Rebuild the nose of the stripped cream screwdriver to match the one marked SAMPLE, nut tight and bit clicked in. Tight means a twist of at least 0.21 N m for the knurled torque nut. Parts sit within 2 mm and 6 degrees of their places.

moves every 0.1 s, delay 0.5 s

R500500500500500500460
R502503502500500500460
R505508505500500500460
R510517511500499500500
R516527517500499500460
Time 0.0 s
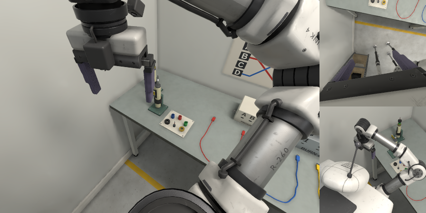C546 R478553307500600500598500480110e559533297

R521536523500499500466e519527498
R523541526500498500500e523521487
R524542527500498500500e523518483
R525542526500498500500e521514480
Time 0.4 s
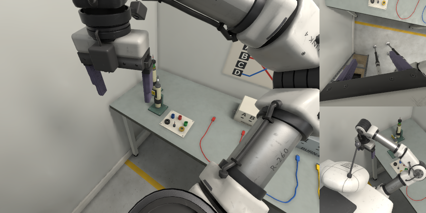C546 R479555308500600500598500480087e560534297

R525543527e518518485
R525543527501498500500e516522489
R525543528501498500500e513514487
R525542528501498500500e511512488
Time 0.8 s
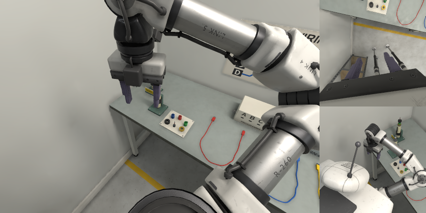C546 R487570318500600500598500482056e568544296

R525542527
R525542527501498500500
R525543528
R525542528500498500500
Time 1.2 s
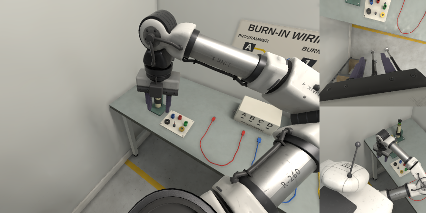C546 R498588329500600500599500485046e575552290

R525542528
R525543528501499500500
R523545527501498500500
R520547524
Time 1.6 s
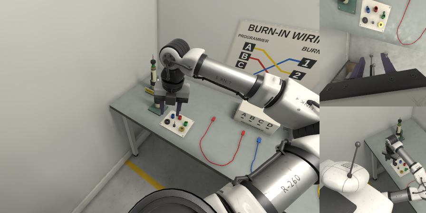C546 R508606341500600500599500487046e580560287

R515547518501499499500
R510546511
R505538506
R501526502
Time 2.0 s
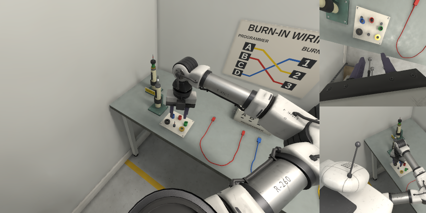C546 R519625352500600499599500489046e582571287

R500513501
R500505500
hold
hold
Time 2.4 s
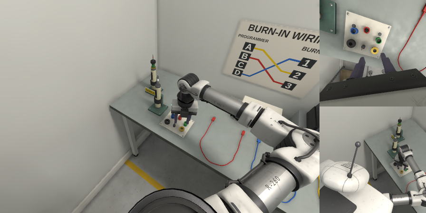C546 R524644359500600500600500491046e582580288

R500500500500500500491
R502502499
R503505498
R503510498
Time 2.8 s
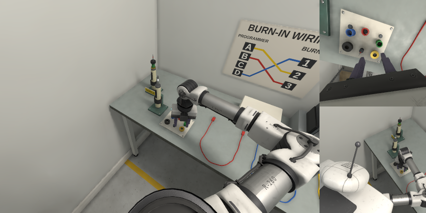C546 R524650359500600500600500491046e582584288

R503514499
R502513500
R501509500
R500505500
hold
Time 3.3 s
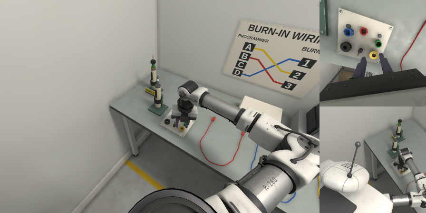C546 R525651359500600500600500491037e582584288

hold
R500500500500500500463
hold
hold
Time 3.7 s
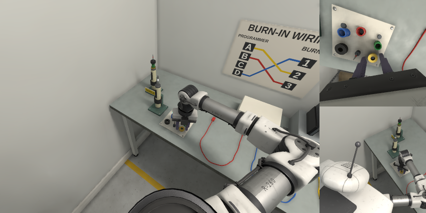C546 R526656358501600500600499491037e582587287

hold
hold
hold
hold
hold
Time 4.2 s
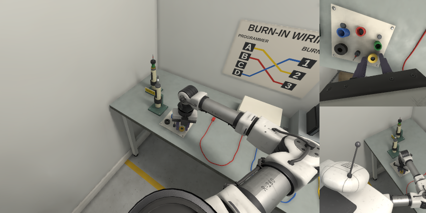C546 R526656359501600500600499491028e582587287

R500493500
R500485500
R500471500
R499460501
R495452506
R490449512e492479514
R485450519e487480521
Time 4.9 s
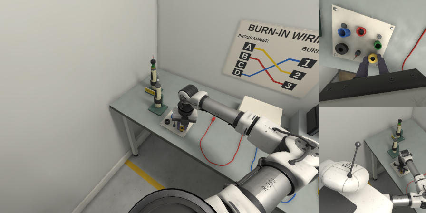C546 R526654359500600500600500491025e582586287

R482453524e482477526
R481454527
R480454527
R480454527
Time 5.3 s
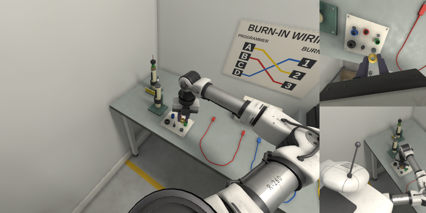C546 R524637360500600500600500491025e582578288

R480454526
R480454527
R480456528
R477461532
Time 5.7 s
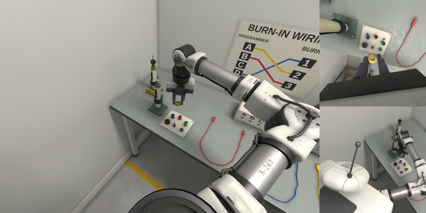C546 R517617370500600500600500491025e575569298

R473469535
R472482537
R474494535
R483505523
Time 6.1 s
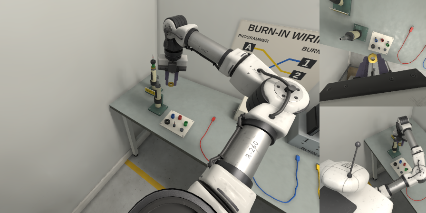C546 R508598381500600500600500491025e564559308

R493511511
R500510503
hold
R500501500
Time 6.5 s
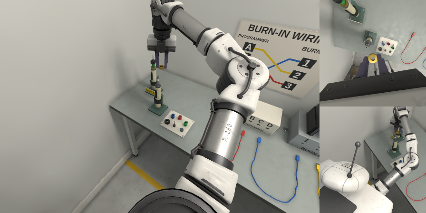C546 R497587395500600499600500491025e546552320

hold
R500501500
R500505499
R500510498
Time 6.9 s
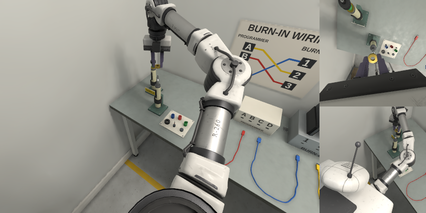C546 R494590399500600500600500491025e539554324

R500516497
R500520497
R500521498
R500519499
R500515499
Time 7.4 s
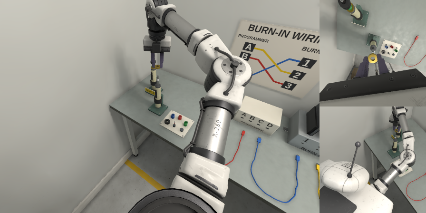C546 R494590399500600500600500491025e539554324

R500511500
R500506500
hold
hold
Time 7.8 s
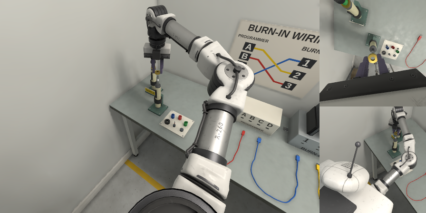C546 R494598398500600500600500491025e542558323

R500500500
R500502500
R500504500
R501505500
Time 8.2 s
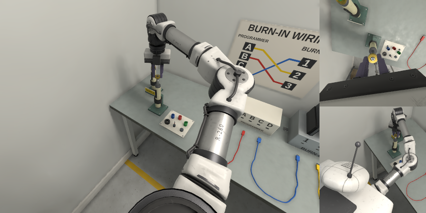C546 R494603398500600500600500491025e543560323

R501505500
R500505500
R499506500
R500506500
R500506500
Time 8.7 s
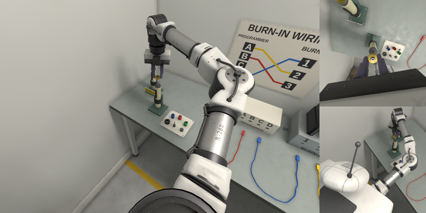C546 R494604398500600500600500491025e544561323

R500505500
R500505500
R500506500
R500506500
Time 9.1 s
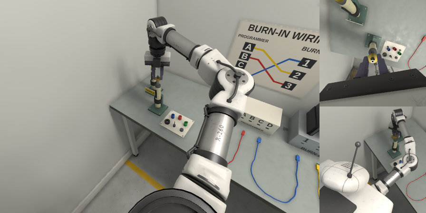C546 R494606398500600500600500491025e544562323

R500505500
R500505500
R500505500
R500505500
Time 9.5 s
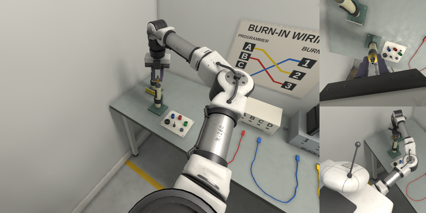C546 R494608398500600500600500491025e545563323

R500505500
R500506500
R500506500
R500505500
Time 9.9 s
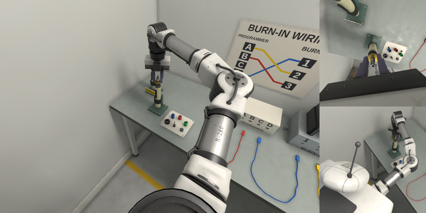C546 R494610398500600500600500491025e545564323

hold
R500501500500500500510
hold
hold
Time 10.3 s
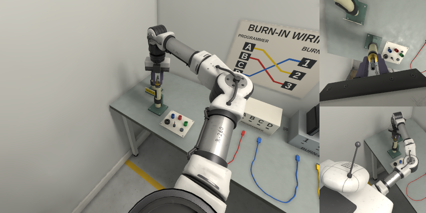C546 R494613398500600500600500491025e545565323

hold
hold
hold
R500495497
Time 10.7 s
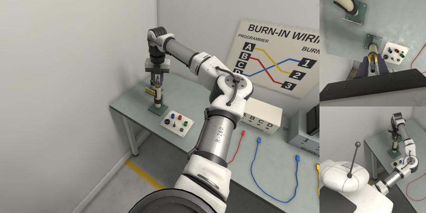C546 R494614398500600500600500491025e545566324

R500490492
R499490476
R499495461
R510505455
R524514458
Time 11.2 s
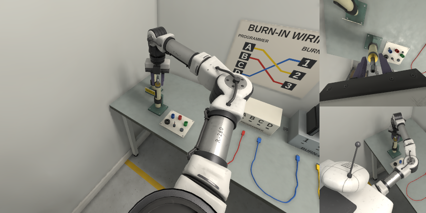C546 R494614398500600500600500491035e545566324

R537522467
R544526476
R547528481
R547529482
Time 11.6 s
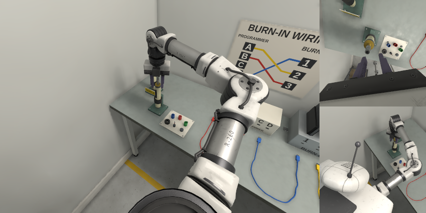C546 R494611387500600501600500491035e552564319

R545530483
R543533484
R532538488
R520540492
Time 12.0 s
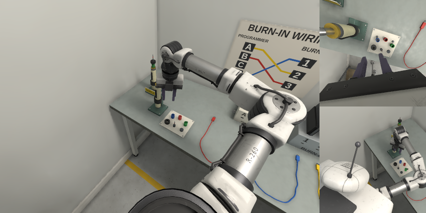C546 R510621374500600501600500491035e567568307

R509532497
R503521499
R500510500
hold
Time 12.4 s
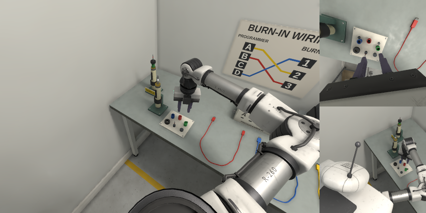C546 R526632369500600500600500491035e579574293

hold
hold
R499504500500500500493
R499510500
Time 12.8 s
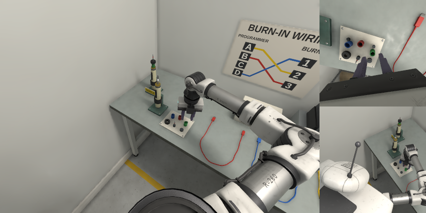C546 R532646366500600500600500491035e581581289

R499517500
R500521500
R500519500e499514500
R500513500e500510499
R500507500
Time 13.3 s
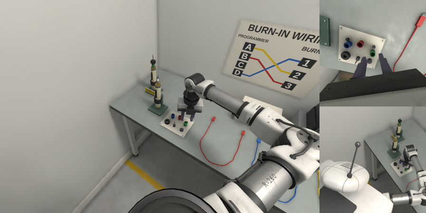C546 R532647367500600500600500491035e581581290

hold
hold
R500500500500500500472
hold
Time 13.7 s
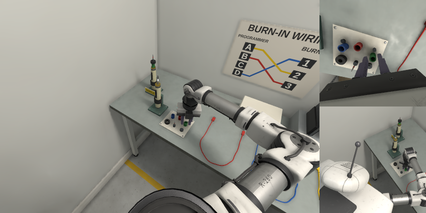C546 R532655366500600500600500491028e580586290

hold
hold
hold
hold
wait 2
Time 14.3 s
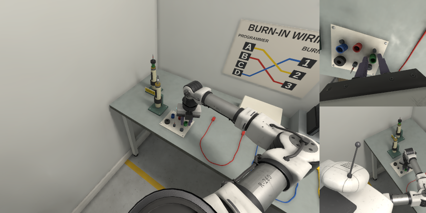C546 R532656366500600500600500491028e580587290

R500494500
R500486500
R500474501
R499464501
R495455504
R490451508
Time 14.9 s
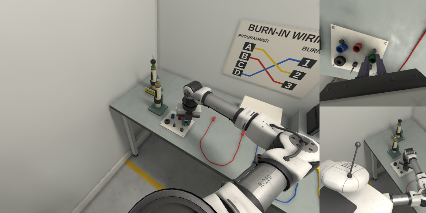C546 R532656366500600500600500491018e580587290

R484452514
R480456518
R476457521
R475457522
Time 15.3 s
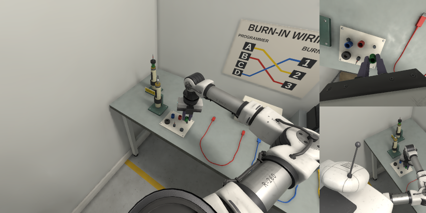C546 R531644367500600500600500491019e581581290

R475458521
R476458521
R476458522
R474460523
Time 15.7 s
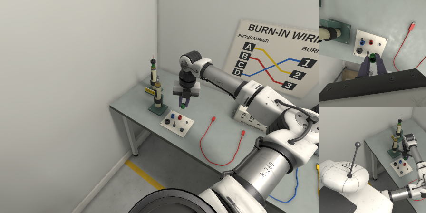C546 R524624373500600500600500491018e576571296

R470466526
R467474529
R467487529
R470497526
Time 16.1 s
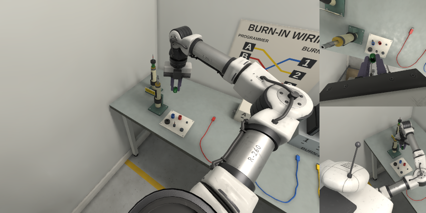C546 R514606382500600500600500491018e567562306

R481506517
R492511507
hold
R501503500
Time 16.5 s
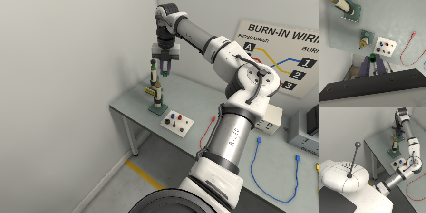C546 R501593392500600499600500491018e552555317

hold
hold
R500501500
R500503501
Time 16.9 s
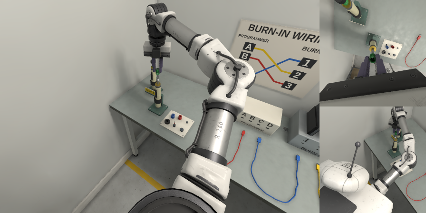C546 R494596398500600500600500491018e542556323

R500504501
R500505501
R500506500
R501506500
R501506500
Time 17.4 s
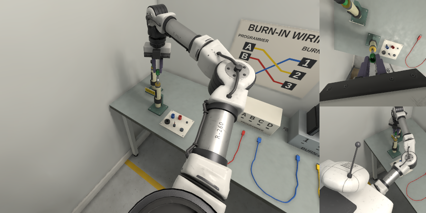C546 R494596398500600500600500491018e542556323

R500505500
R499505500
R500505500
R500506500
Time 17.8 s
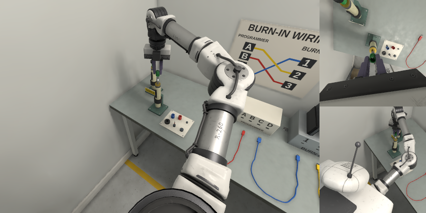C546 R494598398500600500600500491018e542557323

R500506500
R500506500
R500506500
R500506500
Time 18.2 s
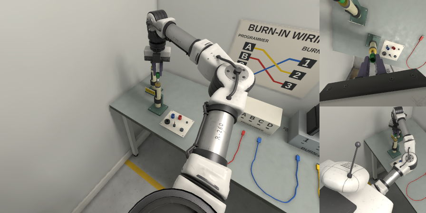C546 R494601398500600500600500491018e543558323

R500506500
R500506500
R500505501
R500505501
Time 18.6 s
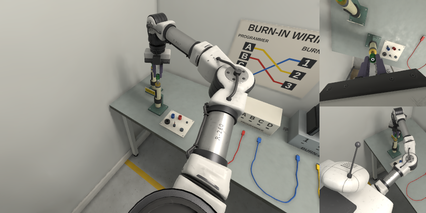C546 R494603398500600500600500491018e543560323

R500505500
R500506500
R500506500
R500506500
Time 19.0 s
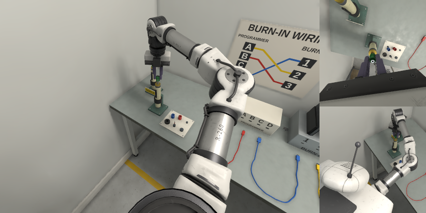C546 R494606398500600500600500491018e544561323

R500506501
R500506501
R500505501
R500505501
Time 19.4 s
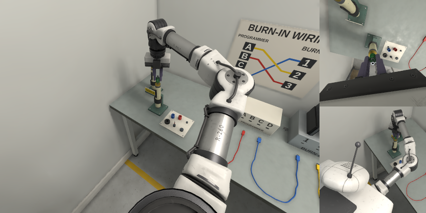C546 R494608398500600500600500491018e544562323

hold
R500504501500500500510
R500504501500500500508
hold
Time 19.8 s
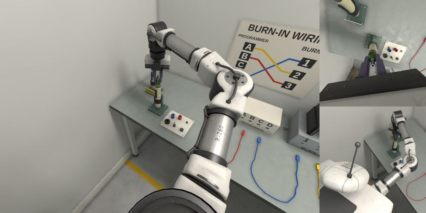C546 R494610399500600500600500491018e544563324

hold
hold
hold
hold
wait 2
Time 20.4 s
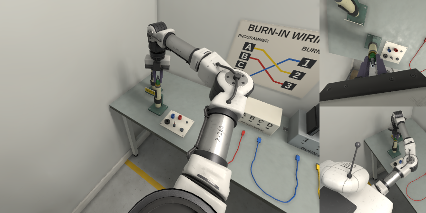C546 R494610399500600500600500491026e545563324

hold
R500495497500500500520
R499490492
R498490478
R498496464
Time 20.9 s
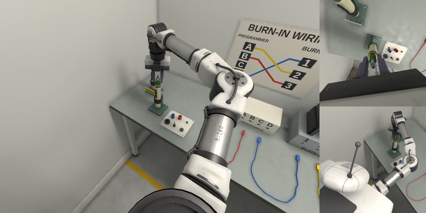C546 R494611399500600500600500491026e545563323

R504509457500502500500
R511522457499504500500
R518536466499505500500
R522544475499506501500
R524548482499507501500
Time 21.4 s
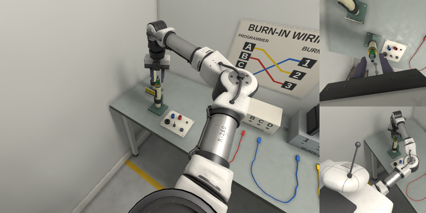C546 R493608394500600500600500491044e547562321

R522549485499506500500
R515547489500504500500e514525488
R508543494e509525492
R504533497
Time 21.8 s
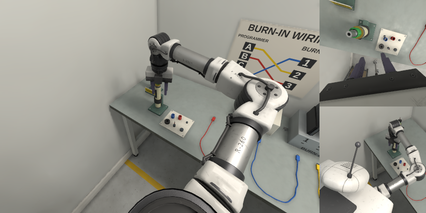C546 R498616378501600501599499487046e561564313

R501521499
R500509500
hold
hold
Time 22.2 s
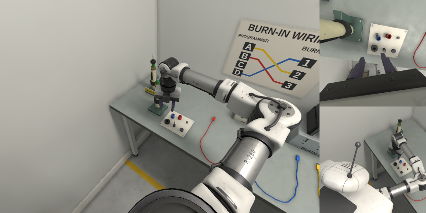C546 R506636372500600500598500478046e569574306

hold
R500505500500500500492
R500512500
R500520500
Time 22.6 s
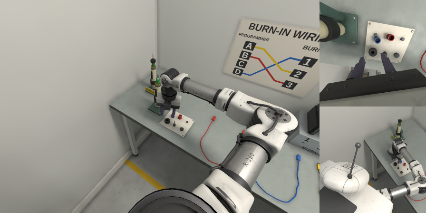C546 R507645371500600500598500478046e570579305

R500524500
R500522500
R500516500
R500508500
hold
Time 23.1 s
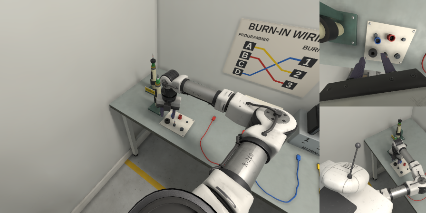C546 R507647371500600500598500478039e570580305

hold
R500500500500500500462
hold
hold
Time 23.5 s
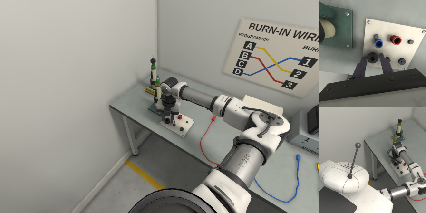C546 R507656371500600500598500478038e569584306

hold
hold
hold
hold
hold
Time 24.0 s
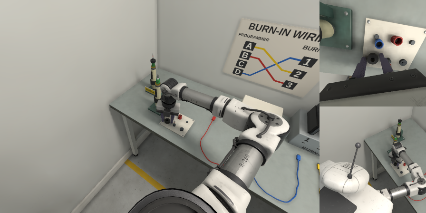C546 R507657371500600500598500478033e569584306

R500494500
R500486500
R500474500
R500463501
R499454503500499500500
R497449506500497500500
R495447510499494500500
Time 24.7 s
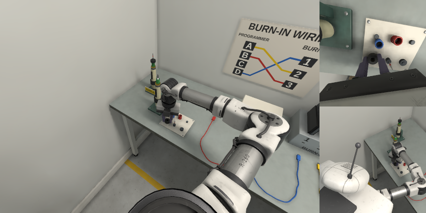C546 R507656371500600500598500478027e569584306

R494448513499492500500
R493449515500491500500
R492449516500491500500
R492449516500492499500
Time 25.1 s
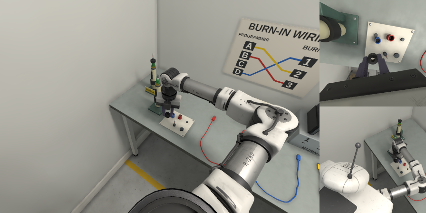C546 R507641372500600500598500479027e570576305

R492450518500492499500
R489456525501491500500
R485465532500491500500
R482480536500492500500
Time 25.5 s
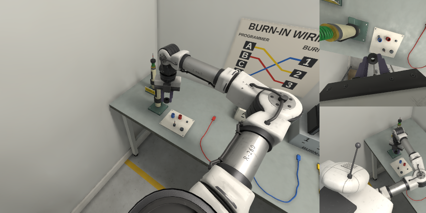C546 R505619377500600500599500489027e565566308

R483494535501493499500
R489505524
R495510511501499500500
R500509503
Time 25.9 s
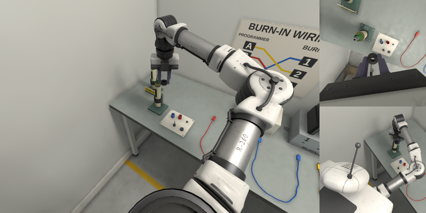C546 R501599385500600500600500501027e556557314

hold
hold
hold
R500502500
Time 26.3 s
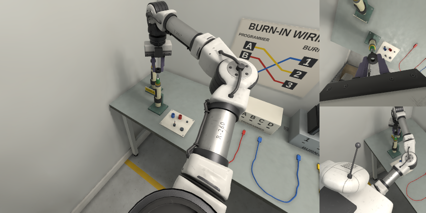C546 R494594397500600500599500511027e542555323

R500503499
R500504499
R500505500
R500506500
R500506500
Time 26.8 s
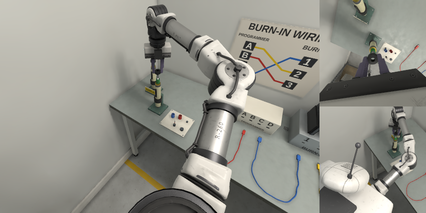C546 R494596398500600500599500511027e542556323

R500505500
R500505500
R500505500
R500505500
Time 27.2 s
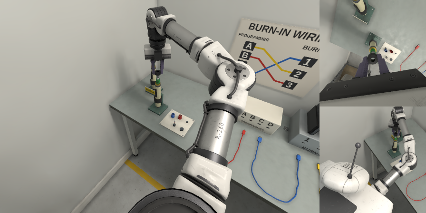C546 R494598398500600500599500511027e543557323

R500505500
R500505500
R500505500
R500505500
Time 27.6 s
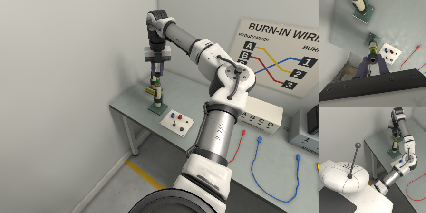C546 R494600398500600500599500511027e543558323

R500504500
hold
hold
R500502500500522500500
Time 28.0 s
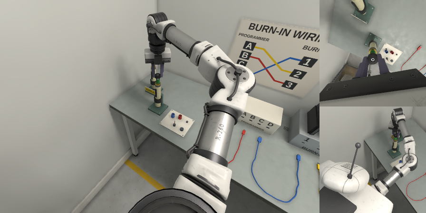C546 R494602398500600500599500511027e544559323

R500502500500543500500
R500503499500553500500
R500503499500554500500
R500503499499555500500
R500503499499555501500
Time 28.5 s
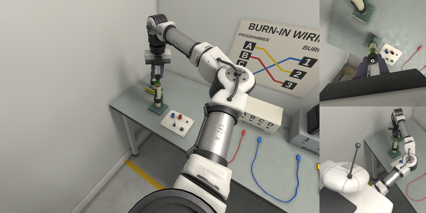C546 R494603398500600500599500511027e544560323

R500503499500555501500
R500503499500555501500
R500503499499555500500
R500503499499555500500
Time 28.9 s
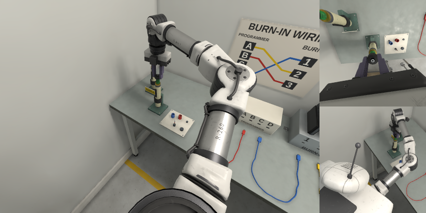C546 R494603398500600500589500455027e544558323

R499503499500555501500
R500503499500555501500
R500503499499555501500
R500503499499555500500
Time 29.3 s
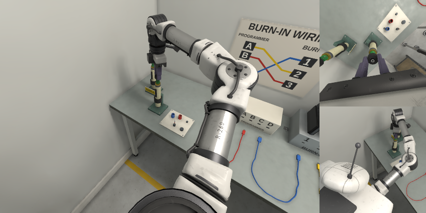C546 R494603398500600500522500402027e543556322

R499503499499555500500
R499503499499555501500
R500503499499555501500
R500503499499555501500
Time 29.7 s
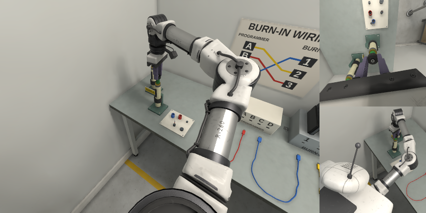C546 R494603398500600501447501416027e543553321

R500503499499555500500
R499503500499554500500e499502501
R500503500499554501500
R500503500499555501500e501502500
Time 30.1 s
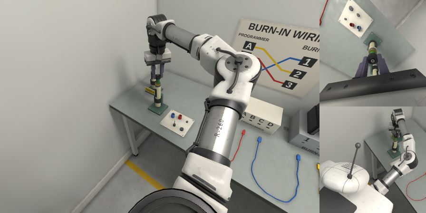C546 R494603398500600501402500478027e542550321

R500503500499555500500
R500503500500555500500e502504501
R500503500500555500500
R500503500499555501500
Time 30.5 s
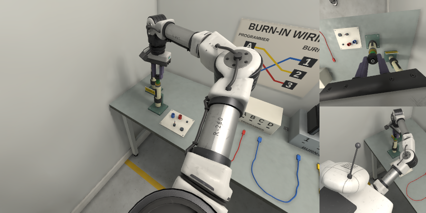C546 R494604398500600501415500553027e542548320

R500503500500555501500
R500503500500552500500
R500503499499533500500
R500503499499513500500
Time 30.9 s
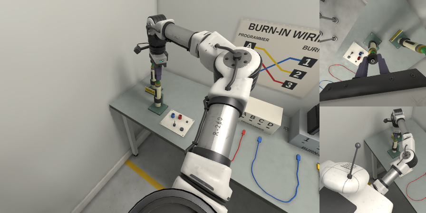C546 R494604398500600501477499597027e542548320

hold
hold
R500500500500500500500
hold
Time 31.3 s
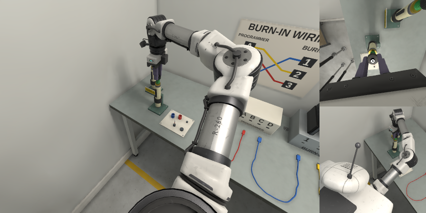C546 R494604398500600501551499586027e541546320

hold
hold
R500500500500500500510
R500500500500500500509
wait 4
R500500500500499500500
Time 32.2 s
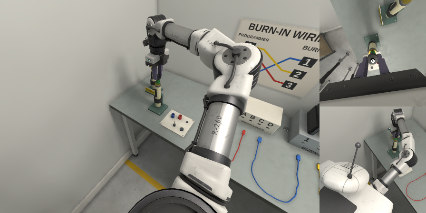C546 R494604398500600501560499580027e540545320

R500501500500482500500
R500503499500459500500
R500503499500446500503
R500501500500442500500
R500500500500442500500
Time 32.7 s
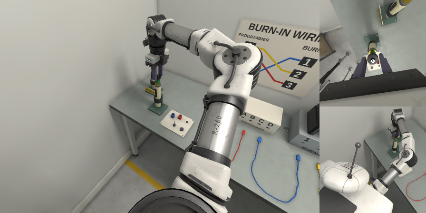C546 R494604398500600501560499580036e540545320

R500500500500442500500
R500500500500442499503
R500500500500442499500
R499500500500442500500
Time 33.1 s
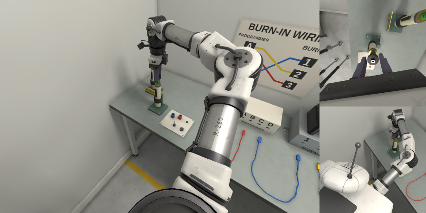C546 R494605398500600501517499599036e542548320

R500500500500442500500
R500500500500442500500
R500500500501442500500
R500500500501442500500
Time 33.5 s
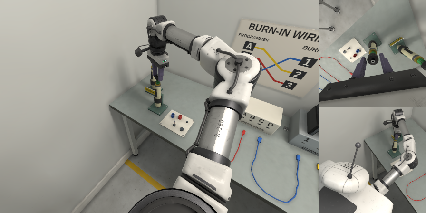C546 R494605398500600500438500578039e543552321

R500500500500442500500
R500500500500442500500
R500500500500442500500
R500501500500442500500
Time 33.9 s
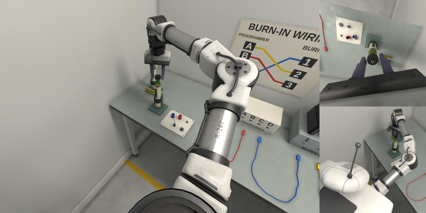C546 R494605398500600500400500506039e543555322

R500500500500442500500
R500500500500442499500
R500500500501442499500
R499500500500442500500
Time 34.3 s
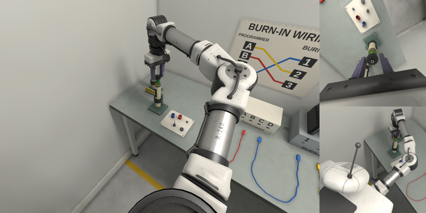C546 R494604398500600500429500430039e544558322

R500500500500442500500
R500500500500442500500
R500500500500442500500
R500500500500442500500
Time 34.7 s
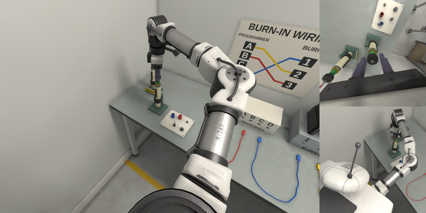C546 R494605398500600500504500400039e544560323

R500500500500443500500
R500500500500460499500
hold
R500500500500497500500
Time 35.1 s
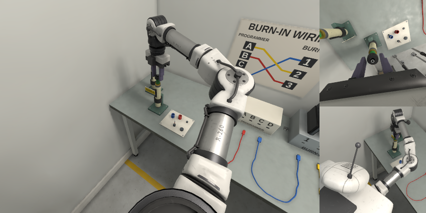C546 R494605398500600500577500436039e544562323

hold
R500500500500500500461
R500500500
hold
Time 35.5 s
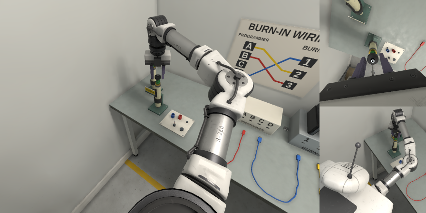C546 R494605398500600500600500506039e544563324

hold
hold
hold
R500500500500502500500
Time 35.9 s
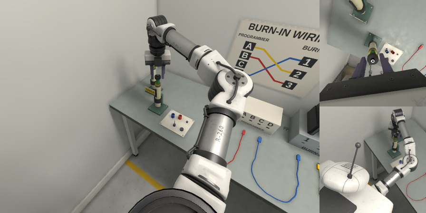C546 R494605398500600500600500508039e544563324

R500500500500519500500
R500500500500541500500
R500500500500554501500
R500500500500557501500
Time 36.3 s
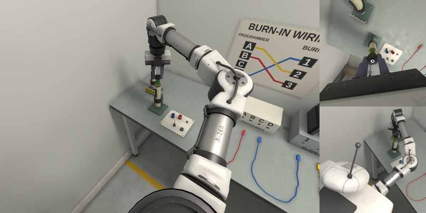C546 R494605398500600500600500508027e544563324

R500500500500558500500
R500500500500558500500
R500500500500558501500
R500500500500558501500
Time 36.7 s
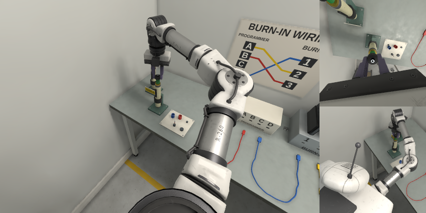C546 R494605398500600500596500471027e544562324

R500501500500558500500
R500501499500558500500
R500501499500558501500
R500501499500558501500
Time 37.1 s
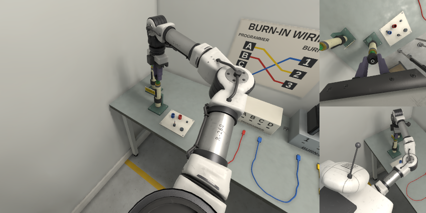C546 R494605398500600500543500410027e544560323

R500501499500558500500
R500501499499558500500e500498499
R500501499499558500500
R500501499499558500500
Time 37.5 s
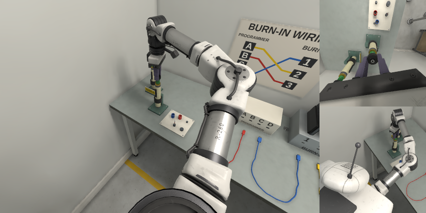C546 R494605398500600500461500408027e544558323

R500501499500558501500
R500501499500558501500
R500501499499558501500
R499501499499558501500
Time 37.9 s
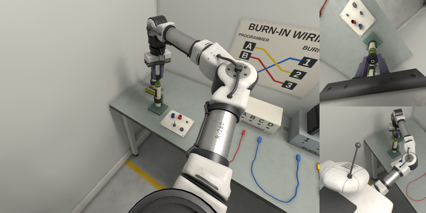C546 R494605398500600500410500457027e544556322

R499501499499558501500
R499501499499558501500
R499501499500558501500
R499501499500558500500
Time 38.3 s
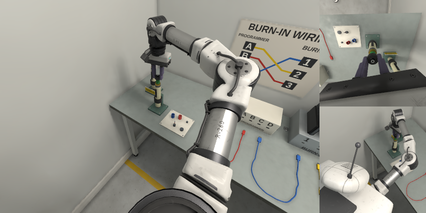C546 R494605398500600501412500548027e543554322

R500501499499558500500
R500501499500556501500
R500501499500539500500
R500501499499517500500
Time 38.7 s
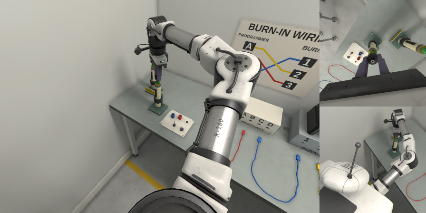C546 R494605398500600500477500597027e542551321

hold
R500501499500500500500
hold
hold
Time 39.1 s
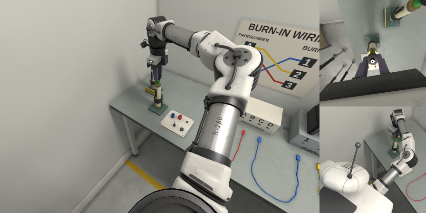C546 R494605398500600501547499588027e541547320

R500500500500500500500
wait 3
R500500500500500500510
R500500500500500500509
hold
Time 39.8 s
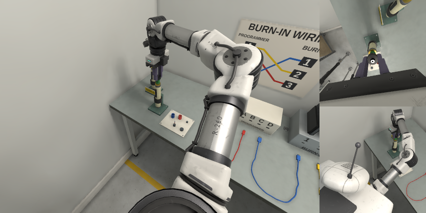C546 R494605398500600501560499580027e541546320

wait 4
R500500500500485500500
R500501500500462500500
R500501499500447500500
R500501500500442500503
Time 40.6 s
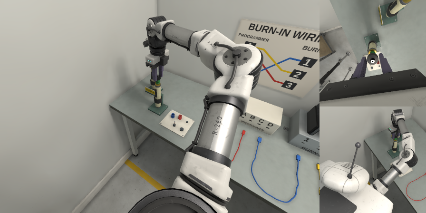C546 R494605398500600501560499580036e541546320

R499500500500442500500
R499500500500442500500
R500500500500442499500
R501500500500442499503
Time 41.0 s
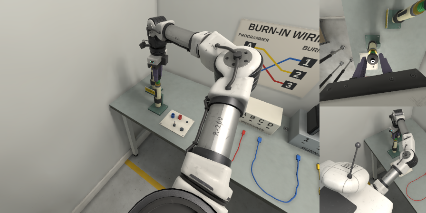C546 R494605398500600500530500596036e541547320

R500500500500442500500
R500500500500442500500
R500500500500442500500
R500500500501442500500
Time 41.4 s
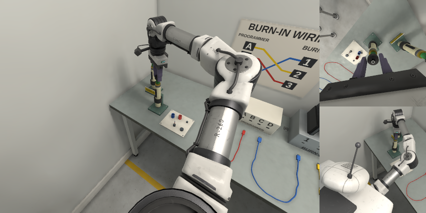C546 R494605398500600500449500586039e543551321

R499500500500442500500
R500500500500442500500
R500500500500442500500
R500500500500442500500
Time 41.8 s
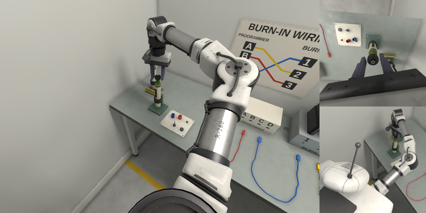C546 R494605398500600500402500520039e543554322

R500500500500442500500
R500500500500442500500
R500500500501442500500
R500500500500442500500
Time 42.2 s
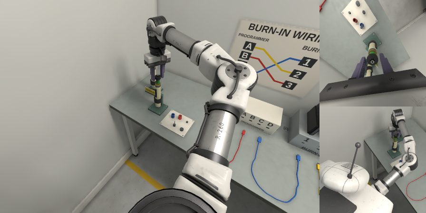C546 R494605398500600500414500449039e544557322

R500500500500442500500
R500500500500442500500
R500500500500442500500
R500500500500442499500
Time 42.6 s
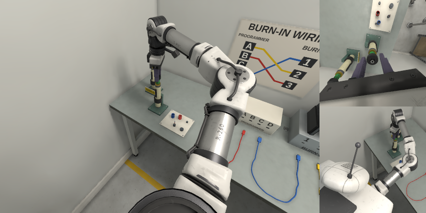C546 R494605398500600500491500400039e544559323

R499500500501442500500
R500500500500442500500
R501500500500456500500
R500500500500479500500
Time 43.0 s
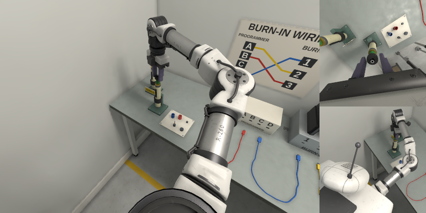C546 R494605398500600500568500426039e544561323

hold
hold
R500500500500500500461
hold
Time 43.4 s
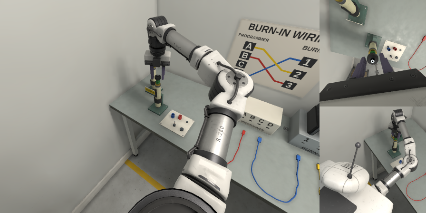C546 R494605398500600500600500500039e544563324

hold
hold
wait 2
R500500501500505499500
R500500501500526500500
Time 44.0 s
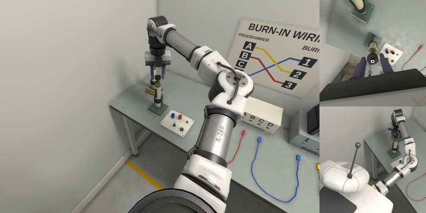C546 R494605398500600500600500510039e544563324

R500500500500546500500
R500500500500556500500
R500500500500558500500
R500500500500559500500
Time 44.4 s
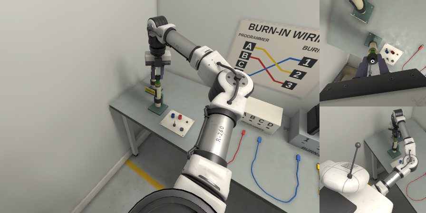C546 R494605398500600500600500509027e544563324

R500500500500559500500
R500500500500558500500
R501500500500558500500
R501500500500558501500
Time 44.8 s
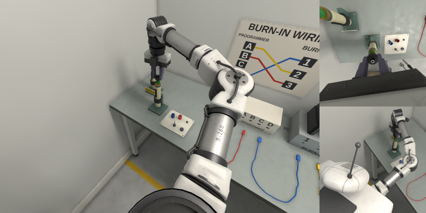C546 R494605398500600500585500447027e544562323

R501500499500558501500
R501501499500558500500
R501501499499558500500
R500501499499558500500
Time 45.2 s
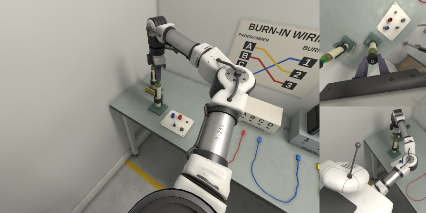C546 R494605398500600500517500402027e544560323

R500501499499558500500e500498499
R500501498499558501500
R500501498500558501500
R500501498499558501500
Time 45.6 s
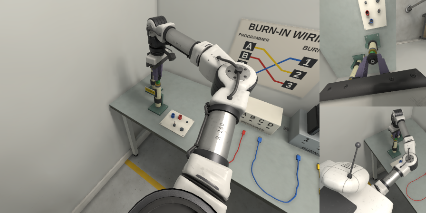C546 R494605398500600500447500415027e544558322

R500501498499558501500
R500501498499558501500
R500501498499558501500
R499501498499558501500
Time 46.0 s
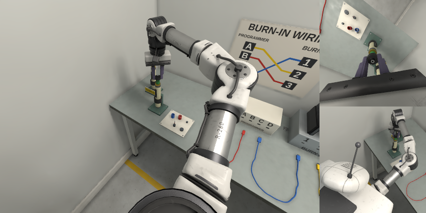C546 R494605398500600500400500493027e543556322

R499501498499558501500
R499501499499558501500
R499501499499558501500
R499501499500558500500
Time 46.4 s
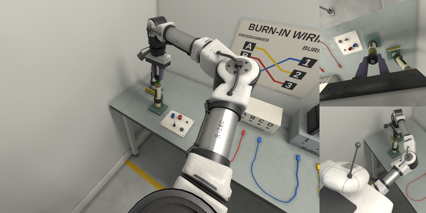C546 R494605398500600501428500569027e543553321

R499501499500553500500
R499501499500533500500
hold
hold
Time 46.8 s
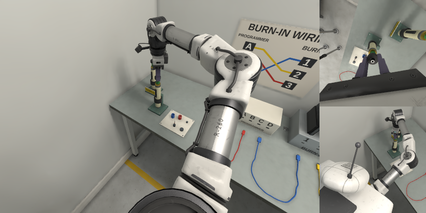C546 R494605398500600500503500600027e542550321

R500500500500500500500
hold
hold
hold
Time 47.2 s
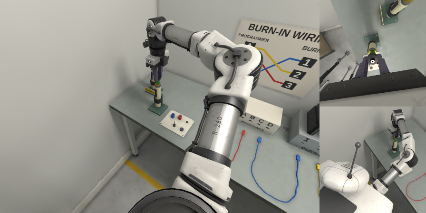C546 R494605398500600501560499580027e541546320

hold
R500500500500500500510
R500500500500500500509
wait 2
R500500500500489500500
R499501500500467500500
R499501500500450500500
R500501500500443500500
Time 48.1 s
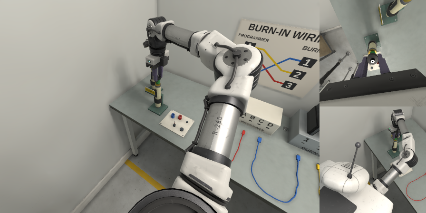C546 R494605398500600500560499580036e541546320

R500500500500442500500
R500500500500442500503
R500500500500442500500
R500500500500442500500
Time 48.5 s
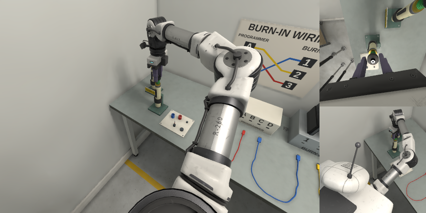C546 R494606398500600500533500594036e541547320

R500500500501442500500
R500500500501442499500
R500500500500442499500
R500500500500442500500
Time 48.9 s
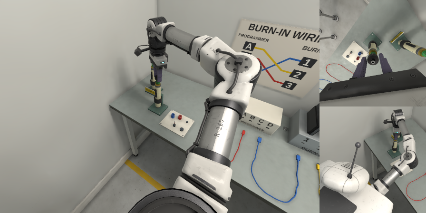C546 R494606398500600500453500588037e543551321

R500500500500442500500
R500500500500442500500
R499500500500442500500
R500500500500442500500
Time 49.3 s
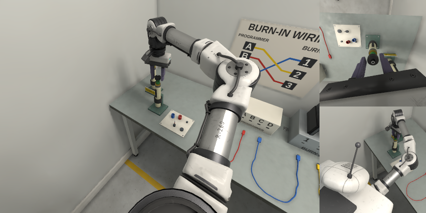C546 R494606398500600500403500524039e544554322

R500500500500442500500
R500500500500442500500
R500500500501442500500
R500500500501442500500
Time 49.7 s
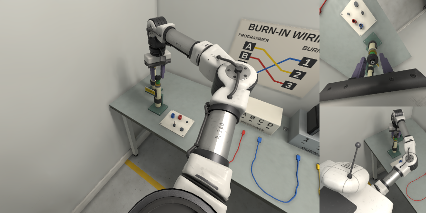C546 R494606398500600500417500444039e544557322

R500500500500442500500
R500500500500442499500
R500500500500442499500
R500500500500442500500
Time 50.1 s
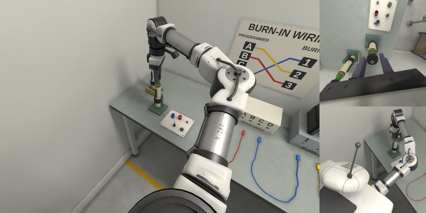C546 R494606398500600500486500401039e544560323

R500500500500442500500
R500500500500442500500
R500500500500452500500
R500500500500474500500
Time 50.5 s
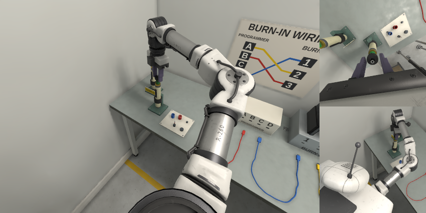C546 R494606398500600500564500424039e544562323

hold
hold
R500500500500500500461
hold
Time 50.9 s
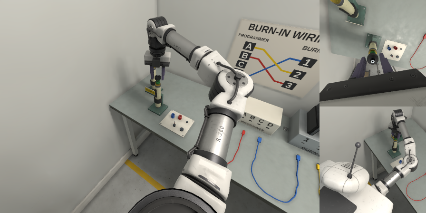C546 R494606398500600500600500496039e544563323

hold
hold
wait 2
R499500500500503500500
R499500500500521500500
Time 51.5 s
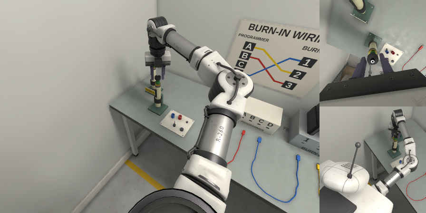C546 R494606398500600500600500510039e544564324

R500500500500543500500
R500500500500555500500
R500500500500557500500
R500500500500558500500
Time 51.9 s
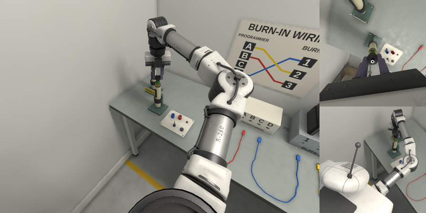C546 R494606398500600500600500509027e544564324

R500500500500558500500
R500500500500558500500
R500500500500558501500
R500500500500558501500
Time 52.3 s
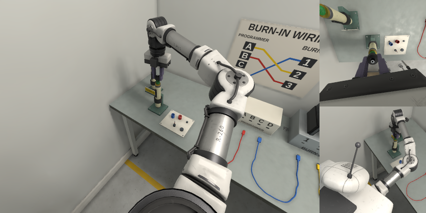C546 R494606398500600500587500451027e544562323

R500500499500558501500
R500500499500559501500
R500500499500559501500
R500500499499558501500e500498499
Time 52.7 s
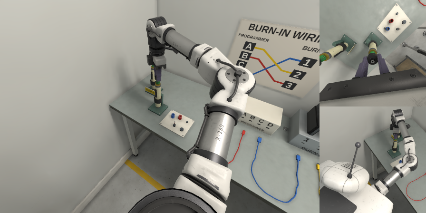C546 R494606398501600500522500402027e544560323

R500500499499558500500
R500500499499558500500
R500501498499558501500
R500501498500558501500
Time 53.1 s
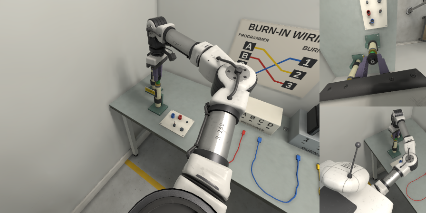C546 R494606398500600500441500419027e544558322

R500501498499558501500
R500501498499558501500
R499501498499558501500
R499501498499558501500
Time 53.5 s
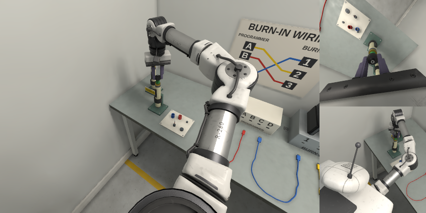C546 R494605398500600500401500489027e543556322

R499501499499558501500
R499501499500558501500
R499501499500558501500
R499501499500558501500
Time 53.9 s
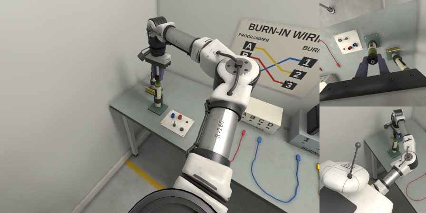C546 R494605398500600500425500567027e543553321

R499501499500555501500
R499501499500537500500
hold
R499501500500503501500
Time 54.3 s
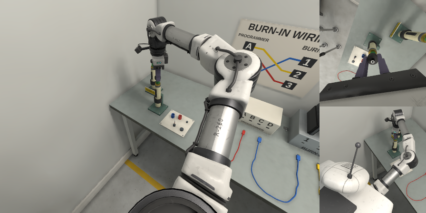C546 R494606398500600500500500600027e542549321

hold
R499501500500500500510
R499501500500499500509
hold
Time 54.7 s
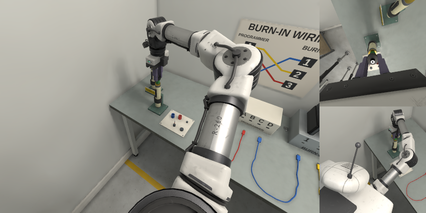C546 R494606398500600501559499580027e541546320

hold
hold
R501500500
R501499500500497500500
R500500500500479500500
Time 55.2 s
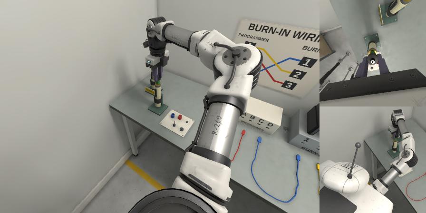C546 R494606398500600501560499580027e541546320

R500500500500457500500
R500500500500445500503
R500500500500442500500
R500500500500442500500
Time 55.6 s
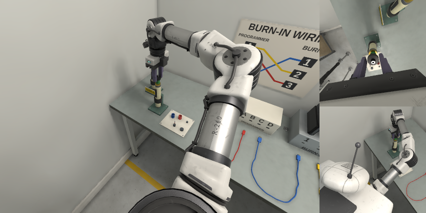C546 R494606398500600500560499580036e541546320

R500500500500442500500
R500500500500442500500
R500500500501442500500
R500500500501442500500
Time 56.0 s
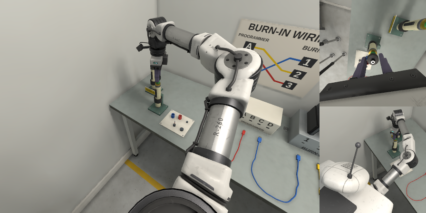C546 R494606398500600500503500600036e542548320

R500500500500442499500
R500500500500442499500
R499500500500442500500
R500500500500442500500
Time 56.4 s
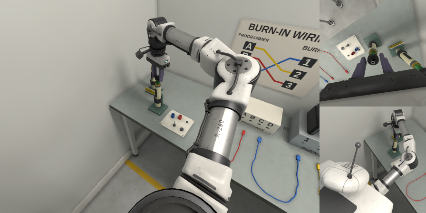C546 R494606398500600500428500569039e543552321

R500500500500442500500
R500500500500442500500
R500500500500442500500
R500500500501442500500
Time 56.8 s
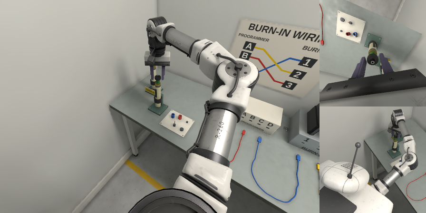C546 R494606398500600500400500492039e543555322

R500500500501442500500
R500500500500442500500
R500500500500442500500
R500501500500442500500
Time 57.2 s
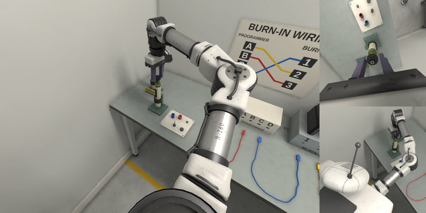C546 R494606398500600500439500421039e544558323

R500500500500442499500
R500500500500442499500
R499500500500442500500
R500500500500442500500
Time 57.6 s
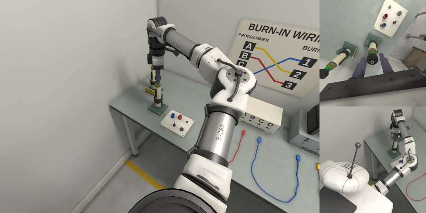C546 R494606398500600500518500402039e544560323

R500500500500444500500
R500500500500463500500
R500500500500485500500
hold
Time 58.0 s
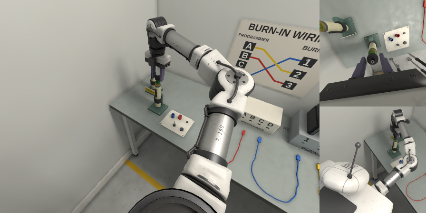C546 R494606398500600500585500447039e544562323

hold
R500500500500500500461
hold
hold
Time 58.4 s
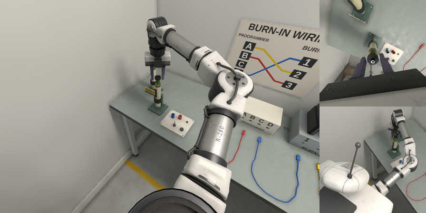C546 R494606398500600500600500509039e544563324

hold
hold
hold
R500500500500503500500
R500500500500520500500
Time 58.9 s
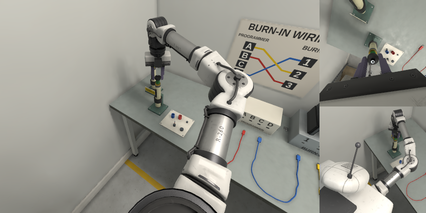C546 R494606398500600500600500510028e544563324

R500500500500541500500
R500500500500552500500
R500500500500555500500
R500500500500555500500
R500500500500555500500
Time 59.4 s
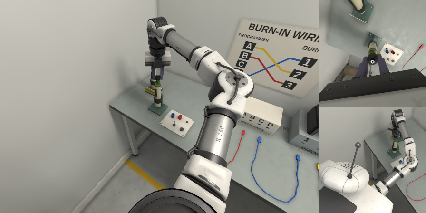C546 R494606398500600500600500505027e544563324

R500500500500555500500
R500500500500555500500
R500500500500555501500e500500501
R500500499500555501500
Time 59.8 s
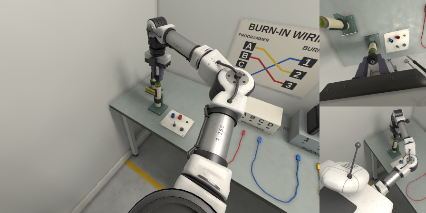C546 R494606398500600500577500437027e544562323

R500500499500555501500
R500501499500555501500
R500501499499555501500
R500501499499554501500
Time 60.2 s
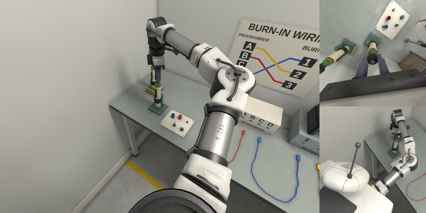C546 R494606398500600500509500400027e544560323

R500501499499546500500
R500501498499536500500
R500501498499530501500
R500501498499528501500
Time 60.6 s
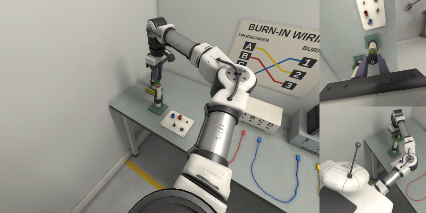C546 R494606398500600500436500424027e544559323

R500501498499524500500
R500500498499518500500
R500500498499515500500
R500500498499514500500
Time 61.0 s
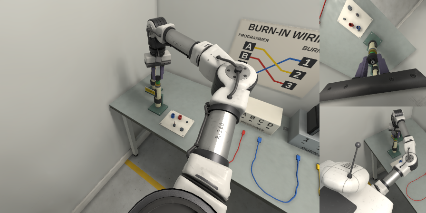C546 R494606398500600500403500475027e544557322

R500500498499510500500
hold
hold
R500500500500500500500
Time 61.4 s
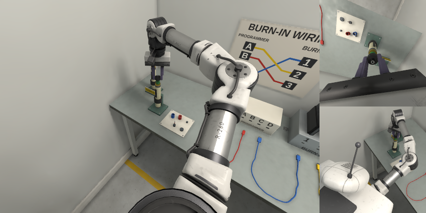C546 R494606398500600500400500506027e544556322

hold
hold
hold
hold
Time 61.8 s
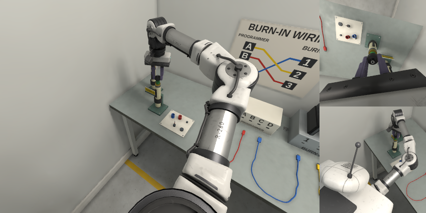C546 R494606398500600500401500517027e544556322

hold
hold
hold
hold
R500500500500500500510
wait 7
R500494499
R500488498500499500500
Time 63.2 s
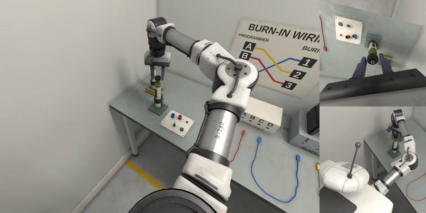C546 R494606398500600500401500516037e543556322

R502482495500491500500
R505480492500481500500
R509486486500466500500
R512495482499454500500
R513501480499449500500
R513503481500448500500
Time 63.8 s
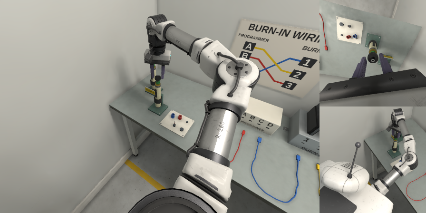C546 R494603398500600500401500515037e543555322

R512505481500447500500
R512508481500447500489
R512514480500447500500
R514521480500448500500
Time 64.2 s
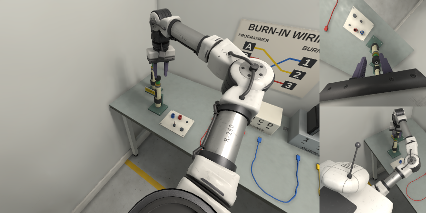C546 R498598392500600500407500463037e548553318

R514526480499448500500
R512530481499447500500
R511532482500447500500
R512532482500448500500
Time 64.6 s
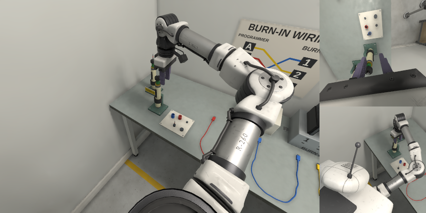C546 R503601384500600500459500409037e557556313

R512531482500448500500
R511531482500447500500
R510533484500447499500
R509534487500451500500
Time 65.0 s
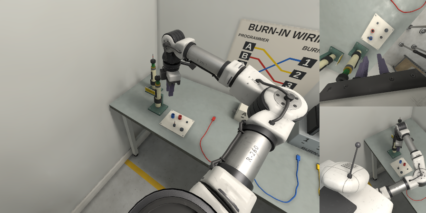C546 R509612376500600500533500406026e566565307

R506537490500468500500
R504539493500487500500
R502532496500497500500
R501520499e500514499
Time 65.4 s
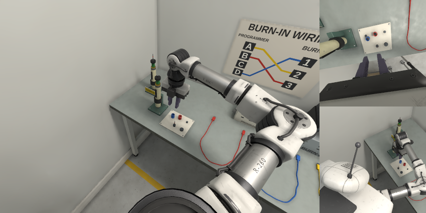C546 R514625368500600500589500454026e573574301

R500509500
R500503500
hold
hold
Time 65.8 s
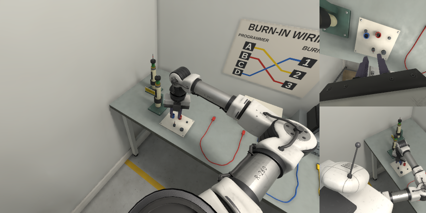C546 R516641365500600500600500491026e577582296

R500504500500500500488
R500508500
R501514501
R501518501
R500517500
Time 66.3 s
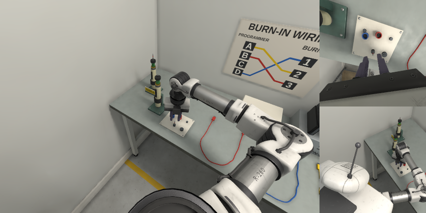C546 R516644365500600500600500491026e577585296

R500512500
R500506500
hold
hold
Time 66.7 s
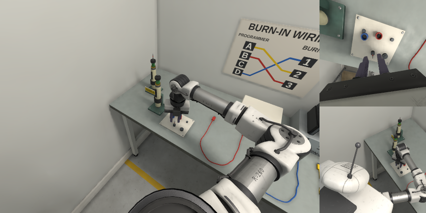C546 R517648365500600500600500491026e577587296

R500500500500500500486
hold
hold
hold
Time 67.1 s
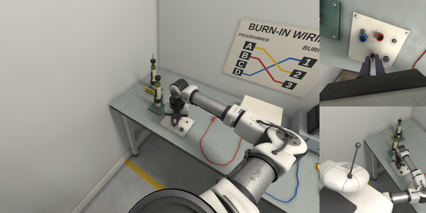C546 R517653365500600500600500491014e577589296

hold
hold
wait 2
R500494500
R500485500
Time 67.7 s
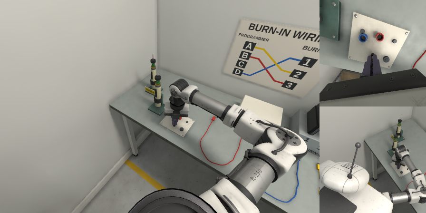C546 R517653365500600500600500491002e576589296

R500471500
R499460501
R496451506
R493448511
R489448517
R487450521
R485451523
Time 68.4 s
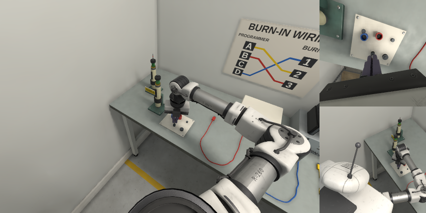C546 R517649365500600500600500491002e577586296

R485452523
R485452523e475470520
R484453525e472464518
R481457530
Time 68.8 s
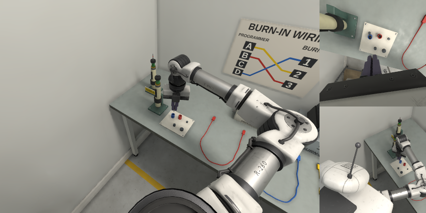C546 R514626369500600500600500491002e574575300

R477465534
R475479537
R477493536501500499500
R485505525
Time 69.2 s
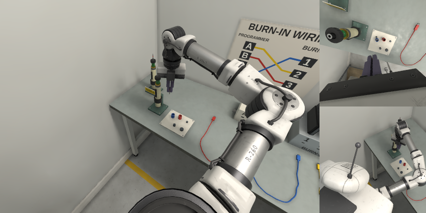C546 R507605378500600499600500491002e564564309

R493512511
R499510503
hold
hold
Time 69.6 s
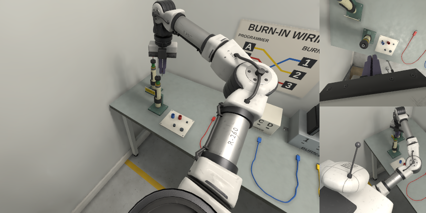C546 R498591392499600499600501491002e548554319

hold
R501502500
R501504500
R500505500
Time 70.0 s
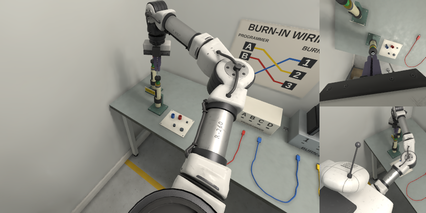C546 R494594398500600500600500491002e541556323

R500505500
R500506500
R500506500
R500506500
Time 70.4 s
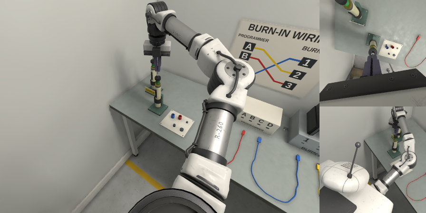C546 R494594398500600500600500491002e542556323

R500506500
R500506500
R500505500
R500504500
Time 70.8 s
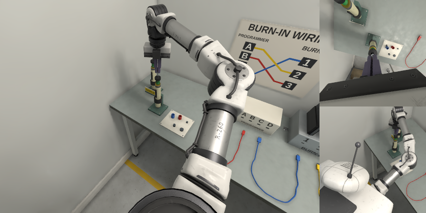C546 R494596398500600500600500491002e542557323

hold
hold
R500501500500500500511
hold
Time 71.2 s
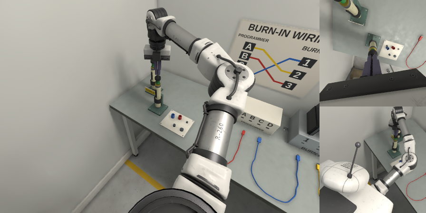C546 R494599398500600500600500491002e543558323

hold
R500501500
R500498500
R500495500
R500489500
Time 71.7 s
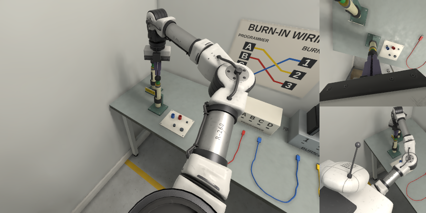C546 R494599398500600500600500491003e543559323

R500483500
R500482500
R500487500
R500492500
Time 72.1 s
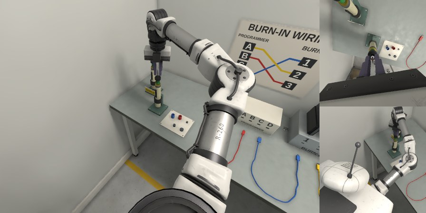C546 R494599398500600500600500491013e543559323

hold
hold
R500500500500500500486
hold
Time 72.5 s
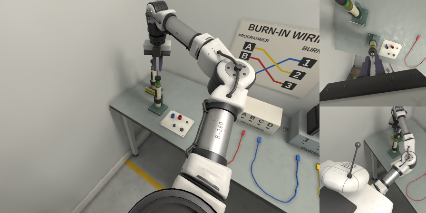C546 R494593398500600500600500491013e542556323

hold
hold
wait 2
R500501500
R500503500
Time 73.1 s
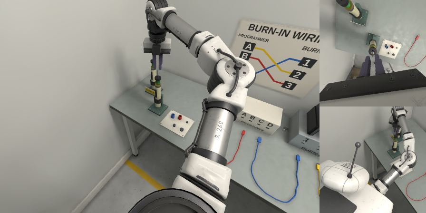C546 R494591398500600500600500491013e541555323

R500504500
R500506500
R500507500
R500508500
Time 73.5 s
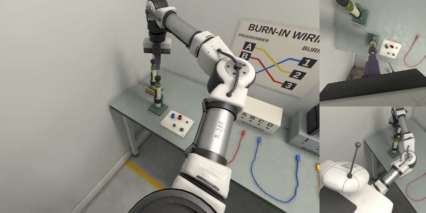C546 R494591398500600500600500491000e541555323

R500511501
R500513501
R501514501
R501514501
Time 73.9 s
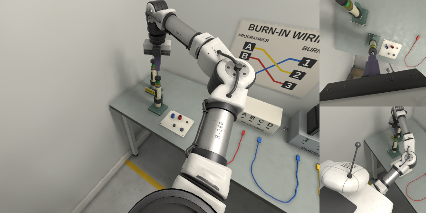C546 R494593398500600500600500491000e541555323

hold
hold
R501511501
R501509501
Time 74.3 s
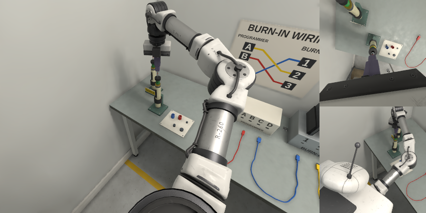C546 R494594398500600501600500491000e542556323

R500505501
R500502501
R500499501
R500497500499500500514
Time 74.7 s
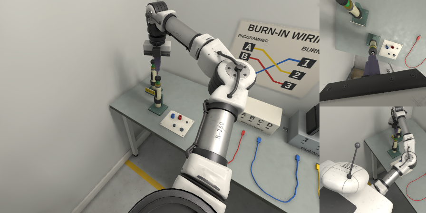C546 R500598400500600501600500490000e547560325

R500496500
R500498500
hold
hold
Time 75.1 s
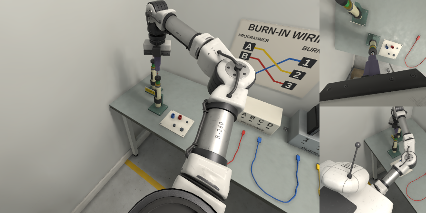C546 R494593398500600500600500491000e542556323

hold
hold
R500503500
R500505500
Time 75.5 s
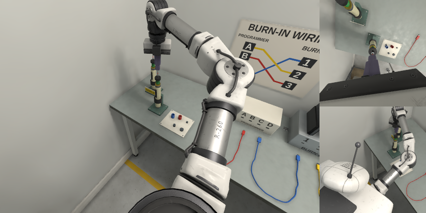C546 R494592398500600500600500491000e541555323

R500507500
R500508500
R500509500
R500509500
R500508500
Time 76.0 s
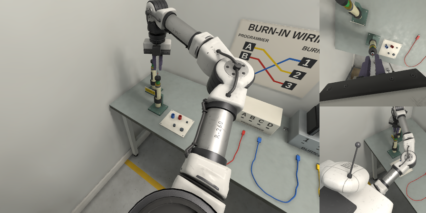C546 R494593398500600500600500491014e541555323

R500506500
R500504500
hold
hold
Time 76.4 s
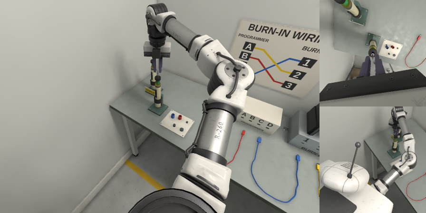C546 R494596398500600500600500491014e542557323

R500499500500500500486
hold
hold
hold
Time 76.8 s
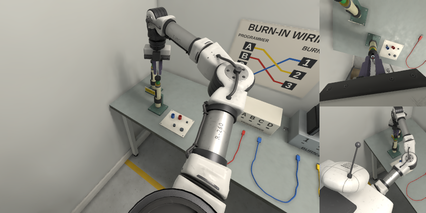C546 R494598398500600500600500491014e542558323

hold
hold
hold
hold
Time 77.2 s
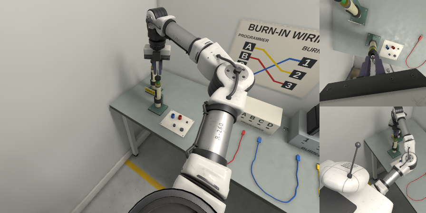C546 R494598398500600500600500491014e542558323

R500499500
R500498500
R500497500
hold
hold
R500500500
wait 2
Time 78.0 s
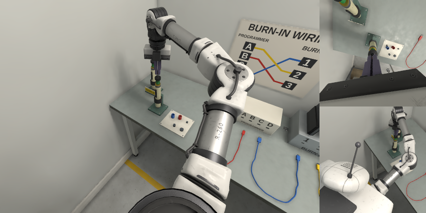C546 R494598398500600499600500491002e542558323

hold
R500500500500500500513
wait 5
R500497500500500500534
R500491500
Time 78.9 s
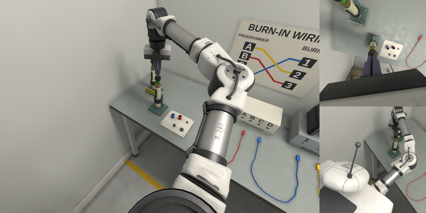C546 R494598398500600500600500491002e542558323

R500482499
R500472497
R500465490
R500465475
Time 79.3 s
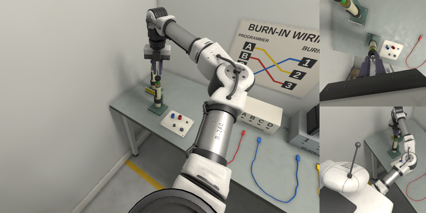C546 R494598398500600500600500491022e542558323

R500471464
R501477461
R500482466
R500489476
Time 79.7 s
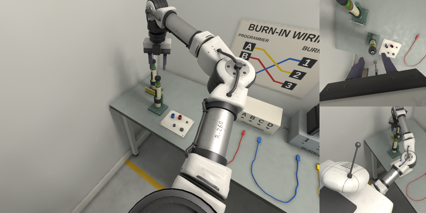C546 R494589397500600500600500491049e541555323

R500494486
R500498494
R500499498
hold
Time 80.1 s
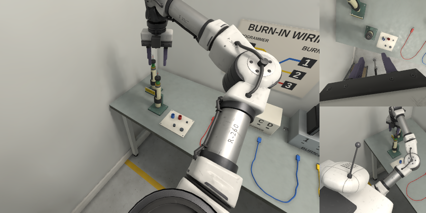C546 R494579385500600500600500491049e548548317

hold
hold
hold
hold
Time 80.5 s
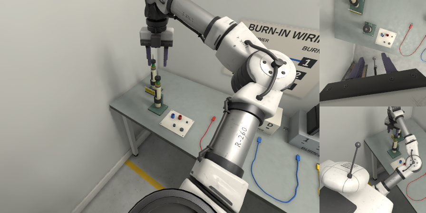C546 R494575378500600500600500491049e551546313

hold
hold
hold
hold
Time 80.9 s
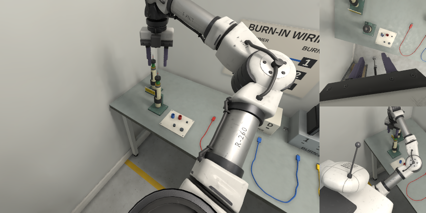C546 R494575378500600500600500491049e551546313

hold
hold
hold
hold
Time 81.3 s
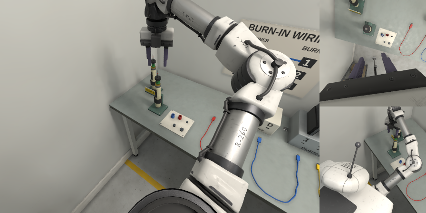C546 R494575378500600500600500491049e551546313

done
